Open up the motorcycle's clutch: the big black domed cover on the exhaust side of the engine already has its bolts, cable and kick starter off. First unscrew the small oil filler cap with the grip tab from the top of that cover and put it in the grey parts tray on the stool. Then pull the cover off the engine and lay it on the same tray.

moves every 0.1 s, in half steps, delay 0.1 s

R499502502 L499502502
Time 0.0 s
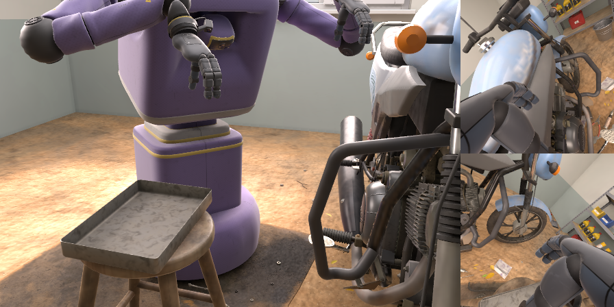C520 R485536457500600500547500412083t517489604i526592607m507592607e401512463 L583512524500600500451500587083t517511604i526408607m507408607e603519591

R500508500e506516502 L499508502
R500520500e511546505 L500520500e508510498
R498538499e517574504 L501538498502500501500e516520498
R500550500502500501500e518588502 L502550497e521522504
R500558500e517590507 L506566492503500502500e519528508
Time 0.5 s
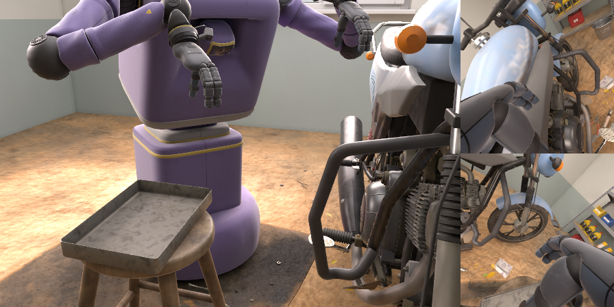C520 R485542457499600501547501412083t517489604i526592607m507592607e403521464 L583518524500600501451499587083t517511604i526408607m507408607e604522592

R499550502e514580504 L506568492505500503500e510538499
R497542501e516568498 L504562491505500503500e507546486
R497538501e517566497 L504560491505500503500e507548483
R499538502e520570499 L504560491506500502500e507548483
R499536502498500499500e522570500 L506556492506500502500e507546483
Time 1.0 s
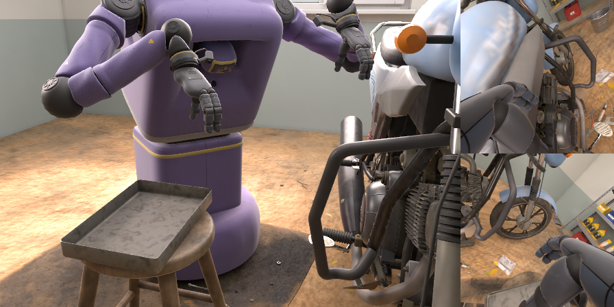C520 R485554457499600501548502412083t517489604i526592607m507592607e406543465 L585534521497600505451494587083t517511604i526408607m507408607e607533592

R498526503e527568499 L504544493505500503500e510542478
R498510503498500499500e528550502 L501524498e508526481
Re517522504 L499506502
hold
hold
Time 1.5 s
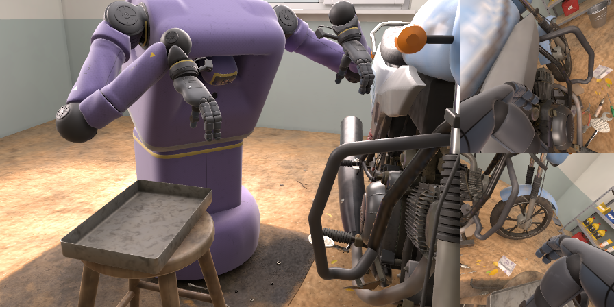C520 R485558457500600500548500412083t517489604i526592607m507592607e412557466 L586543520495600509451490587083t517511604i526408607m507408607e609541589

hold
L498506499502504497500t500497501i500503500m500503500
L499512497504508493500t500489501i500512500m500512500e507488497
L500520493509514487500t500489501i500512500m500512500e512478496
L498526492512520482500t500487500i500512500m500512500e512476489
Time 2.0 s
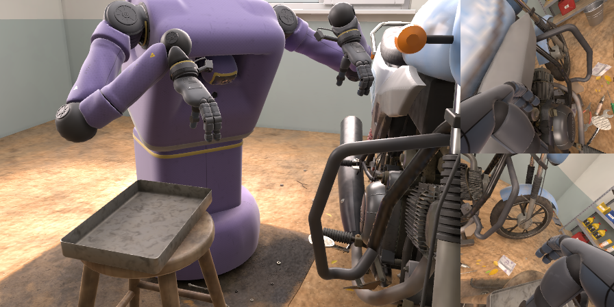C520 R485559457500600500548500412083t517489604i526592607m507592607e412557466 L586544519499599512455489589073t517504606i526415607m507415607e610540589

L498530489513522480500t500489500i500512500m500512500e510478485
L498532489516522480500t500488500i500512500m500512500e507482478
L498532489516524480500t500493500i500510500m500510500e507486476
R497502501 L498534489514524478500t500495500i500505500m500505500e505490474
L498534489514524478500t500497500i500503500m500503500e503492473
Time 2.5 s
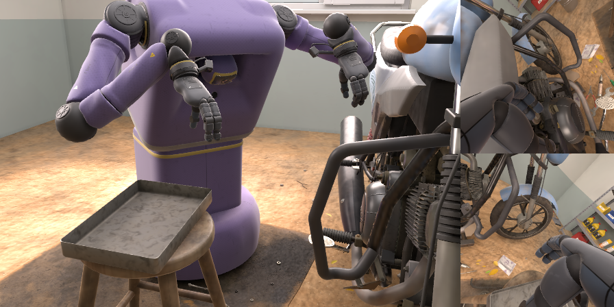C520 R485559457500600500548501412083t517489604i526592607m507592607e412557466 L586552516522595523472483595041t517489606i526432607m507432607e612534585

L495532489514524478500i500503500e498502470
L494534491516524480500t501487498i500510497m500506498
L494534491516524480500t500496499i500504499m500502499
L494534491514524478500t500501500i500498500m500498500
L493534493514524478500
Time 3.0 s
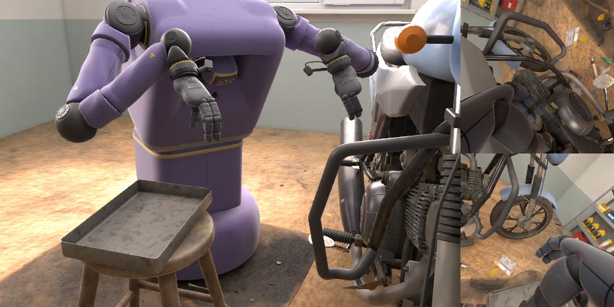C520 R485559457500600500548500412083t517489604i526592607m507592607e412557466 L586561513546584529489473596027t517481605i526438606m507438606e612536578

L491534492516524477500
L491534492516524477500
L490534493516524480500
L489534495516524480500
L490534493514524478500
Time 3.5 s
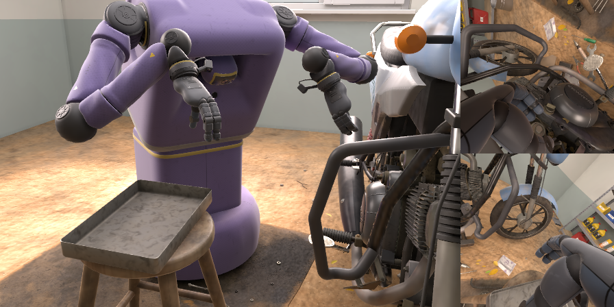C520 R485559457500600500548500412083t517489604i526592607m507592607e412557466 L585570511569567528504459591035t517485605i526434606m507434606e609540571

L490534493514524478500
L490534493516524480500
L490536493516524480500
L492536494514524478500
L493534496514524478500
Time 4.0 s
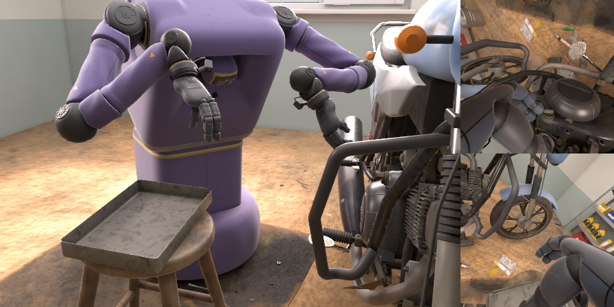C520 R485559457500600500548500412083t517489604i526592607m507592607e412557466 L583577509585549520513445583036t517485605i526434606m507434606e606543565

L494534494516524480500
L497536493516524480500
L500536493514524478500
L504534491514524478500
L511534491516524480500
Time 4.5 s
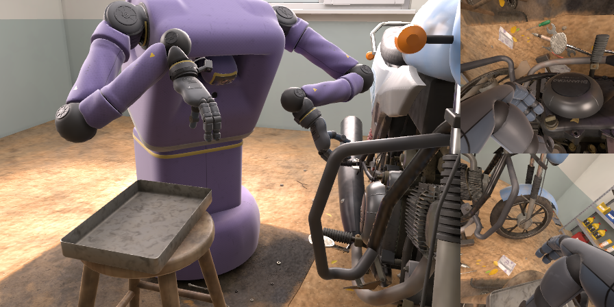C520 R485559457500600500548500412083t517489604i526592607m507592607e412557466 L582586506596529505517431570036t517485605i526434606m507434606e603546561

L515534488516524480500
L519534489514524478500
L523534487514524478500
L528534487515524481500
L531530487514522483500
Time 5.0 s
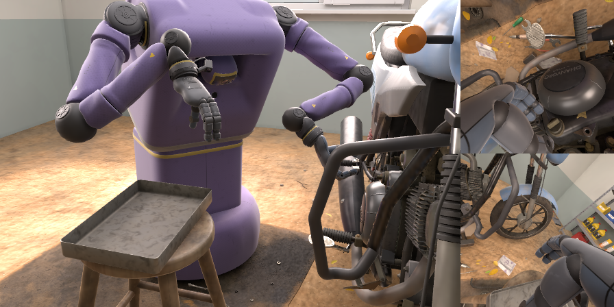C520 R485559457500600500548500412083t517489604i526592607m507592607e412557466 L588595501598507483515417553036t517485605i526434606m507434606e602546560

L524522490510516485500
L513514494507510490500
L506508499
hold
hold
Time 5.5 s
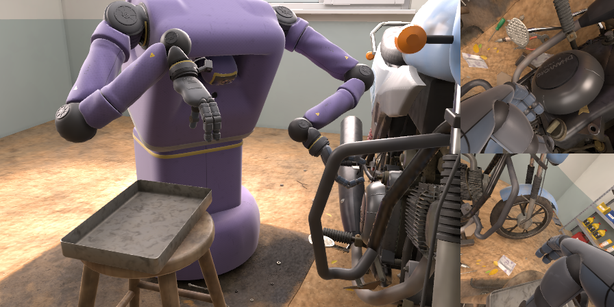C520 R485559457500600500548500412083t517489604i526592607m507592607e412557466 L592599499596500473512412545036t517485605i526434606m507434606e603545560

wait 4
L499502502
hold
hold
hold
L513506494492500502500t500495500i500505500m500505500
L528512490485500504500
L534516489482502505500
L533514491484502506500t500496500i500505500m500505500
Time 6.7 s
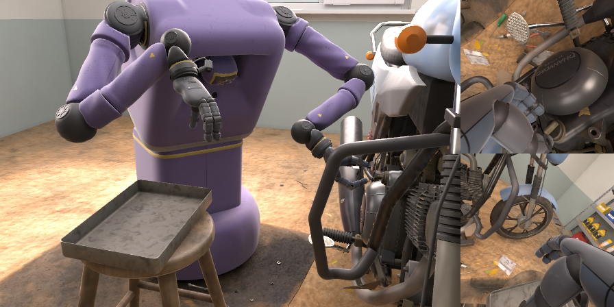C520 R485559457500600500548500412083t517489604i526592607m507592607e412558466 L594601498596500473513414549031t517483605i526436606m507436606e603545561

L529508493491500503500
L523502494t500497500i500504500m500504500
L512500496t500496500i500504500m500504500
L504500498i500504500m500504500
Lt500496500i500504500m500504500
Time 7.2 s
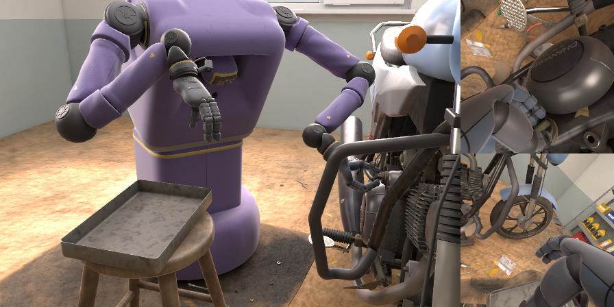C520 R485559457500600500548500412083t517489604i526592607m507592607e412557466 L602603496596500473516419556019t517478606i526443606m507443606e605544565

Lt500496500i500504500m500504500
Lt499496500i500504500m500504500
Lt499496500i500504500m500504500
Lt500496500i500505500m500505500
Lt500495500i500505500m500501500
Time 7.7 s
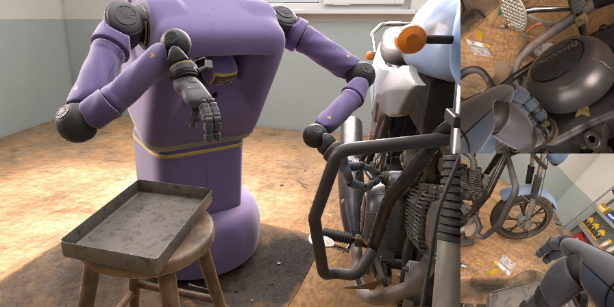C520 R485559457500600500548500412083t517489604i526592607m507592607e412557466 L602603496596500473516419556007t517472606i526449606m507449606e605544564

Lt500495500i500499500m500499500
L501500503494500501500t501493498i500505498m500503499
L499500502477500506500t503478490i500517491m500510495
L500502500458500513500t505466479i500526483m500516492
L500502500443500517500t506463475i500529480m500518491e500510529
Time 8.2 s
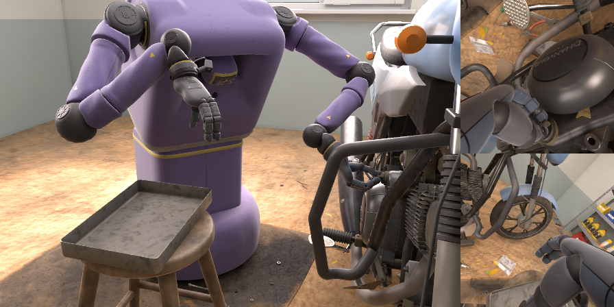C520 R485559457500600500548500412083t517489604i526592607m507592607e412557466 L602603496596500473517421559002t517468606i526450607m507450607e605544566

L499502502435500519500t507462475
R499502502 L500500500427498519500t509462475
L500498500422498520500
L501494498410498524500t514461475e477536509
L501494498397498528500
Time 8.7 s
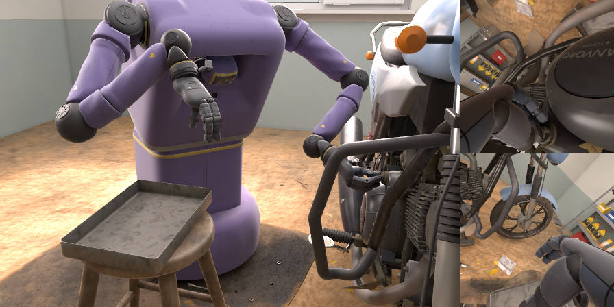C520 R485559457500600500548501412083t517489604i526592607m507592607e412557466 L602604495596501473526469591003t510469605i526450607m507450607e603550574

L500496500393498530500
L500500500393498530500e440558474
L498500499393498530500
L498500499402500528500e420562475
L500500500439500519500
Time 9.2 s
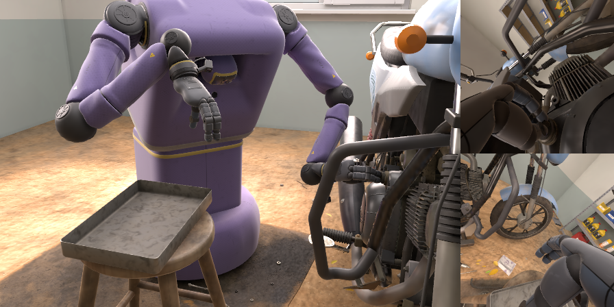C520 R485559457500600500548500412083t517489604i526592607m507592607e412557466 L602603495596500473522561576000t517468605i526453606m507453606e590564570

L500502500478500507500
hold
hold
L498500503t506470484i500521487m500512494e497502508
L493500507503500499500t502489496i500508496m500504498e497504515
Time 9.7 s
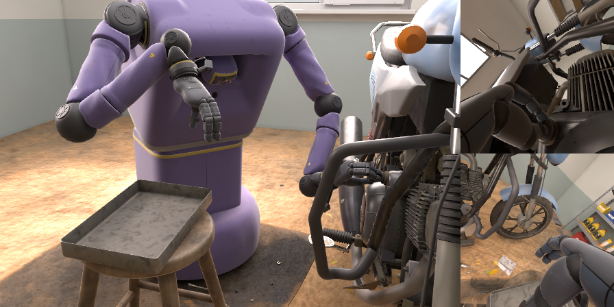C520 R485559457500600500548500412083t517489604i526592607m507592607e412557466 L602603495596499472514587548000t516468605i526453606m507453606e582570569

L486500510515500496500t500501500i500499500m500499500e504502522
L479500510533500491500t500503500i500497500m500497500
L481500507564500483500t499505499i500496499m500496499
L494500501592500475500t499507500i500493499m500493499
L500498500602502470500i500495500m500495500
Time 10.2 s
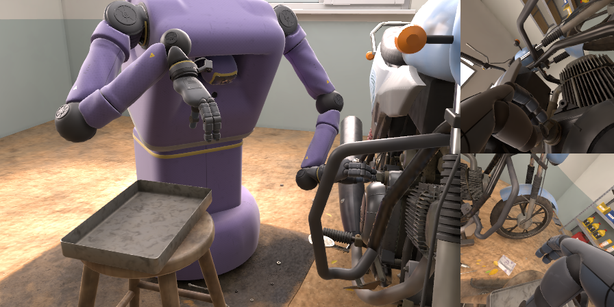C520 R485559457500600500548500412083t517489604i526592607m507592607e412557466 L599603496596500473518576563004t517469605i526450607m507450607e587568575

L499500502602502470500t500503501e554450520
L499500502599502470500
L499500502598502472500i500499500m500499500
L500500500597502471500e524468475
L500500500597502471500
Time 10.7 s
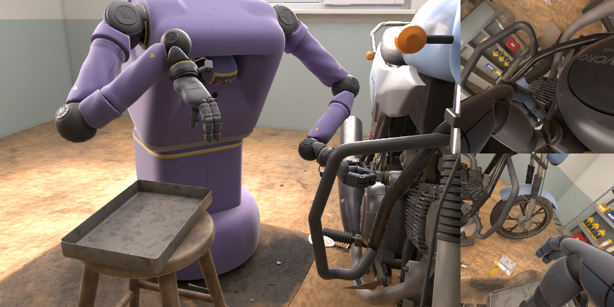C520 R485559457500600500548500412083t517489604i526592607m507592607e412558466 L599602496596500473526479594016t516476606i526444606m507444606e600556580

L499502502599500470500
L499502502604500471500e497484428
L500502500607502470500
L500500500607502470500
L499502502608500469500e465492405
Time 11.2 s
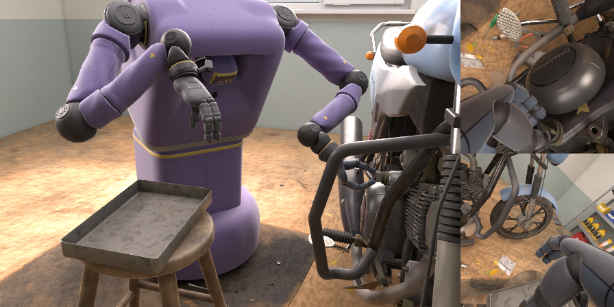C520 R485559457500600500548500412083t517489604i526592607m507592607e412557466 L599602496596500472510407534016t516476606i526444606m507444606e601551565

L499502502608500469500
L504500501592500475500
L510500499562500484500
L511502498533500491500
L506502499512500496500
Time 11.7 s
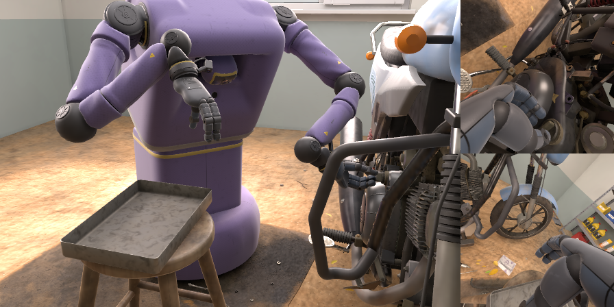C520 R485559457500600500548500412083t517489604i526592607m507592607e412557466 L600602496596500472486414451016t516476606i526444606m507444606e591550545

hold
hold
L504500501t500494500i500504500m500504500
L507502500496500502500
L507502500491500503500i500504500m500504500
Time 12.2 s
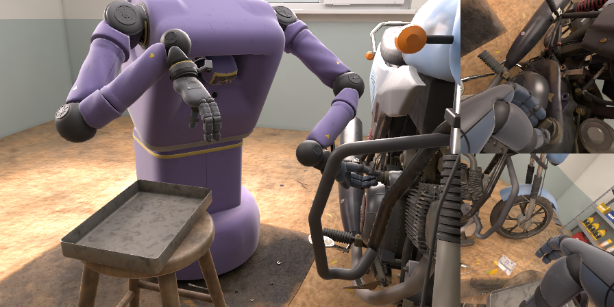C520 R485559457500600500548500412083t517489604i526592607m507592607e412557466 L601602496596500472485417447012t516473606i526446606m507446606e590550544

L503500499482500505500t500495500i500505500m500505500
L500500500451498513500t500495500
L499502502417498524500t500495500i500505500m500505500
L499500502402500528500t500499500i500505500m500499500e548492573
L500500500399500529500t501499499i500506499
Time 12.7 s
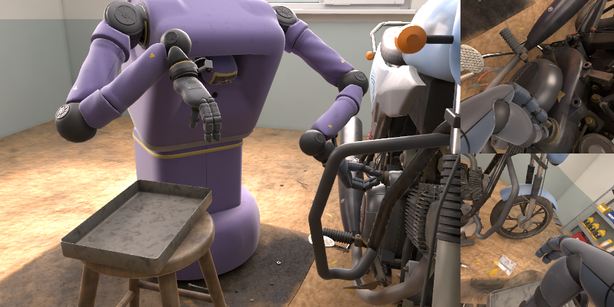C520 R485559457500600500548500412083t517489604i526592607m507592607e412557466 L602603496596500473497401490004t516469607i526450607m507450607e596549552

L502500501399498529500t503481493i500511495m500507497
L502498501402498528500t505466483i500521488m500513494
L500500500402500528500t507457472i500528480m500517491
L499502502399500529500e499514559
L499500502402500528500
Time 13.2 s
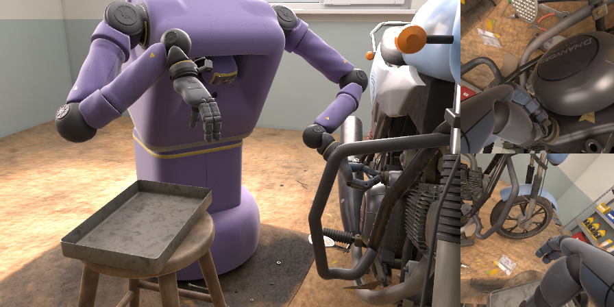C520 R485559457500600500548500412083t517489604i526592607m507592607e412558466 L602602495596500473521436574000t517466606i526452607m507452607e603551573

L500502500405500528500
L500502500403498526500t506460473e474536514
L500500500403498526500
L500500500402498528500
L500500500399498529500
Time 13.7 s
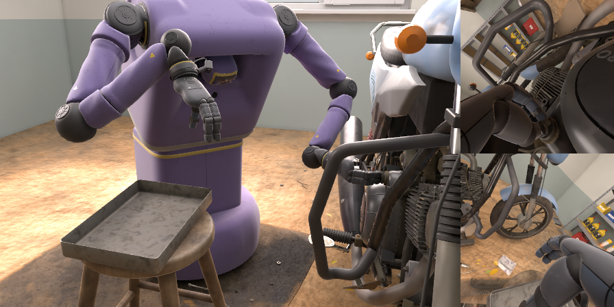C520 R485559457500600500548501412083t517489604i526592607m507592607e412558466 L602602496596500473527515595000t517466606i526452607m507452607e597559581

L501500498399498529500e438550456
L501500498402498528500
L500500500435500519500
L500500500474500507500
hold
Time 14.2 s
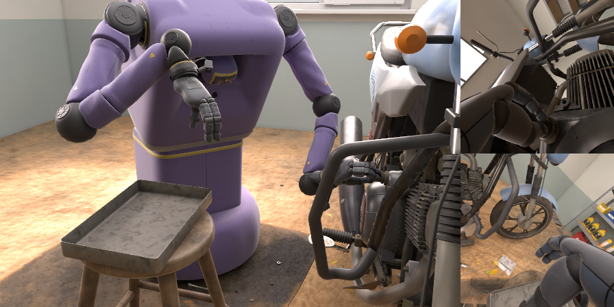C520 R485559457500600500548500412083t517489604i526592607m507592607e412557466 L602602496596500472515585550000t517466606i526452607m507452607e582571572

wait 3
L501498498499500502500
L502498497
hold
hold
L498498499t503473487i500518490m500510495
L494498501503500499500t500495499i500503499m500502500
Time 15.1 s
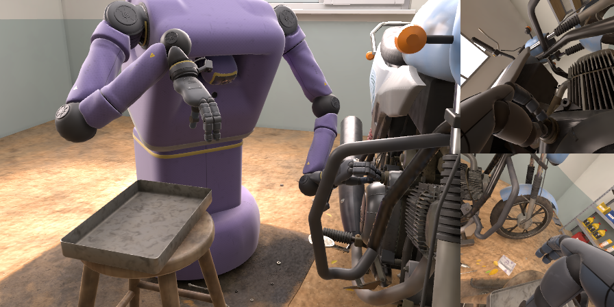C520 R485559457500600500548500412083t517489604i526592607m507592607e412557466 L602602496596500473514587548000t517467606i526452606m507452606e581571572

L488498504515500496500t500502500i500498500m500498500
L479500506533500491500t500503500i500496500m500496500
L482502505563500482500t500507499i500492500m500492500
L493502503592502475500t500507499i500493500m500494500e563454535
L501500503602502470500t500505500i500496500
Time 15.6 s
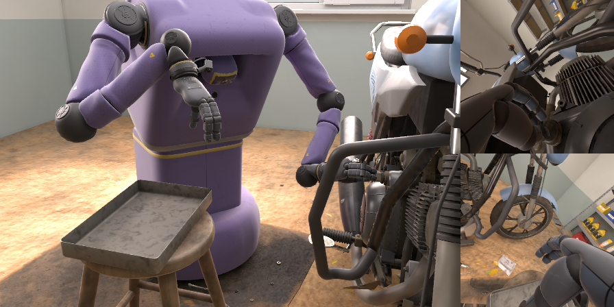C520 R485559457500600500548500412083t517489604i526592607m507592607e412557466 L599602496596500473521562575011t517473606i526446607m507446607e586568576

L502500501602502470500t500502500i500499500e555448518
L500500500599502470500e546450500
L499500502598502472500
L499500502598502472500
L499502502597502471500e516474458
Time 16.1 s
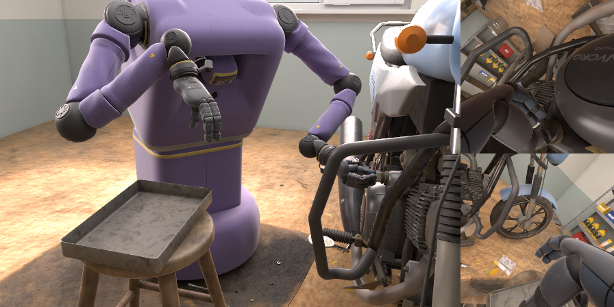C520 R485559457500600500548500412083t517489604i526592607m507592607e412557466 L599602496596500473527478594017t517476606i526444607m507444607e600555579

L500502500599502470500
L500502500604500471500
L499500502605500469500
L499502502608502469500e475490408
L499502502607500470500e467486401
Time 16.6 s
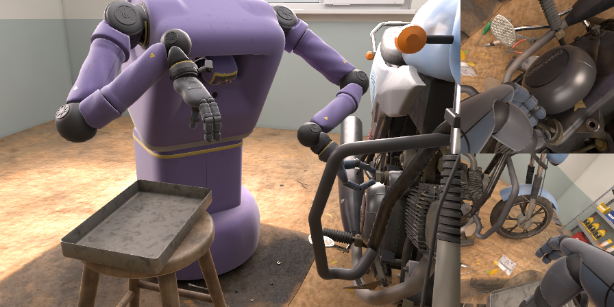C520 R485559457500600500548500412083t517489604i526592607m507592607e412557466 L599602496596500472507403525017t517476606i526444607m507444607e601550564

L499500502607500470500
L504502501592500475500
L511502498563500482500
L511500498533500491500
L506500499512500496500
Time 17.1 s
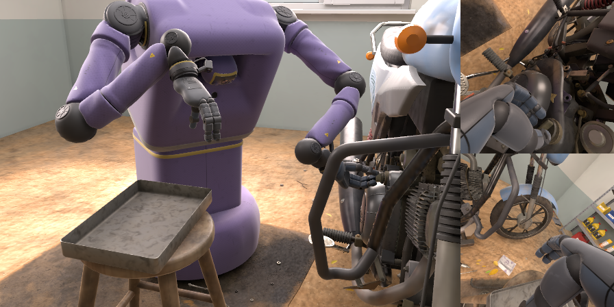C520 R485559457500600500548500412083t517489604i526592607m507592607e412558466 L600602496596500473485416448017t517476606i526444607m507444607e591549544

hold
hold
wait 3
L499502504
hold
L501502503
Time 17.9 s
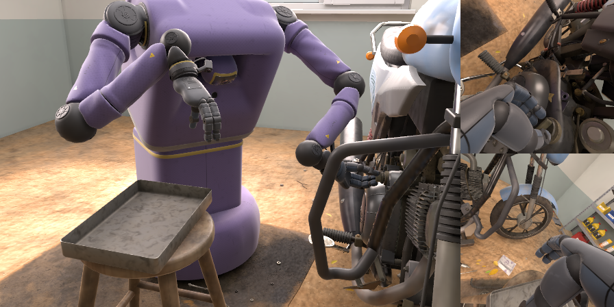C520 R485559457500600500548500412083t517489604i526592607m507592607e412558466 L601602496596500473485417446017t517476606i526444607m507444607e590549543

hold
hold
L503502499499500502500t500494500i500506500m500506500
L506502499496500502500
L504500501492500502500t500494500i500506500m500506500
L502500501482500505500t500495500i500506500m500506500
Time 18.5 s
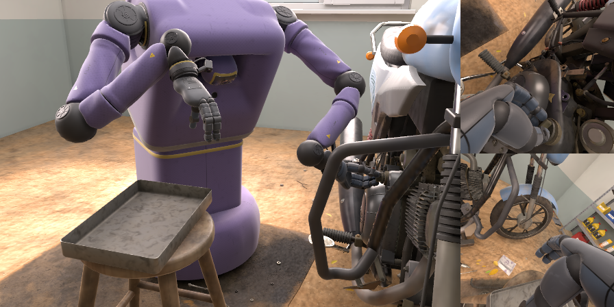C520 R485559457500600500548500412083t517489604i526592607m507592607e412558466 L602603496596500473485416448007t517471606i526449607m507449607e591549543

L500500500449500514500t500495500i500506500m500506500
L500500500417498524500t500499499i500502499m500501499
L500500500402498528500t502483493i500511494m500506496
L502500501399500529500t505468483i500521486m500512493
L499500502400500527500t507460474i500527481m500516491e530498578
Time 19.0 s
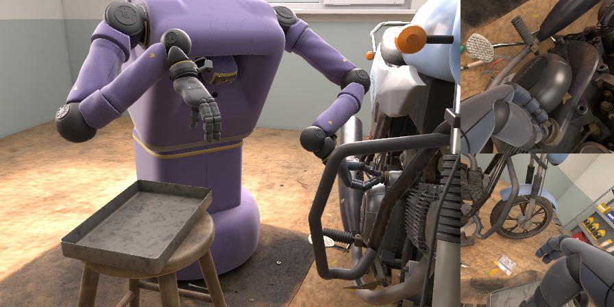C520 R485559457500600500548500412083t517489604i526592607m507592607e412558466 L602603496596500473500400499002t517469606i526452607m507451607e599548556

L499500502402498528500
L499500502401500530500t506462475i500527481m500516491
L499500502399500529500
L499500502402498528500e492522545
L499500502403498526500
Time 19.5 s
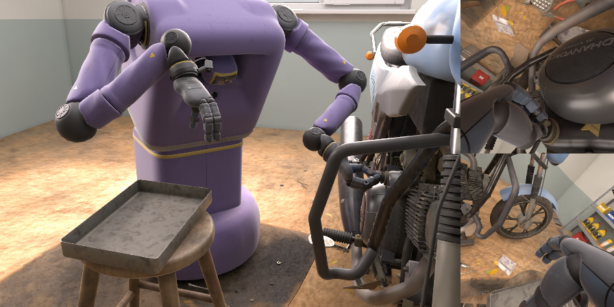C520 R485559457500600500548501412083t517489604i526592607m507592607e411557466 L602603496596501473524452584000t517467605i526452606m507452606e603551576

L499500502404498525500
L501500503404498525500e467540499
L501500503403498526500
L501500503399498529500
L501502503399498529500
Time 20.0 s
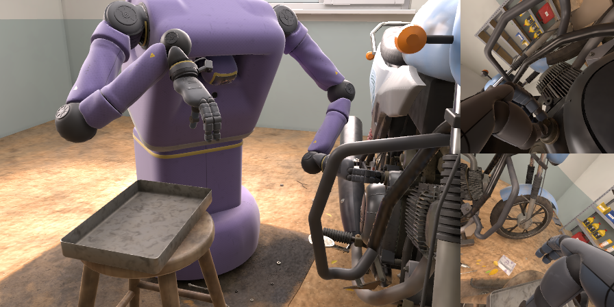C520 R485559457500600500548500412083t517489604i526592607m507592607e412557466 L601602496596500472526533591000t517467605i526452606m507452606e595561579

L502500501402498528500
L501500503433498518500
L501500503471498507500
hold
hold
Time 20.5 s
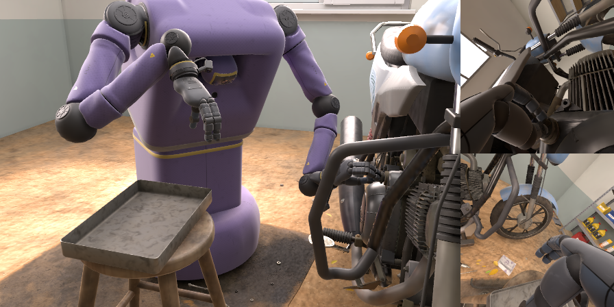C520 R485559457500600500548500412083t517489604i526592607m507592607e412558466 L601602496596499472514587547000t517467605i526452606m507452606e581571572

L498500503t505467481i500523485m500514493
L492500504504498501500t501485494i500511495m500506497
L484500506517500497500t500501500i500499500m500499500
L478502507536500490500t500503500i500497500m500497500
L479502505565500481500t499504500i500495500m500495500
L492502502593500473500t499507500i500493500m500494500
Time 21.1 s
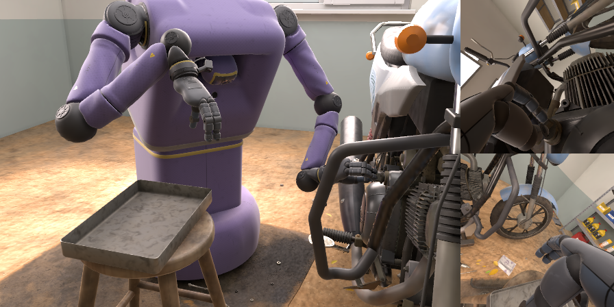C520 R485559457500600500548500412083t517489604i526592607m507592607e412557466 L599602496596500473518576563004t518469605i526450607m507450607e584570574

L499502502604502471500t499505500i500495500e564448531
L499500502604502471500e559444513
L499500502598502472500
L499500502598502472500e535460487
L499500502598502472500
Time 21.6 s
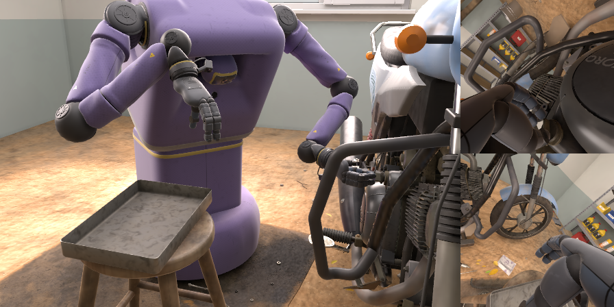C520 R485559457500600500548500412083t517489604i526592607m507592607e411557466 L598602497596500473527488596015t517475605i526444607m507444607e598558581

L500500500597502471500
L500502500598502472500e506480444
L500502500604500471500
L499502502607500470500
L499502502607502470500e475492411
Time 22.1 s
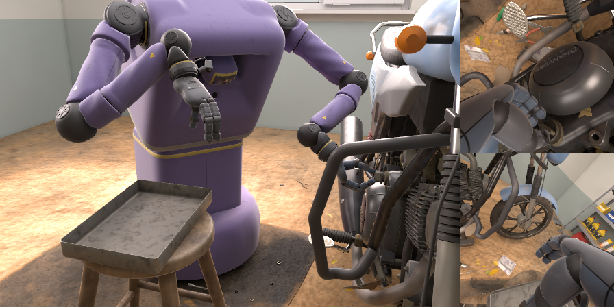C520 R485559457500600500548500412083t517489604i526592607m507592607e412557466 L598602496596500473512411543015t517475605i526444607m507444607e602551569

L499502502607502470500e466488403
L499502502608500469500
L503500499592500475500
L511500498562500484500
L514500497533500491500
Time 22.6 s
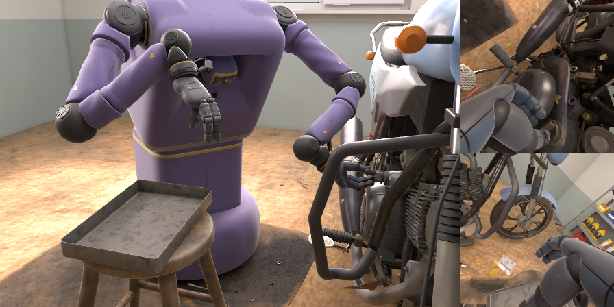C520 R485559457500600500548500412083t517489604i526592607m507592607e412557466 L599602496596500473487412454015t517475605i526444607m507444607e592550546

L507502500512500496500
hold
hold
L500502500497500501500t500496501i500505500m500505500
L503502499494500501500
L506500499492500502500t500495500i500505500m500505500
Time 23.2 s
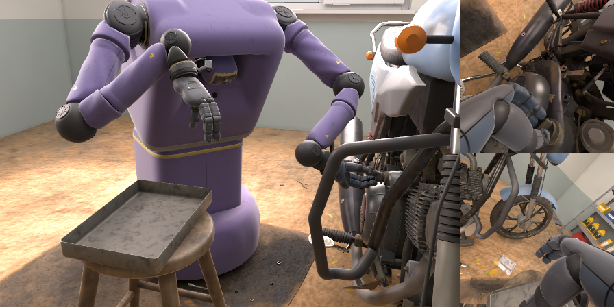C520 R485559457500600500548500412083t517489604i526592607m507592607e412557466 L600602496596500473485417446015t517475605i526444607m507444607e590550543

L503500499482500505500t500494500i500505500m500505500
L502502501451500515500t500494500i500505500m500505500
L499500502417500524500t500496500i500500499m500501500
L500498500402498528500t502483493i500510494m500506497
L502500501401498530500t505469483i500521487m500512493
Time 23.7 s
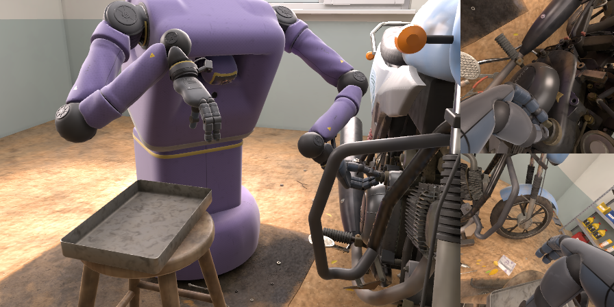C520 R485559457500600500548500412083t517489604i526592607m507592607e412557466 L601603496596500472495402480004t516470607i526450607m507450607e596549552

L499500502399500529500t507460473i500528481m500517491e531498576
L499502502400500527500t507462474
L499502502402500528500
L499502502401500530500
L499502502402498528500e489522545
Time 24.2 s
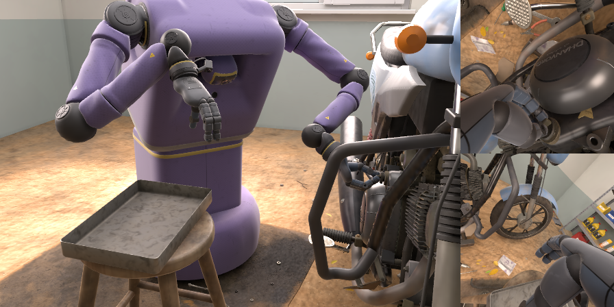C520 R485559457500600500548500412083t517489604i526592607m507592607e412558466 L601602496596500473517422560000t517467605i526452606m507452606e603550572

L499502502403498526500
L499502502403500526500
L499502502405500528500e467540499
L500502500402498528500
L500502500401498530500
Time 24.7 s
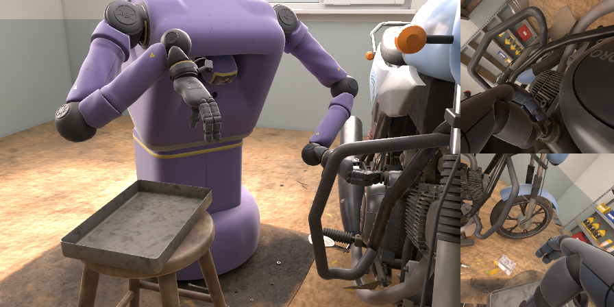C520 R485559457500600500548500412083t517489604i526592607m507592607e411557466 L601602496596500472528506596000t517466605i526452606m507452606e597558580

L500502500401498530500
L498502499402498528500
L498502499433498518500
L500502500473498508500
hold
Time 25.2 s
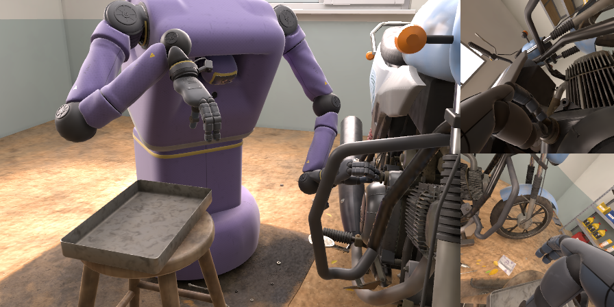C520 R485559457500600500548500412083t517489604i526592607m507592607e412557466 L601602496596499472515585550000t517467605i526452606m507452606e582571572

hold
L496500499t503475487i500517490m500510495
L492500502503500499500t500495499i500503499m500502500
L483502503515500496500t500502500i500498500m500498500
L477502506533500491500t500503500i500496500m500496500
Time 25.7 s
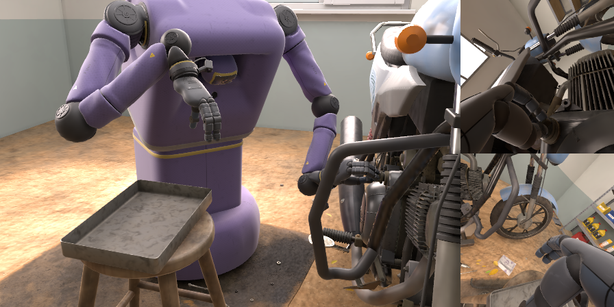C520 R485559457500600500548500412083t517489604i526592607m507592607e411557466 L601602496596500473514586549001t517468605i526452606m507451606e581571572

L482502505563500482500t500507499i500493499m500493499
L498500503592500475500t500507500i500494500m500495500
L502498501602502470500e565448532
L499500502602504470500e559446513
L499500502599502470500
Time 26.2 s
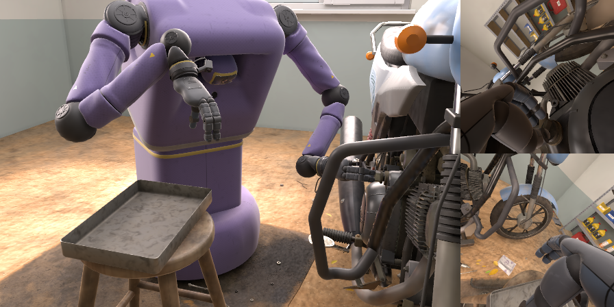C520 R485559457500600500548500412083t517489604i526592607m507592607e411557466 L598602497596500473525536590015t517475605i526445606m507445606e593563581

L499500502598502472500e535460487
L500500500597502471500
L500500500597502471500
L499502502598500472500e506482444
L499502502604500471500
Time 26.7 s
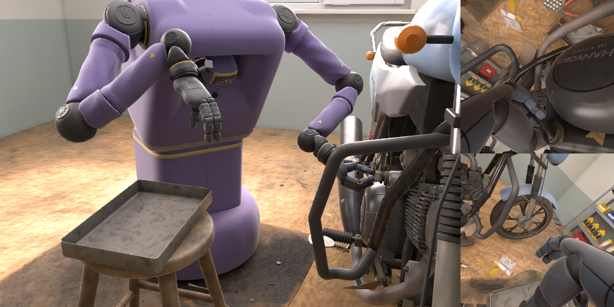C520 R485559457500600500548500412083t517489604i526592607m507592607e412557466 L598602497596500472524452584016t517476605i526444606m507444606e601553577

L499502502608502469500
L499502502608502469500e475492408
L500502500607500470500e467488401
L500500500607500470500
L504500501590500474500
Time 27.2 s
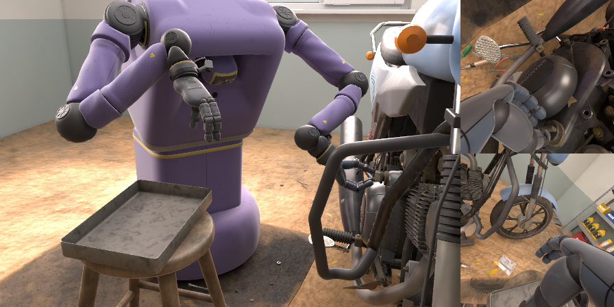C520 R485559457500600500548500412083t517489604i526592607m507592607e412558466 L598603496596500472498400494016t517476605i526444606m507444606e597550554

L511502498563500482500
L511502498534500492500
L506500499512500496500
hold
hold
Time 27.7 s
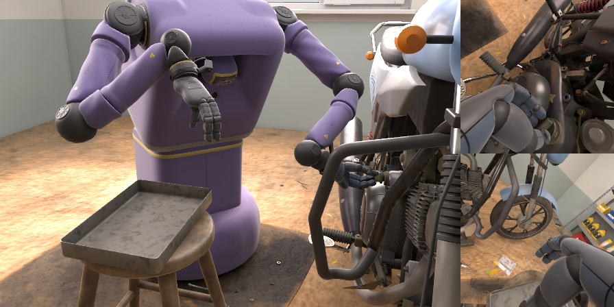C520 R485559457500600500548500412083t517489604i526592607m507592607e412558466 L600602496596501473485417446016t517476605i526444606m507444606e590550543

L503502502497500501500t500496500i500505500m500505500
L506502502496500502500
L504502501491500503500t500496500i500505500m500505500
L503502499482500505500t500496500i500505500m500505500
L502502501451498513500i500505500m500505500
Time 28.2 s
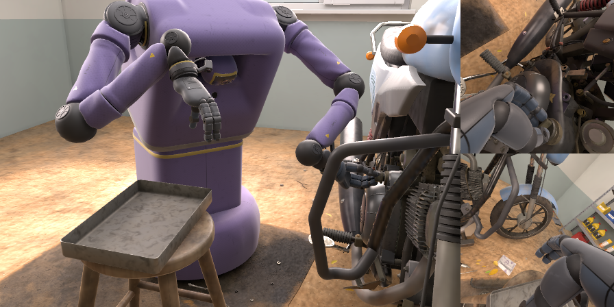C520 R485559457500600500548500412083t517489604i526592607m507592607e412558466 L601602496596500472485416448008t517473605i526449606m507449606e591550544

L500500500417498524500t500496500i500505500m500505500
L500498500402500528500t501494498i500505498m500503499
L502498501399500529500t503477490i500515491m500508495
L502498501399498529500t505465479i500524483m500513492e530498578
L501500503399498529500t506462476i500526481m500515491
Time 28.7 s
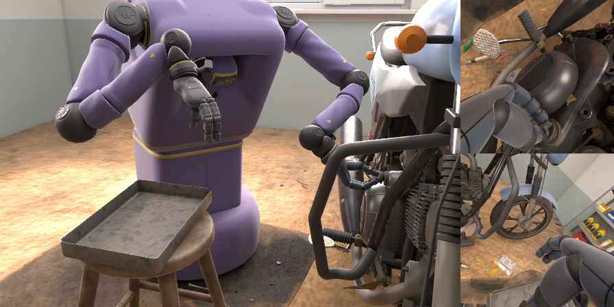C520 R485559457500600500548500412083t517489604i526592607m507592607e412558466 L601603496596500473505402518001t517469605i526452607m507452607e600550561

L499500502400500527500i500527481m500516491
L499500502400500527500
L501502503402500528500e492520545
L501502503405500528500
L501502503405498528500
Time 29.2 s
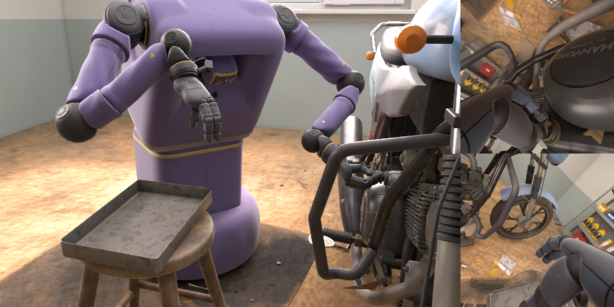C520 R485559457500600500548500412083t517489604i526592607m507592607e412558466 L601602496596500473525460588000t517468605i526453606m507453606e602553578

L501502503405498528500e465540498
L501502503403498526500
L501504503400498527500
L502504501399498529500
L502504501402498528500e432546450
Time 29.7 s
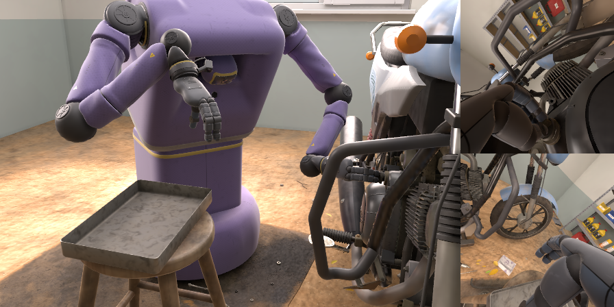C520 R485559457500600500548500412083t517489604i526592607m507592607e412557466 L601602496596500472525543587000t517468605i526453606m507453606e591564578

L501502503435498519500
L499502502473498508500
hold
hold
L496504502t505468481i500523485m500514493
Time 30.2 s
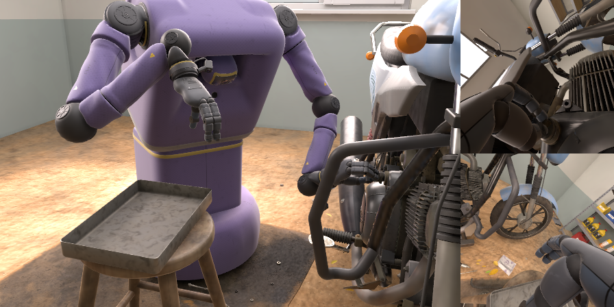C520 R485559457500600500548500412083t517489604i526592607m507592607e412558466 L601602496596499472514587547000t517468605i526453606m507453606e581571571

L493504503503500499500t502485494i500510495m500506497e494504508
L485502504517500497500t500501500i500499500m500499500e500504522
L478502507534500492500t500503500i500497500m500497500
L479502505565502481500t500505500i500496500m500496500
L493502503593502473500t500507501i500494500m500494500
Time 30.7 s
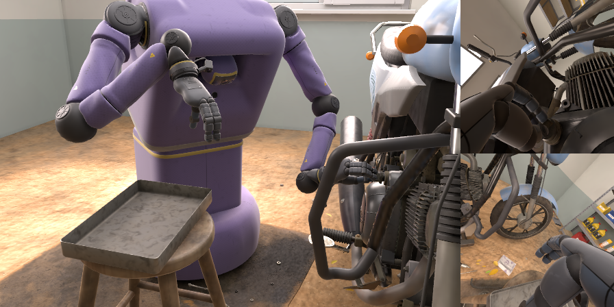C520 R485559457500600500548500412083t517489604i526592607m507592607e412558466 L598602496596500473516580558003t517469605i526451607m507451607e582571575

L499500502599502470500
L499500502598502472500e555450515
L498500499595502472500e557440480
L500500500597502471500i500499500m500499500e548444465
L501500503597500471500
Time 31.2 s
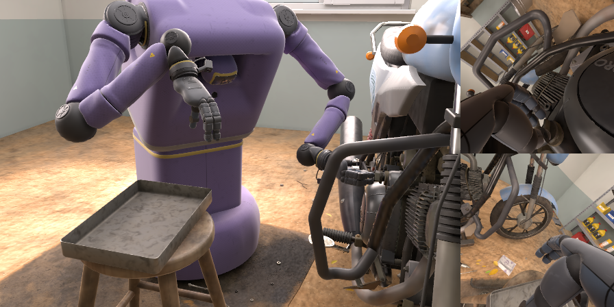C520 R485559457500600500548500412083t517489604i526592607m507592607e412557466 L598603497596501473527509596015t517475606i526445607m507445607e598558581

L499502502598500472500
L500500500599500470500e508478445
L500500500602502470500
L499502502607502470500
L499504502608500471500
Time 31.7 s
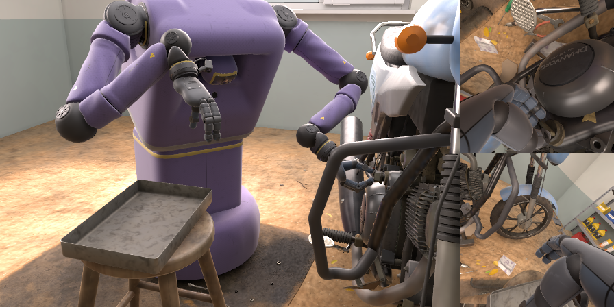C520 R485559457500600500548500412083t517489604i526592607m507592607e412557466 L598602497596499472515417554016t517476606i526444607m507444607e602551568

L499502502607500470500
L499502502608500469500e455496409
L503500499593500473500
L511500498564500483500
L513502499537500491500
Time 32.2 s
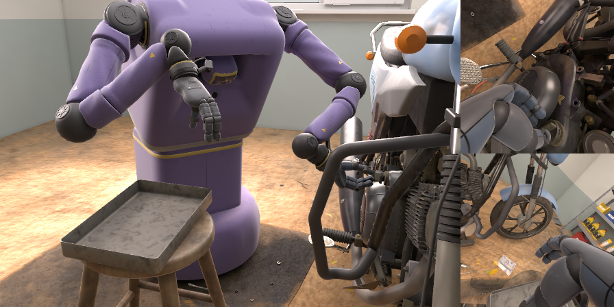C520 R485559457500600500548500412083t517489604i526592607m507592607e412557466 L598602496596500473489409461016t517476606i526444607m507444607e592550546

L507502500515500496500
L502502501
hold
hold
L503500499497500501500t500495500i500505500m500505500
L506500499494500501500
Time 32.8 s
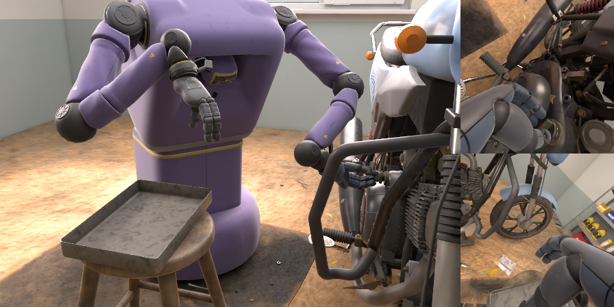C520 R485559457500600500548500412083t517489604i526592607m507592607e412557466 L600602496596500473485417446016t517476606i526444607m507444607e590550543

L506500499492500502500t500495500i500505500m500505500
L503502499482500505500t500495500i500505500m500505500
L502502501449500514500t500495500i500505500m500505500
L501500503417500524500t499497500i500506500
L499498502403498529500t500492497i500506497m500503498
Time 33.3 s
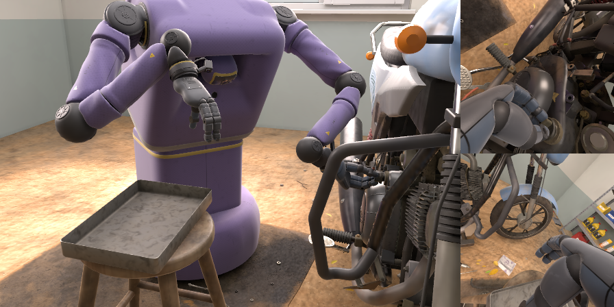C520 R485559457500600500548501412083t517489604i526592607m507592607e412557466 L601603496596500473490407464004t517470606i526451607m507451607e593549547

L500498500401498530500t503475489i500516491m500509495
L502500501399498529500t506463478i500525483m500514492
L499500502399498529500t507461474i500527481m500516491e520504574
L499500502399500529500t507461474i500527481m500516491
L499502502400500527500
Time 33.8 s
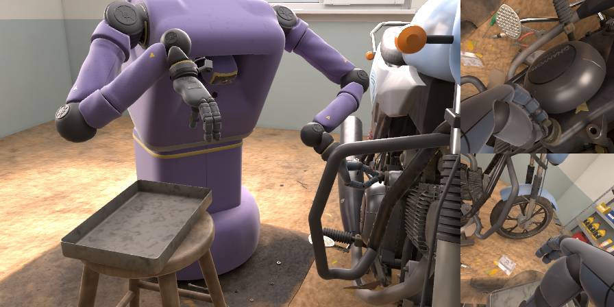C520 R485559457500600500548500412083t517489604i526592607m507592607e412557466 L601602496596501473515416553000t517467605i526452606m507452606e602550569

L499502502403498526500e489522545
L499502502403498526500
L499502502403500526500
L499502502405500528500e468538500
L500502500405498528500
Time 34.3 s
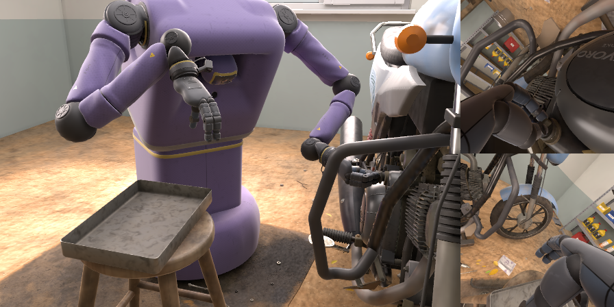C520 R485559457500600500548500412083t517489604i526592607m507592607e412557466 L601602496596500473527487596000t517467605i526452606m507452606e599557581

L500502500402498528500
L500502500399498529500
L500502500402498528500
L500502500432498519500
hold
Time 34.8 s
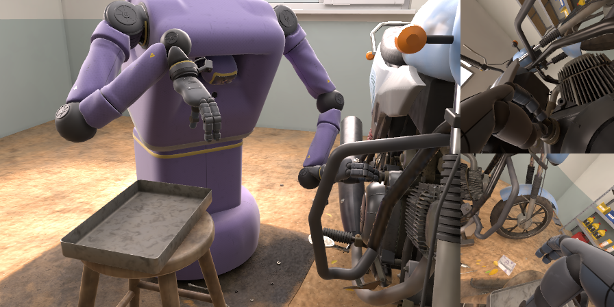C520 R485559457500600500548500412083t517489604i526592607m507592607e412557466 L600602496596500472517579558000t517467605i526452606m507452606e584570574

hold
hold
L497502501499500502500t503474487i500518490m500510495
L492502502502500501500t500495499i500503499m500502500
L485502504515500496500t500502500i500498500m500498500
L479502506533500491500t500503500i500496500m500496500
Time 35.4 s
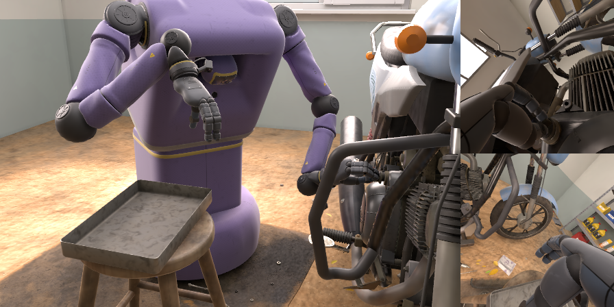C520 R485559457500600500548500412083t517489604i526592607m507592607e412557466 L600602496596500472514586549001t517468605i526452607m507452607e581571572

L482502505564500483500t500507499i500493499m500493499
L495500504593500473500t500507500
L499498502602502470500t500505500e564448531
L499500502602502470500i500499500m500499500e557446512
L500500500599502470500
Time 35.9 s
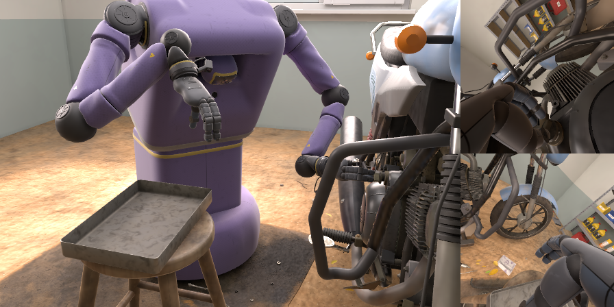C520 R485559457500600500548500412083t517489604i526592607m507592607e412557466 L597603497596501473525535590015t517475605i526444606m507444606e593563581

L500500500597502471500e535462487
L499500502595502472500
L499502502597502471500
L500500500599500470500e506480444
L500502500604500471500
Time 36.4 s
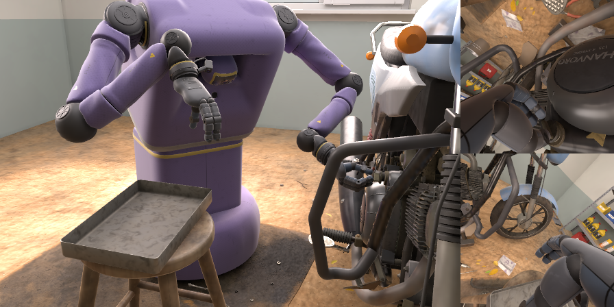C520 R485559457500600500548500412083t517489604i526592607m507592607e412558466 L597602497596500472523444580016t517476605i526444606m507444606e601554577

L499502502607500470500
L499504502608502469500e476492410
L499502502607502470500
L501500503607500470500e457492406
L504500501592500475500
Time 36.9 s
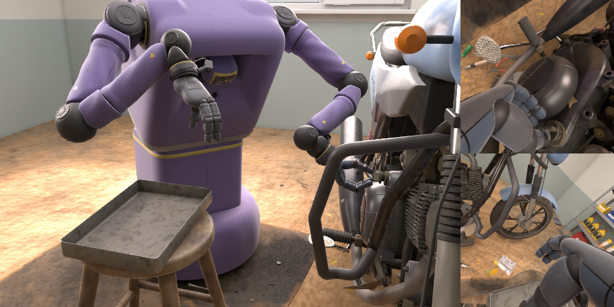C520 R485559457500600500548501412083t517489604i526592607m507592607e412558466 L597603497596500472498400494016t517476605i526444606m507444606e596551555

L512500496563500482500
L511502498533498491500
L506500499512498496500
L502500501503500499500
hold
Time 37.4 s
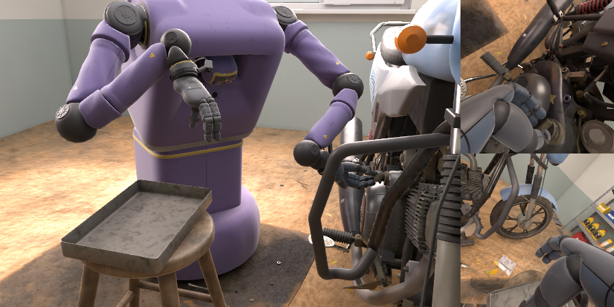C520 R485559457500600500548500412083t517489604i526592607m507592607e412557466 L599602496596500473485417446016t517476605i526444606m507444606e589550543

hold
L503502499497500501500t500496500i500505500m500505500
L506504499494500501500
L504502501491500503500t500496500i500505500m500505500
L502500501482500505500t500496500i500505500m500505500
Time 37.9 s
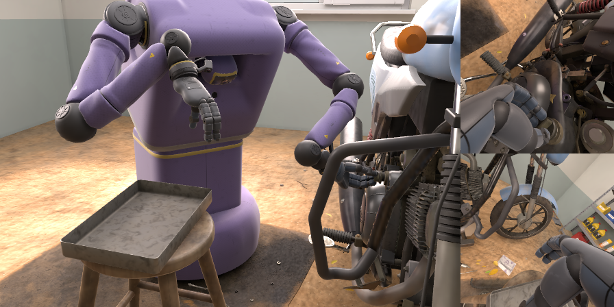C520 R485559457500600500548500412083t517489604i526592607m507592607e412557466 L600602496596500473485416447010t517473605i526447606m507447606e590550544

L502500501452500514500i500505500m500505500
L500502500421500521500t500497500i500505500m500501500
L500500500406498526500t500499500i500501500
L502498501405498528500t502484494i500511494m500506497
L502498501405500528500t504469484i500521487m500512494
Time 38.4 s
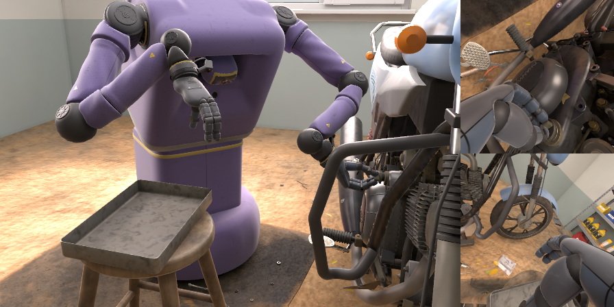C520 R485559457500600500548500412083t517489604i526592607m507592607e412557466 L600603496596500473500400497004t517471606i526451607m507451607e598550556

L499500502403500526500t506462475i500527481m500516491
L499502502403500526500t506464476e512506565
L499502502405500528500t506464476i500527481m500516491
L501502503405498528500t506464477
L499502502411498525500
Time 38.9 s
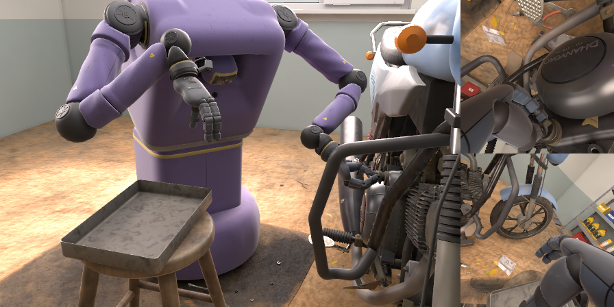C520 R485559457500600500548500412083t517489604i526592607m507592607e412557466 L600602496596500473520432571000t517467604i526452606m507452606e602551575

L495502504444500515500
L492502504
hold
hold
hold
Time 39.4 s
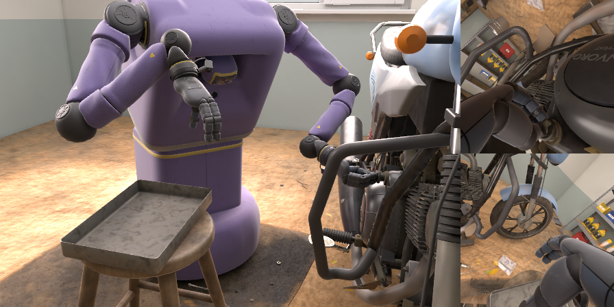C520 R485559457500600500548500412083t517489604i526592607m507592607e412557466 L599602496596500472527479594000t517467604i526452606m507452606e600556581

L493502503
L488500504497500501500
L477500506e497504493
L467498509496502502500e497504493
L455490506497508505500
L443482503497516508500
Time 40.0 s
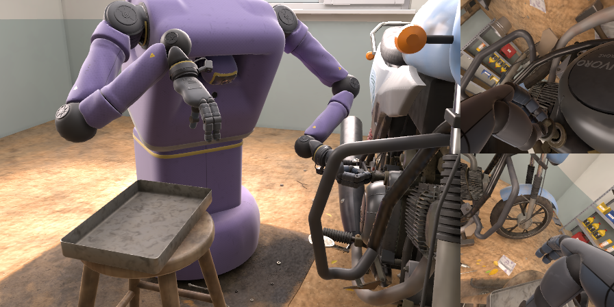C520 R485559457500600500548501412083t517489604i526592607m507592607e412558466 L595602497596501472528481594000t517467604i526452606m507452606e599557580

L432474500498522513500
L426468499501528517500
L421466495503532517500
L416468489503532517500e508488488
L409472485504530515500e502496475
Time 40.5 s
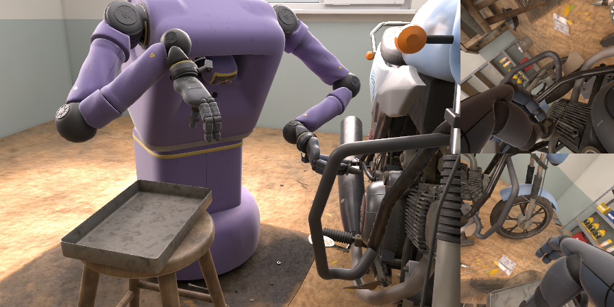C520 R485559457500600500548500412083t517489604i526592607m507592607e412558466 L578596497588511454547486587000t517467604i526452606m507452606e600555582

L402476485507532514500e496502471
L400480484509532516500e492506466
L401480482509532516500e489506459
L400480481510532514500e486506452
L400480481510532514500e483504446
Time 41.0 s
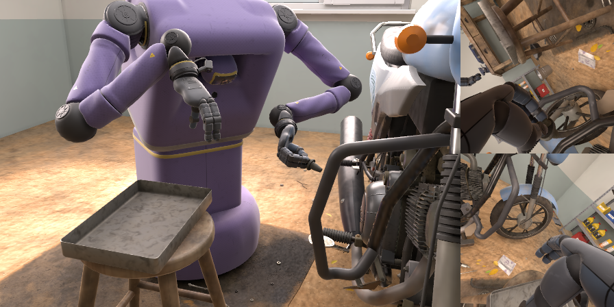C520 R485559457500600500548500412083t517489604i526592607m507592607e412558466 L552590492568527432572490568000t517467604i526452606m507452606e599556574

L400480481510530514500e481502442
L402482480510530514500e477500437
L401482479510530514500e476496431
L402482478511530512500e471492425
L401482475513530509500e467484420
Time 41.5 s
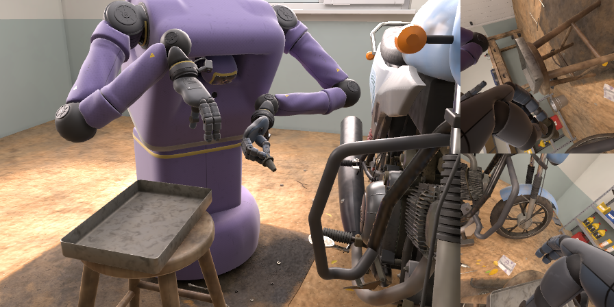C520 R485559457500600500548501412083t517489604i526592607m507592607e412558466 L521584485539543418591496541000t517467604i526452606m507452606e593557558

L401484472514530507500e460476416
L401484472514530507500e456470415
L402484473517530507500
L402486473517528507500
L402484470514528507500
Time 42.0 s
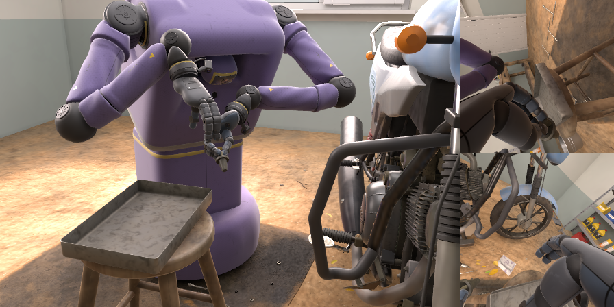C520 R485559457500600500548500412083t517489604i526592607m507592607e412557466 L495580478515555417599498516000t517467604i526452606m507452606e581551535

L404486471514528507500
L408490472516528506500
L420502475512522503500e442468454
L435514478509516504500e445498478
L450528481507512504500e452516492
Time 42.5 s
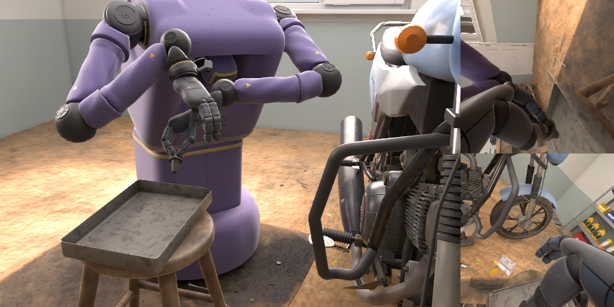C520 R485559457500600500548500412083t517489604i526592607m507592607e412557466 L469577470491566426600503491000t517467604i526452606m507452606e564541518

L462534482503508502500e458522501
L468538483503504502500e462522503
L470536487503504502500t505465477m500517491e464518503
L479528491e472514503
L487518494500502500500e482508502
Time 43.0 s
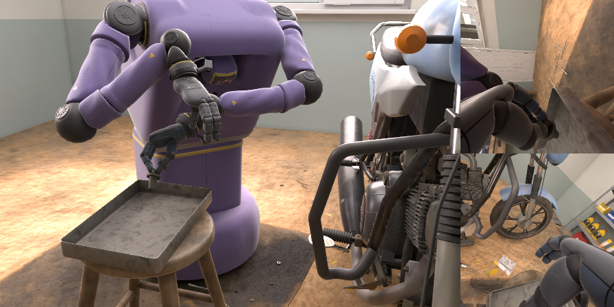C520 R485559457500600500548500412083t517489604i526592607m507592607e412558466 L456585464483570431598506483000t517467604i526452606m507452606e552546518

L494508498500502500500e490502501
Le498498499
hold
hold
L501504503
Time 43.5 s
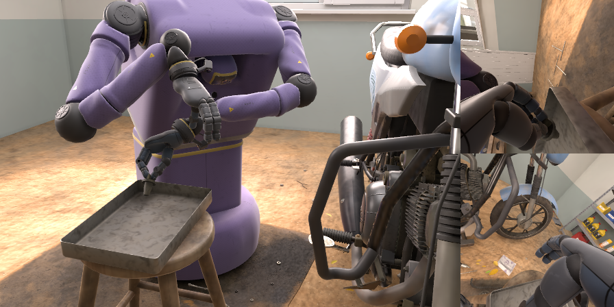C520 R485559457500600500548500412083t517489604i526592607m507592607e412557466 L454589463482571432598506481000t517467604i526452606m507452606e549548519

L501508503
L501512503e497508505
L501512503e497512508
L501512503e497512508
L499510502e496512507
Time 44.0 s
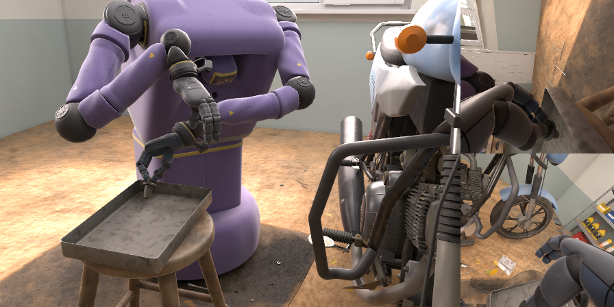C520 R485559457500600500548500412083t517489604i526592607m507592607e412557466 L454591463482571432598506481000t517467604i526452606m507452606e548550520

L500510500e496510507
L501510503e497510508
L501510503e497510508
L502512501e496512507
L501500503e501496498
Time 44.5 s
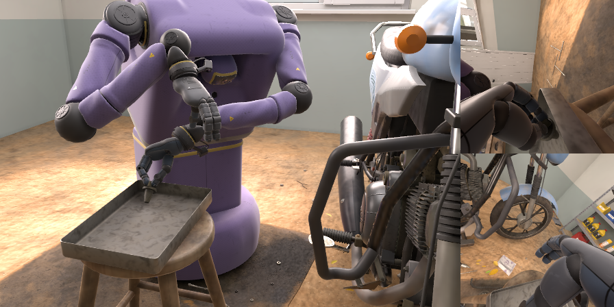C520 R485559457500600500548500412083t517489604i526592607m507592607e412557466 L454594463482571431598506481000t517467604i526452606m507452606e547554522

Le504490493
hold
hold
L500500500
hold
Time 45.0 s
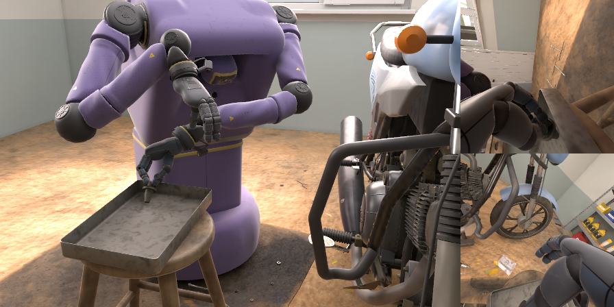C520 R485559457500600501548501412083t517489604i526592607m507592607e412557466 L454594463482571432598506481000t517467604i526452606m507452606e547554522

Lt505466479i500526482m500516491
L501500503t502482492i500514493m500508496
L501498503t500501500i500499500m500499500e499506504
L501496503t500502500i500498500m500498500
L501496506t500504500i500496500m500496500
L502490508499498502500t500511500i500489500m500489500
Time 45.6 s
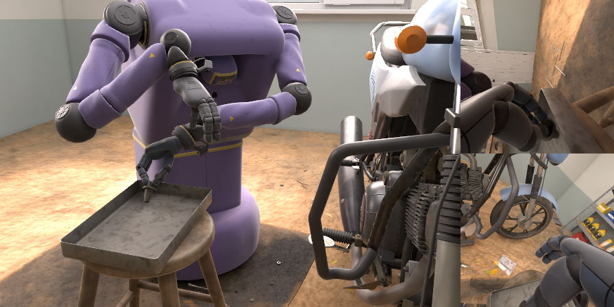C520 R485559457500600500548500412083t517489604i526592607m507592607e412557466 L454593463482571432598506481002t517469605i526451607m507451607e547555523

L502482511498492503500t500516501i500485500m500485500
L503468514497486505500t500511501i500489500m500489500
L504456519496482507500
L518456524493478507500i500499500m500499500e511532534
L537468524492474509500e524534540
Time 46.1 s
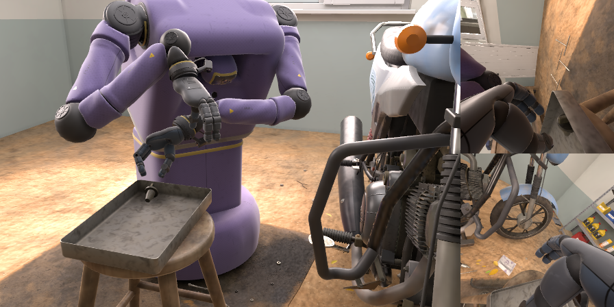C520 R485559457500600500548500412083t517489604i526592607m507592607e412557466 L454586466486569429599510490032t517483606i526436607m507436607e548560528

L554484524488470511500e537536549
L568498524485468512500e540544566
L576504522485468512500e535550584
L581506523485468512500
L581506523485468512500
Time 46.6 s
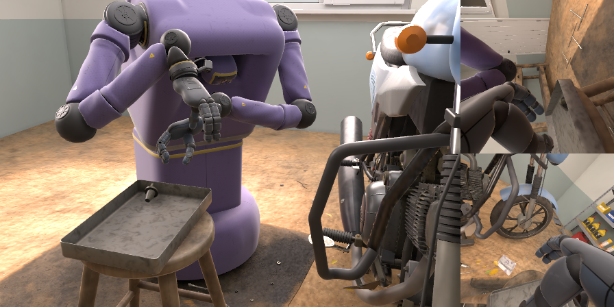C520 R485559457500600501548501412083t517489604i526592607m507592607e412558466 L468581472499561420597519513032t517484606i526436607m507436607e556572544

L579506522485468512500
L579506522485468512500
L578504521485466512500
L578504521485466512500
L578506521483468511500e482510591
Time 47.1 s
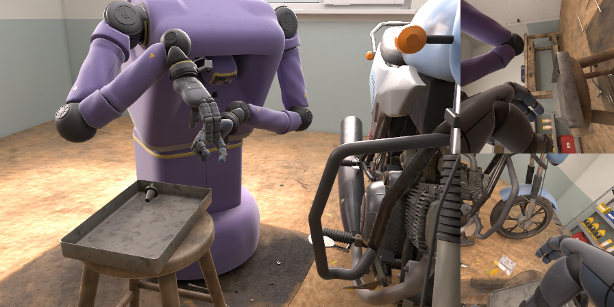C520 R485559457500600500548500412083t517489604i526592607m507592607e412557466 L493582478519549415585535540032t517484606i526436607m507436607e558581573

L579506522484468509500e475504587
L579506522486466510500e463502584
L580506520483466511500e453498581
L581508518482470509500e444494573
L582514521481472507500e461492558
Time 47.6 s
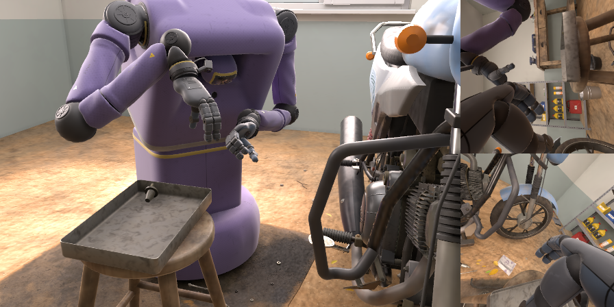C520 R485559457500600500548500412083t517489604i526592607m507592607e412557466 L515583484540541418566550557032t517484606i526436607m507436607e550582598

L579518522482472505500e498492535
L579518519481474504500
L586516519478472504500
L592516521476472508500
L594516522476472508500
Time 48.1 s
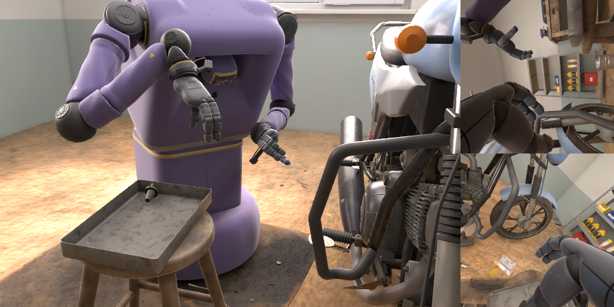C520 R485559457500600500548500412083t517489604i526592607m507592607e412557466 L538587489559529424547564561032t517484606i526436607m507436607e551580607

L592516521477470506500
L592518521477470506500
L594518522477470506500
L594518522477470506500
L593518519478470507500
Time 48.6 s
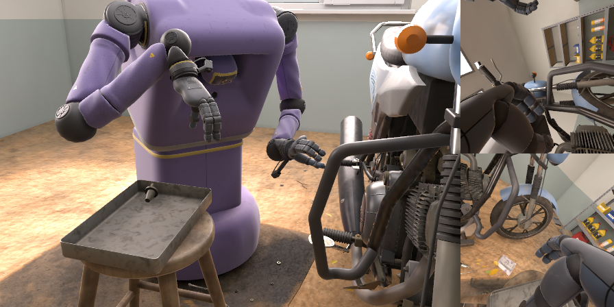C520 R485559457500600500548500412083t517489604i526592607m507592607e412557466 L564591495576517437527579555032t517484606i526436607m507436607e559579605

L587516510479470506500
L578514502481472504500
L569512491483472503500
L563512485487472501500
L558512481489474502500
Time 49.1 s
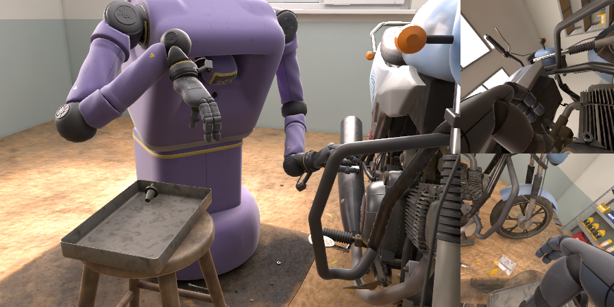C520 R485559457500600500548500412083t517489604i526592607m507592607e412557466 L586594498588511455511589544032t517484606i526436607m507436607e559581597

L557510480489476502500
L543508486490480501500
L530506491493486500500
L515504496
hold
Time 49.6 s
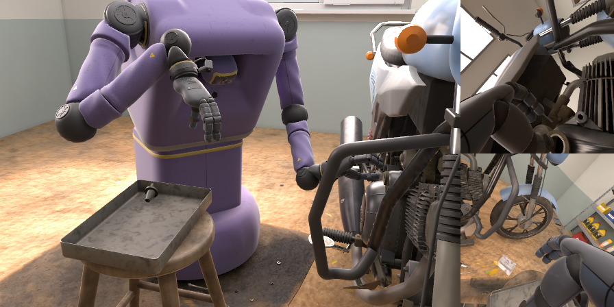C520 R485559457500600500548500412083t517489604i526592607m507592607e412557466 L601596493596508475502594535032t517484606i526436607m507436607e557582582

hold
hold
L507500497
L517498492502498501500
L526498491
L527500492500500500500
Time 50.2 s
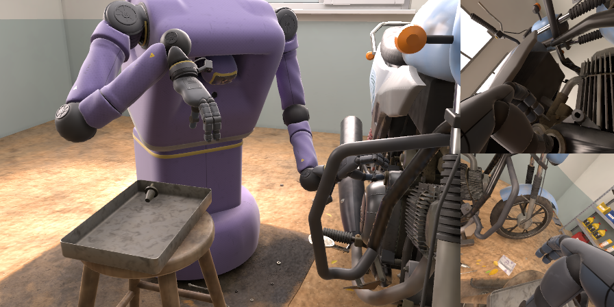C520 R485559457500600500548500412083t517489604i526592607m507592607e412557466 L604596492597508476501594535032t517484606i526436607m507436607e558582581

L529502493
L527500492
L523500494
L521498494
L517498497
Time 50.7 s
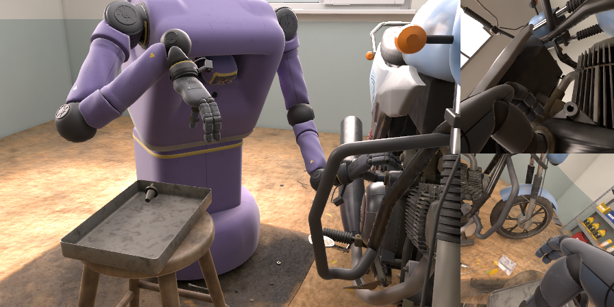C520 R485559457500600500548500412083t517489604i526592607m507592607e412557466 L612596490597509476501594535032t517484606i526436607m507436607e562581578

L511500498
L506500499
hold
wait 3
Rt500511501i500488500m500488500 L499502502t500494500i500505500m500505500
L501504503
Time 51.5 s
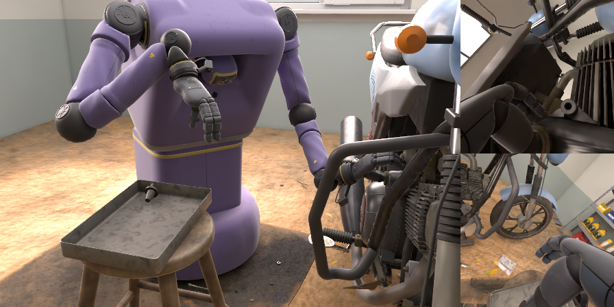C520 R485559457500600500548500412083t517489604i526592607m507592607e412557466 L614595489597509476501593536032t517484606i526436607m507436607e563580577

Rt500513501i500489500m500489500 L501506503i500505500m500505500
Rt500505500i500496500m500496500 L499504502t500495500i500505500m500505500
Rt500504500i500495500m500495500 L499504502i500505500m500505500
Rt500511500i500493500 Lt500496500i500505500m500505500
Rt500502500i500497500 Lt500502500i500505500m500505500
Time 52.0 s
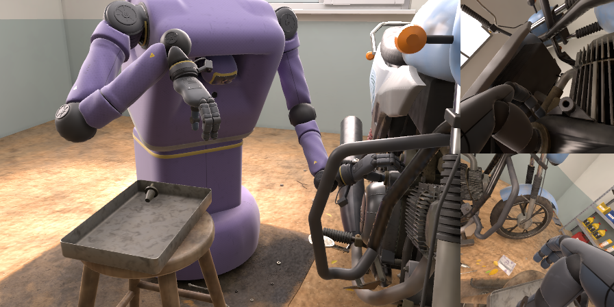C520 R485559457500600500548500412062t517502606i526579607m507579607e412557466 L614596489597509476501593535019t517477606i526443607m507443607e563580576

Rt500512499i500492499m500496499 L499500502i500505500m500505500
Rt500496500i500501500m500501500 Li500505500m500505500
Li500505500m500505500
Li500505500m500505500
Ri500501500m500501500 Lt500497500i500501500m500501500
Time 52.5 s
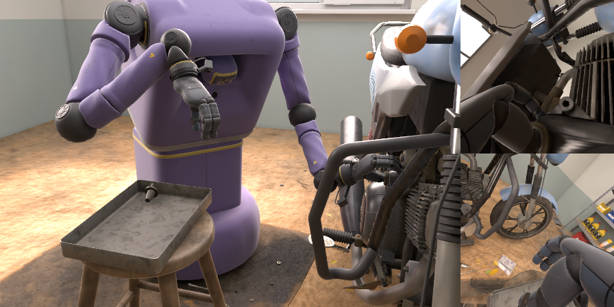C520 R485559457500600500548500412052t517507606i526575607m507575607e412557466 L614596489597508476501594535012t517478606i526451607m507451607e563580577

Lt501487497i500507496m500503498
Lt503472490i500516490m500509495
R503500499498498496500 L499502502t505462480i500525482m500514492
R508498498494494491500 L494500501t505464479i500527480m500515491
R515496496491490484500 L491500503t504467481
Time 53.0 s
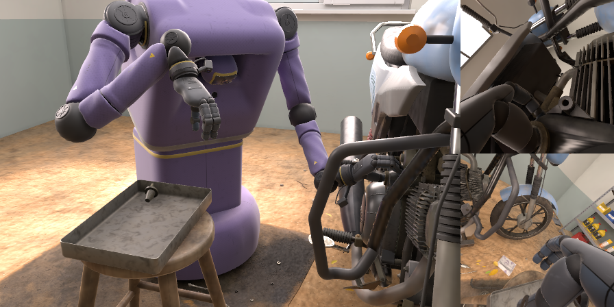C520 R485559457501600500548499412056t517504606i526576607m507576607e411557466 L614597490597508476501594535002t517470604i526453606m507453606e563580576

R520494492488486478500 L486500503t504468482i500525482
R523494491485484473500 L482500505
R523492491483484472500 L477498506
R521490490482484473500 L472498505t505467480i500526482m500514492
R520490492482484473500 L468498508
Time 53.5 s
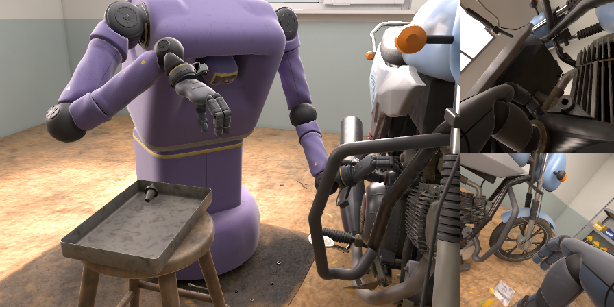C520 R492557454522597490557479420056t517504606i526576607m507576607e403559470 L614597490597506475503594534001t518470603i526453606m507453606e563580576

R519490493479482474500 L463498509
R516490494479482474500 L463498509
R516490494478482476500 L481496504
R515490496477482477500 L486490503
R514490497477484477500 L482490505
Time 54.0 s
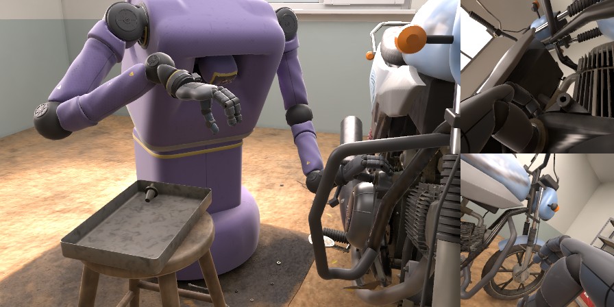C520 R498554451546586477560451437056t517504606i526576607m507576607e393559477 L608597491597507475502594535000t518470603i526454605m507455605e560581579

R511490498477484477500 L478488504
R510490499476482479500 L479484503
R508490503475482481500 L479478503
R505490503475482481500 L479466506
R504490505472480481500 L479458505t503466481i500523483
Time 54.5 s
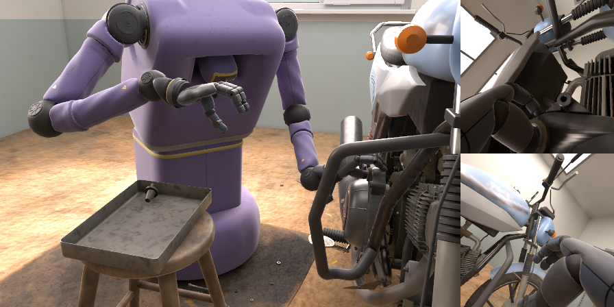C520 R501550450566569469557428461056t517504606i526576607m507576607e388560482 L603594493597506475503594534000t519470603i526454605m507454605e559582582

R504492505472480481500 L479450503
R501494506473482482500 L475438498
R499494509473480482500 L471422493e481504511
R496494509473480482500 L467408488t505458479i500518487m500507496
R492502497509508504500 L498498496498500499500t507453478i500515489
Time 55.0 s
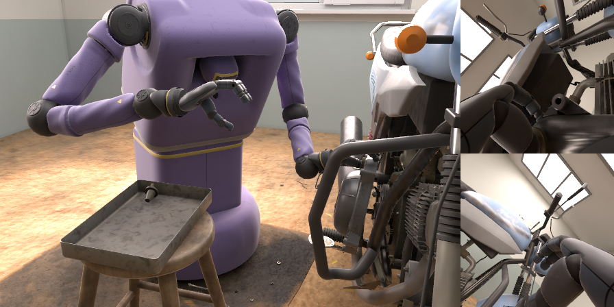C520 R504547451582548468548413492056t517504606i526576607m507576607e385560485 L600587497597508476502593537005t516482604i526462601m507462601e558582590

R492506494521516512500 L501512488i500511491
Li500514489m500503498
R500506500 L496498499t504462482i500520485m500508496
R502500501500500500500 L502500504t502464482i500522483
R502500504 L502502504
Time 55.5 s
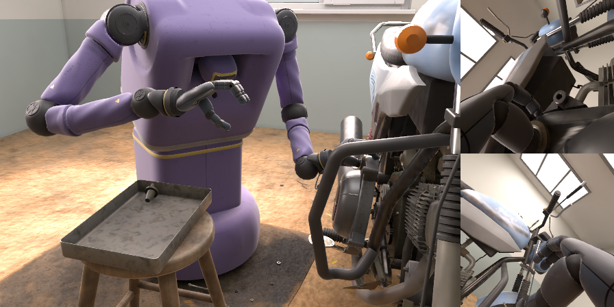C520 R502548451579551467550414486056t517504606i526576607m507576607e385560485 L599587496597505475504594535001t520474604i526458603m507458603e558582588

hold
L502502501
R497500501 L498502499
L498502499
L497502501
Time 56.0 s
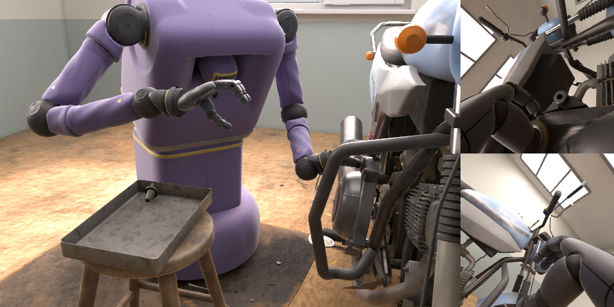C520 R503548451579551467550414486056t517504606i526576607m507576607e385560485 L600588496597506476503593535001t520474604i526458603m507458603e558582588

L499502502
L499504502
L500506500
Lt500464482i500523482
L502500504505500503500
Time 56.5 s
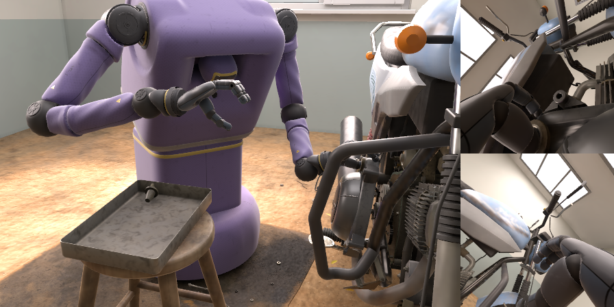C520 R503548451579551467550414486056t517504606i526576607m507576607e385560485 L600589496597506476503594535001t520474604i526458604m507458604e557582588

L502496504
L498490503
L491484503502500504500
L486478503
R498500503498498499500 L486474503
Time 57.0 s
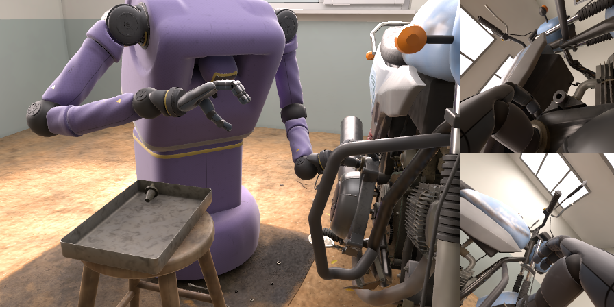C520 R503548451579551467550414486056t517504606i526576607m507576607e385560485 L599588497597507476502593536001t519474604i526458604m507458604e557582589

R495502504496496499500 L484472502504500505500t500464482i500523481
R491506506491492496500 L482470502
R487508508484486492500 L478466504
R485508512479480491500 L476460503
R481510514475476491500 L470456502
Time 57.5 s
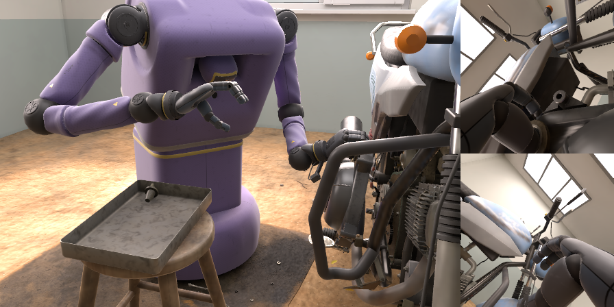C520 R502548452582548468548413493056t517504606i526576607m507576607e383559486 L595582497597509476501593536001t519474604i526458604m507458604e555582592

R479510513475476491500 L466456501503502502500
R479510513476476489500 L463466502503508502500t499464483i500524480
R481510514475476488500 L456472502503516502500
R481512514475476488500 L437470504503526502500
R481510514476474489500 L423460504503532502500
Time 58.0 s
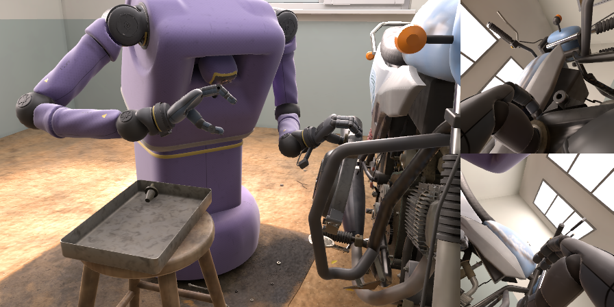C520 R496551455593532479536410526056t517504606i526576607m507576607e380555485 L585571497595509470503593536001t519474604i526458604m507458604e553582595

R481510514476474489500 L420460501503534502500
R482510512476476489500 L425460498503534502500
R482510512479476488500 L432464493503534502500
R481510514479474488500 L438466488503534502500
R482510512479474488500 L442466485503536502500
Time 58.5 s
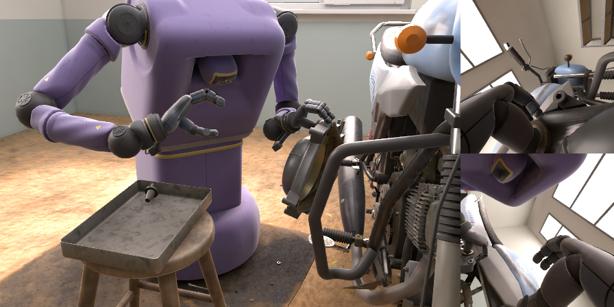C520 R491553459598518496518416551056t517504606i526576607m507576607e382554481 L564561496581509442514593533001t519474604i526458604m507458604e555580603

R482510512479474488500 L441466487503536499500
R482510512479472488500 L441466487503536499500t498464482i500524479
R481510514479472488500 L444468487504534501500
R481510514479472488500 L444466487504534501500
R482508512482472488500 L444468487504536501500
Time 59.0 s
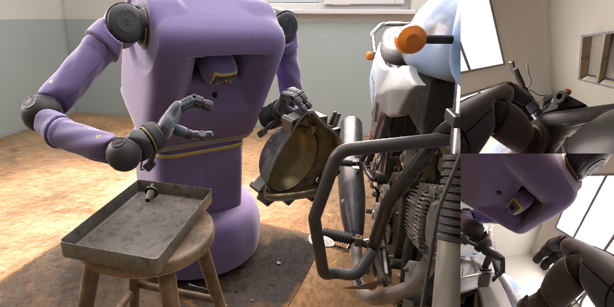C520 R486556462598509519493427569056t517504606i526576607m507576607e387555477 L547553491558508419524593527001t518474604i526458604m507458604e560579602

R482510512482470488500 L444468487503536499500
R481510514482470488500 L444468487503534499500
R481510514483470489500 L446472488504534498500
R481510514485468490500 L447472489504534498500
R481510514485468490500 L449476490506536499500
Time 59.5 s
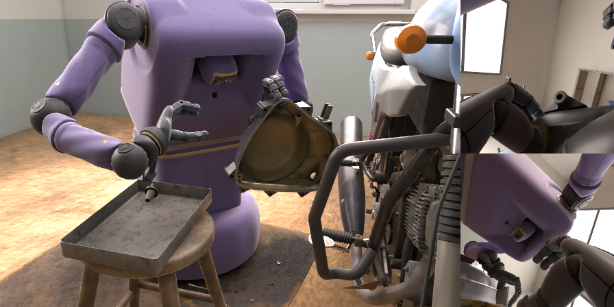C520 R481558466589503545465442574056t517504606i526576607m507576607e395556472 L531544486528508404532593517001t518474604i526458604m507458604e564579595

R481510514488468489500 L449478490503536499500e518498462
R482510512489468491500 L450480488503534499500t498465483i500524478e520496456
R485508512491470492500 L453482488504534498500e516496455
R488506511493478496500 L452480489502534497500e514494454
R492504509497488498500 L452482489502534497500e518492447
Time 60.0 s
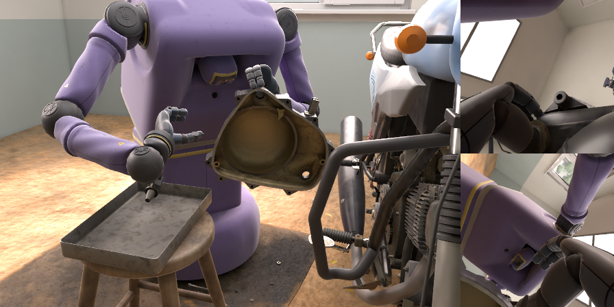C520 R476560470572502569439454565056t517504606i526576607m507576607e403557468 L516537482495508400535593506001t518474604i526458603m507458603e568579585

R497502505498494499500 L452484489504534498500e522488442
L456486490504532498500e522486445
L468490493502526497500e524484453
L481496497502518497500e527484463
L491502499e531484475
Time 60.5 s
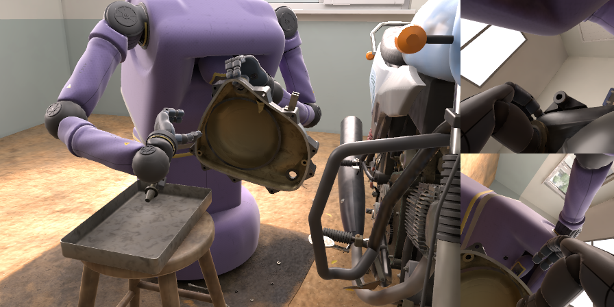C520 R475561471568502573435456562056t517504606i526576607m507576607e405557467 L502532479467509406535593496001t518474604i526458603m507458603e566579574

L499504502502502494500e534484482
L502504501503500492500t497465483i499525477e534484485
Le536484483
Le533484483
Le530486484
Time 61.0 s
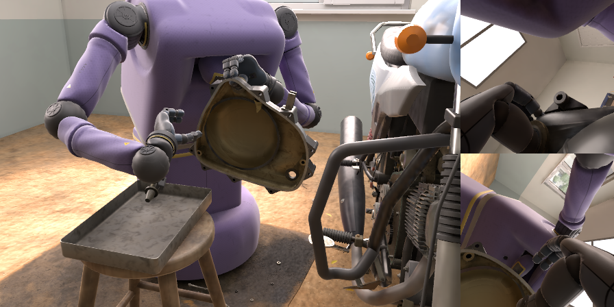C520 R475561471568502573435456562056t517504606i526576607m507576607e405557467 L501532478464510407536593496001t518474604i526458603m507458603e566579572

Le530486484
Le530486484
Le530486484
Le530486484
Le530486484
Le530486484
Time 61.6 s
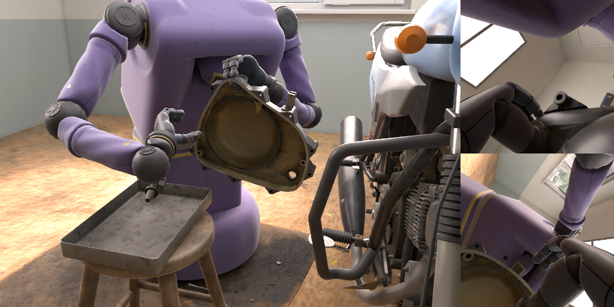C520 R475561471568502573435456562056t517504606i526576607m507576607e405557467 L501532478464510407536593496001t518474604i526458603m507458603e567579572

R499500504 Le530486484
L501500503502500494500e530486484
Le529484486
L501500503503502495500t497465484i499525476e529486486
Le527486485
hold
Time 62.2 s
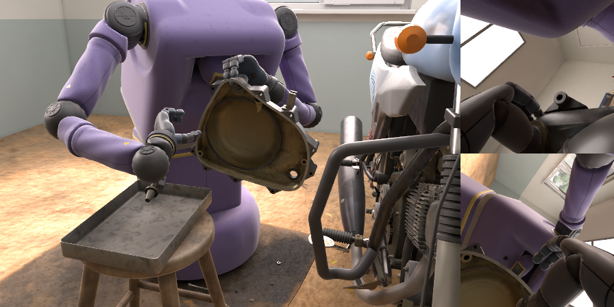C520 R475561471568502573435456562056t517504606i526576607m507576607e405557468 L501532479464510407537593496001t517474604i526458603m507458603e567578572

L498498503
Rt500502500i500498500m500498500
R509500516t500504500i500495500m500495500
R521500533501500498500t500504500
R528502545502498497500t500504500i500495500m500495500
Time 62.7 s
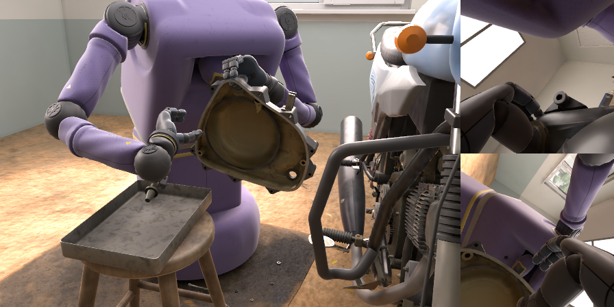C520 R475561472568502573435456562053t517506606i526574607m507574607e405557468 L501532479463511408537593496001t517475604i526458603m507458603e567578572

R529502546502498497500t500504500i500495500m500495500
R529498553t500504500i500495500m500495500
R529492565t500504500i500495500m500495500
R524488562t500504500i500495500m500495500
R518490548t500504500i500495500m500495500
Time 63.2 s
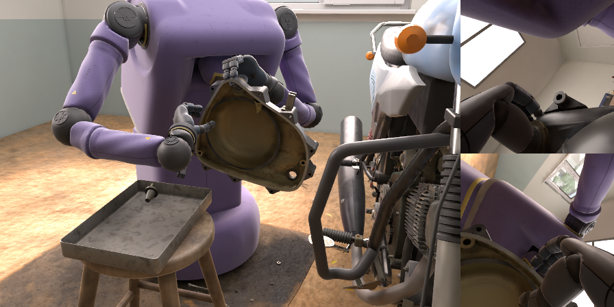C520 R484560488567500574434456560038t517512606i526566607m507566607e407562472 L501532479463511408537593496001t517475604i526458603m507458603e567578572

R513494535t500504500i500495500m500495500
R508498524t500504500i500495500m500495500
R504500515t500505500i500495500m500495500
R502500508t500505500i500495500m500495500
Rt500505500i500495500m500495500
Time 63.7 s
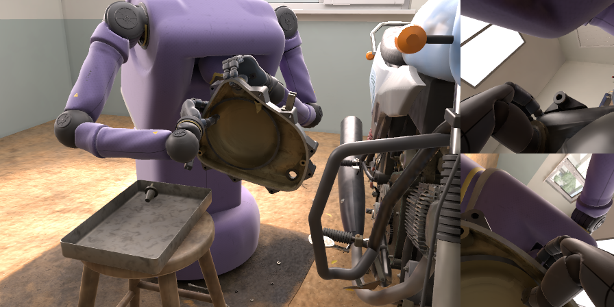C520 R487558495567500574434456560024t517518606i526558607m507558607e407563474 L501532479463511408537593496001t517475604i526458603m507458603e567578572

Rt500505500i500495500m500495500
Rt500505500i500495500m500495500
Rt500505500i500495500m500495500
Rt500506500i500495500m500495500
Rt500506500i500495500m500495500
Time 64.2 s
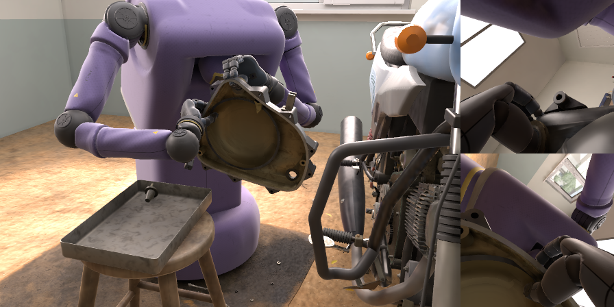C520 R487558495567500574434456560010t517525606i526550607m507550607e407563474 L501532479463511408537593496001t517475604i526458603m507458603e567578572

Rt500501500i500495500m500495500
R501500503t501512496i500493496m500496498
Rt503528487i500484490m500492495
Rt506540476i500477482m500488492
Rt506539475i500476482m500487492
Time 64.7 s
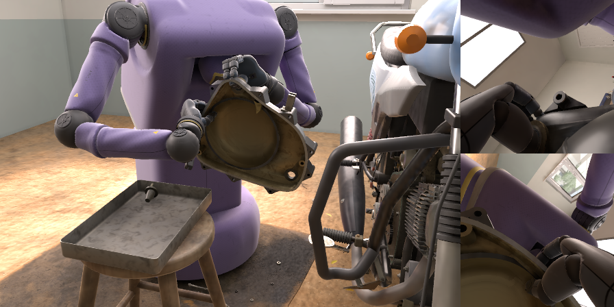C520 R487558495568500574434456561000t517530605i526545606m507545606e407564474 L501532479464511408537593496001t517475604i526458603m507458603e567578572

Ri500476483m500487493
hold
hold
R499498502 L502500501498500499500t498476491i500518485m500506497
R500494500502498501500 L503496499t499494498i500505497m500501499
R500486500501498506500 L506490499500502500500t500501500i500498500m500498500
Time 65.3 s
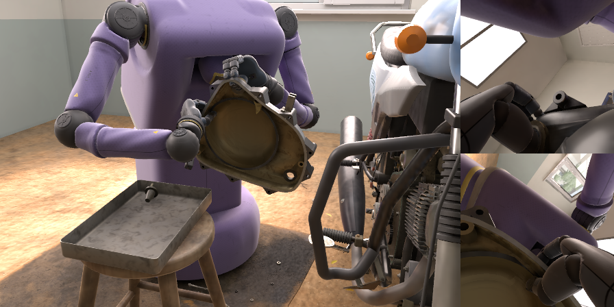C520 R487558495568500574434455561000t518531605i526545605m507545605e407563474 L501532478464509407535594496002t518476604i526458603m507458603e565579573

R504478498502498511500 L511484498502502501500t499502500i500496501m500496501
R507466497504498515500 L518478495502502504500t499503500i500490501m500490501
R511454495506496521500 L524472492500502507500t499507500i500481502m500482502
R513444492507496526500 L531466490501500510500t499506500i500483502m500483502
R517440489507496529500 L535466487501500510500t499503500i500488502m500488502
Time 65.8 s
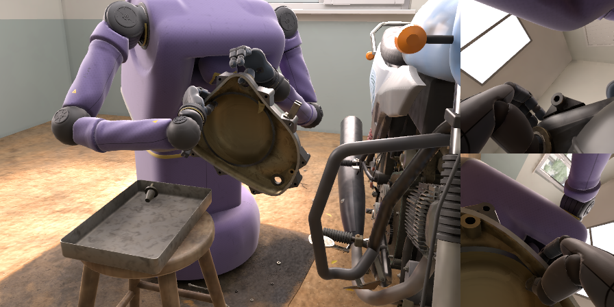C520 R489550493566508575441443558000t519531605i526545606m507545606e407561470 L506526477463507407530595495031t517491605i526444605m507444605e567578571

R519440489507496529500 L537468488501500510500
R521440490507496529500 L537472488501498513500t498497501i500497501m500497501
R522440488507496529500 L539476488501498513500t498495500
R524444490510496528500t503538476i500475482 L539478488499498512500t498493500i500499500m500499500
R527448489510496528500 L538480487499498512500t498492500
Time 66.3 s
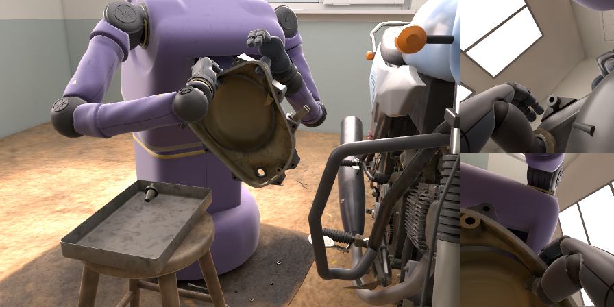C520 R494534489559521578460424551000t519531605i526545605m507545605e411553462 L517518473463503407519598495043t517494605i526435607m507435607e570577568

R527448489507494529500 L537484488499498512500t498492500
R528448487507494529500 L538486490499498512500t498492500
R528450487507496529500 L538488490499498512500
R529454488507496529500 L537490488499498512500t498494500
R531456487507496529500 L534494489501498510500
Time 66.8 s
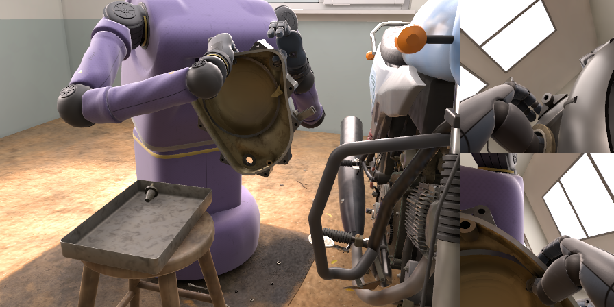C520 R502521486549531582483412544000t518531605i526545605m507545605e419545455 L527514470464498407508600495037t518488606i526435607m507435607e568577567

R531458487507496529500 L533496491501498510500t497497500
R529460488508498527500 L532498492501498510500
R526466491506498523500 L527500492499496509500t497499500
R522472493507496519500 L522502493500496507500t497500500
R515478496506498513500 L515504496t497501500
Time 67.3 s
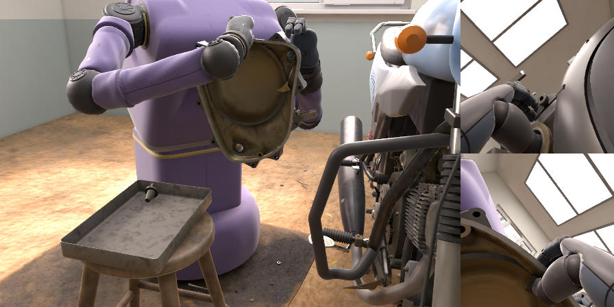C520 R511512482538537585505408538000t517530605i526544605m507544605e427537451 L535512467467494406498600495034t517485606i526435607m507435607e565578567

R509484497502498508500 L511506498501500503500t497502499
R501488496501498503500 L508504506
R496492495 L507506514t497503499
R491494489 L509506523
R488494482 L512508532t497503500
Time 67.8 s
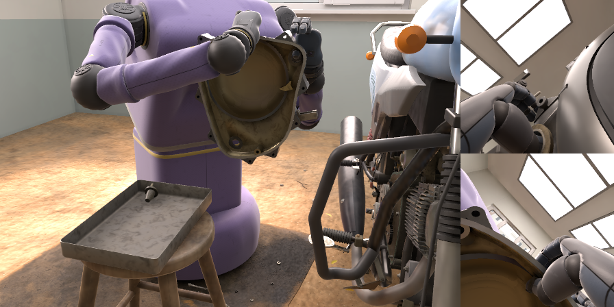C520 R513510481534538586511408537000t517530605i526544605m507544605e430534449 L538512469467494406495600495035t517486605i526435607m507435607e565578568

R484492470i500477484m500489494 L517508540t497503500
R480492465499502497500 L519508547t496503500
R478490471493504500500t508540475i500477483m500488493 L521508548t494503500
R472486477486508503500 L524510547t493502499
R464482478478512504500 L526510544
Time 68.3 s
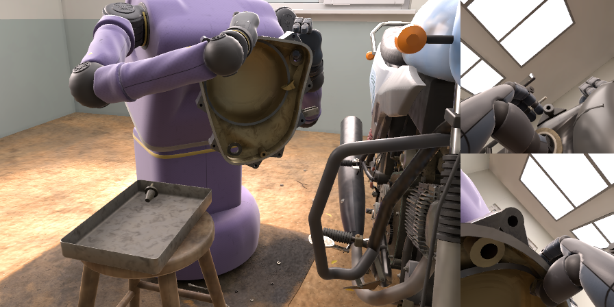C520 R511511476534540585511408539000t510530604i526545606m507545606e429533449 L540512478468493406494600495038t520489606i526435607m507435607e566580578

R458480477471516507500 L520508538t490501498
R465486484467516509500 L506504521t497498500
R470488487469514510500t509540475m500489493 Lt502495500
R472490488468512508500 Lt504495501
R471492490468510508500
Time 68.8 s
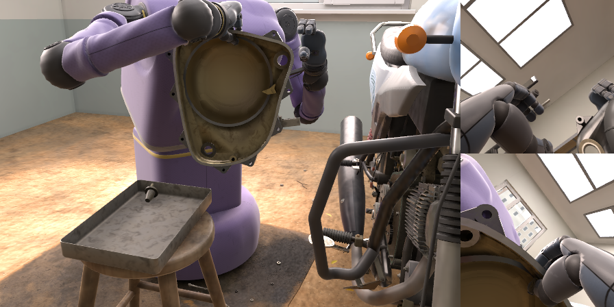C520 R502509470538564566524424560000t513529605i526543605m507543605e417523447 L544513485467494406496600495036t514487605i526435607m507435607e569579586

R466500487467508509500t508540475i500478484m500489494 Lt502498500
R459510482464504510500 L498502503
R455520482463502512500
R453524480463500512500
R455526482463500512500
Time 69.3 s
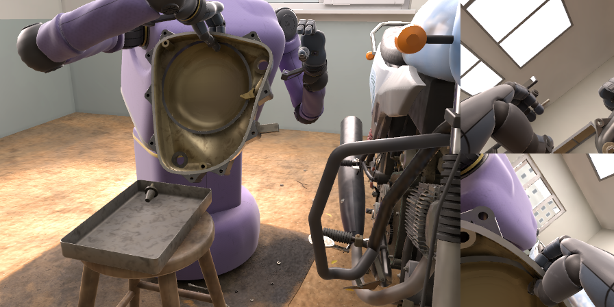C520 R491513465535584542534447578000t513529605i526544605m507544605e407514447 L543513485467494406496600495034t517484605i526435607m507435607e569578586

R455530482463500512500
R456536483462500510500
R460540485462500510500
R461544486461500512500t507540475m500489494
R463546487461500512500
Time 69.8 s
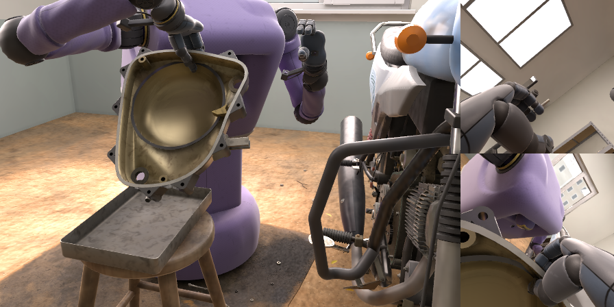C520 R479524459526595514537476590000t513530605i526544605m507544605e397511451 L543513485467494406496600495034t517484605i526435607m507435607e569578586

R465548488461500512500
R468550490461500512500
R472554491459500514500t506539476
R476556493459498514500
R479556496459498511500
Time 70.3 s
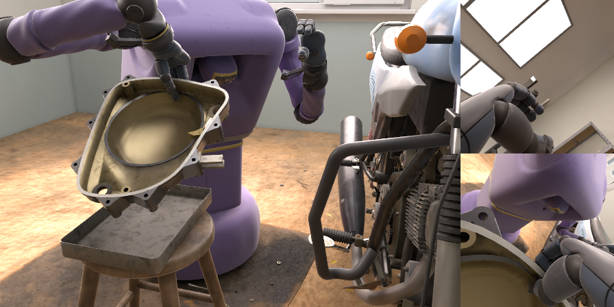C520 R470540455516597484538509592000t513530605i526545605m507545605e389511455 L543513485467494406496600495034t517484605i526435607m507435607e569578586

R481558497459500511500
R484560499458500513500e492504504
R487562501458500513500e499506502
R490560501458500513500e507512497
R492558502461500512500t505538476e511518495
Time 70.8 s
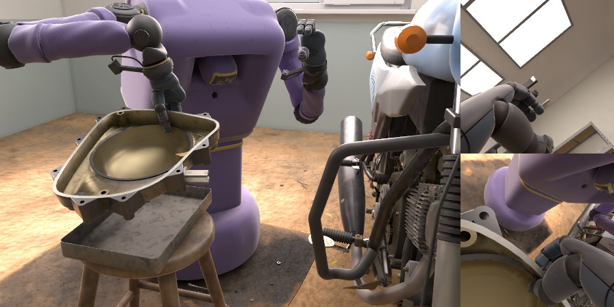C520 R466559453508589455535540585000t513531605i526546605m507545605e385514457 L543513485467494406496600495034t517484605i526435607m507435607e569578586

R496548502464500510500e514518493
R498532503471500507500e512514493
R498514503479500506500e511508495
Re509502494
R499494502
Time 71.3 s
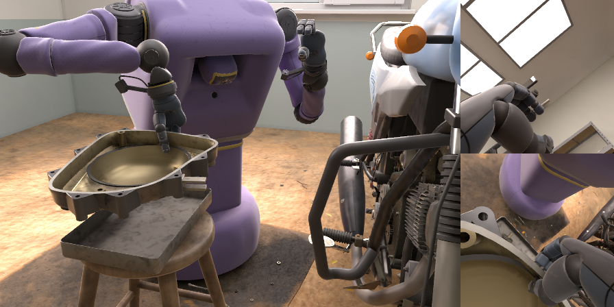C520 R464569452503580440533556576000t513531604i526546605m507546605e386518457 L543513485467494406496600495034t517484605i526435607m507435607e569578586

Rt504538476
hold
hold
hold
R498494499 L502500504
hold
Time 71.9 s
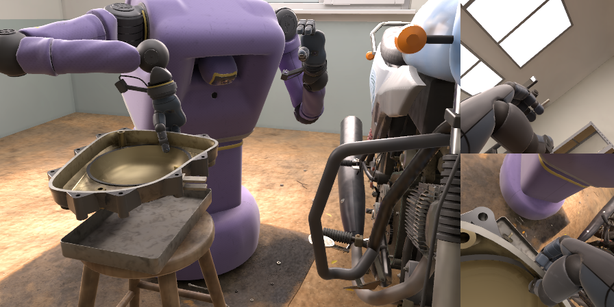C520 R464569452503580440533556576000t513531604i526546605m507546605e386518457 L543513485467494406496600495034t517484605i526435607m507435607e569579586

hold
Rt503538476
hold
R501506503488498507500
R503524502486496510500
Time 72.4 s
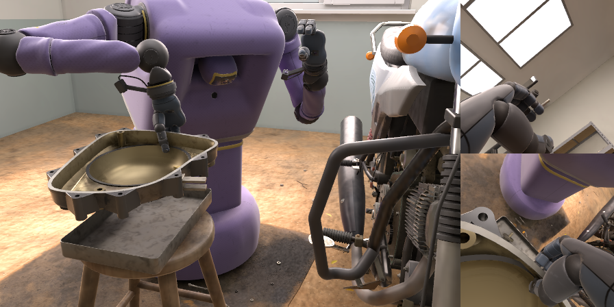C520 R464569452503580440533556576000t512531604i526546605m507546605e386518457 L544513485467494406496600495034t517484605i526435607m507435607e569578586

R508540503485496512500
R508546503485496512500
R506546502
R502544504489498505500
R501538503
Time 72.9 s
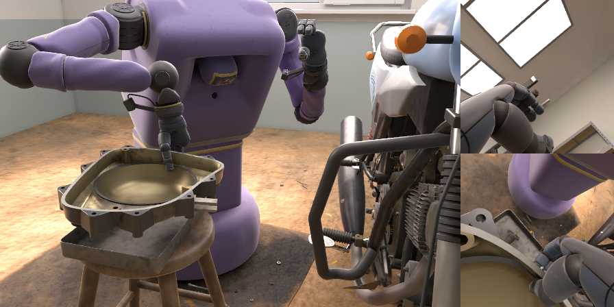C520 R466580451500577437526561575000t512531604i526546605m507546605e391524456 L544513485467494406496600495034t517484605i526435607m507435607e569578586

R499532502
R499520502t503537476
R499506504
hold
hold
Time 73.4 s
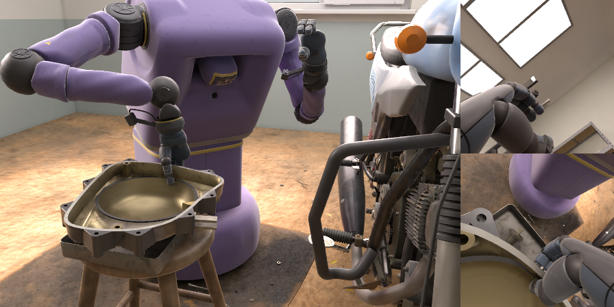C520 R466589451500577437526561575000t512531604i526546605m507546605e392527456 L544513485467494406496600495034t517484605i526435607m507435607e569578586

R499496502
R499500502
R499504502e511500495
R501506503488500504500t502537477e511502495
R502508501
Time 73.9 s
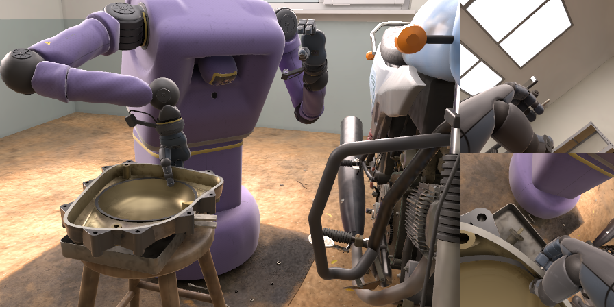C520 R466589452500577436526562574000t512531604i526546605m507546605e392527456 L544513485467494406496600495034t517484605i526435607m507435607e569578586

R501510503
R499510502493500503500
R499510502
R499510502
R502510501
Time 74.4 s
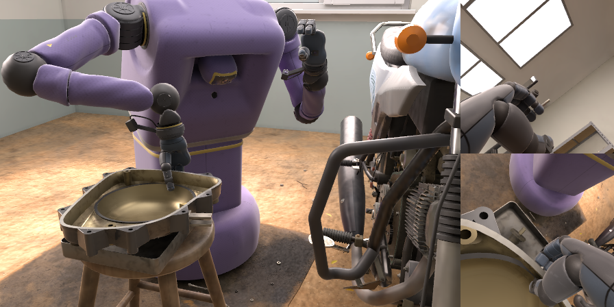C520 R465593451500575434527564572000t512531604i526546605m507546605e392529457 L544513485467494406496600495034t517484605i526435607m507435607e569578586

R501496503496500502500
hold
hold
hold
hold
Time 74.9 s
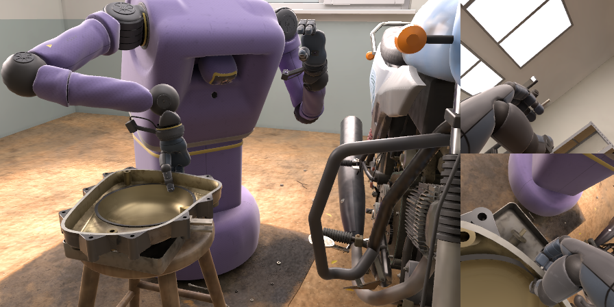C520 R465593452499576435527563573000t512531604i526546605m507546605e392529457 L544513485467494406496600495034t517484605i526435607m507435607e569578586

hold
R502496501492498504500t502536478i500476485m500487494
R501502498495496504500t499519492i500488494m500494498
R500504500t500499500i500501500m500501500
R499504502t500498500i500502500m500503500
Rt500497500i500504500m500504500
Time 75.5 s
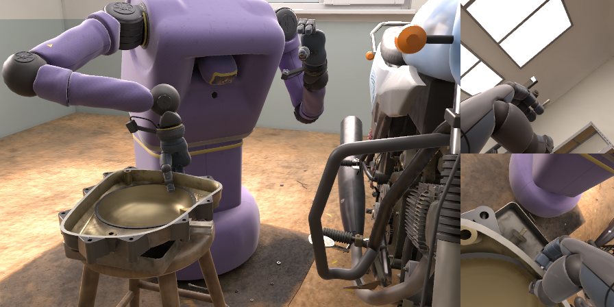C520 R466593451500577436526562574002t512530604i526547606m507547606e393529457 L544513485467494406496600495034t517484605i526435607m507435607e569578586

Rt501490500i500512500m500512500
R499500504t503476500i500527500m500522501
R499496504t505468499i500529500m500526501
R501492503t503479500i500519500
R499484504t502493500i500510500m500509500
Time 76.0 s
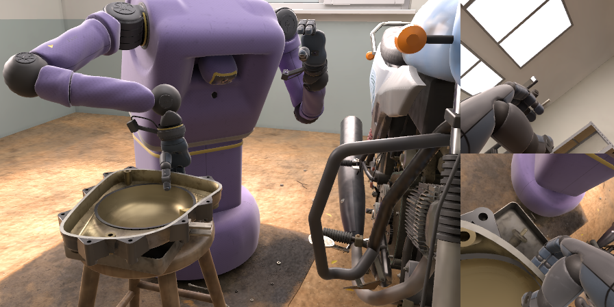C520 R466593451499575434525564573047t515507605i526570607m507570607e393529456 L544513485467494406496600495034t517484605i526435607m507435607e569578586

R499474504t500502501
R499464504i500501500
R501458506t500502500
R501454506
R502450508
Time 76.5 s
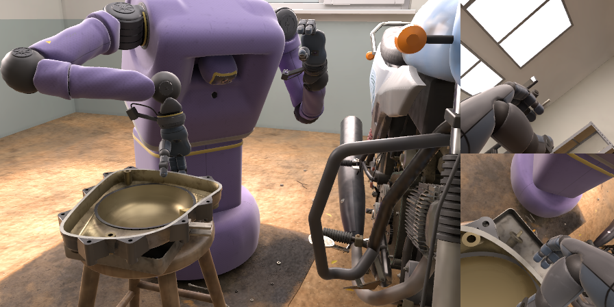C520 R466585452499575434525564572063t516501606i526579607m507579607e393526456 L544513485467494406496600495034t517484605i526435607m507435607e569578586

R502440511
R504430512e508468488
R504424515e512462486
R504422515
R503432514
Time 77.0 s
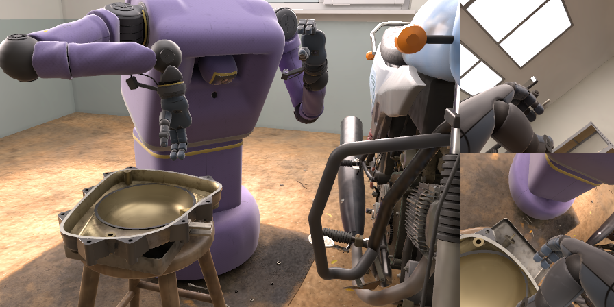C520 R467567455499575434525564572062t517502605i526579607m507579607e393519453 L544513485467494406496600495034t517484605i526435607m507435607e569578586

R502448511
R501472506
hold
hold
hold
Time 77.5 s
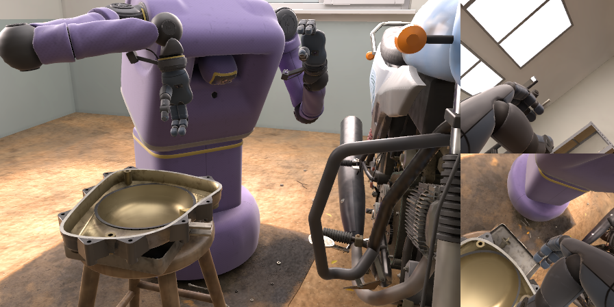C520 R467555457499575434525564573062t517502605i526579607m507579607e395514452 L544513485467494406496600495034t517484605i526435607m507435607e569578586

hold
hold
R501502503
hold
R501502503
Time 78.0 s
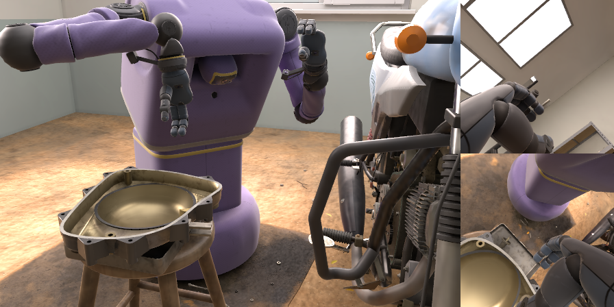C520 R468555457499575434525564573062t517502605i526579607m507579607e395515452 L544513485467494406496600495034t517484605i526435607m507435607e569578586

hold
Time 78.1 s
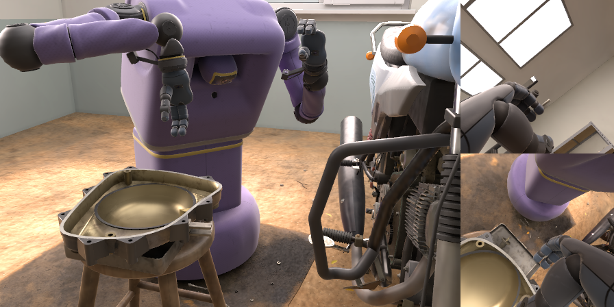C520 R468555457499575434525564573062t517502605i526579607m507579607e395515452 L544513485467494406496600495034t517484605i526435607m507435607e569578586

hold
hold
hold
hold
hold
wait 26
done
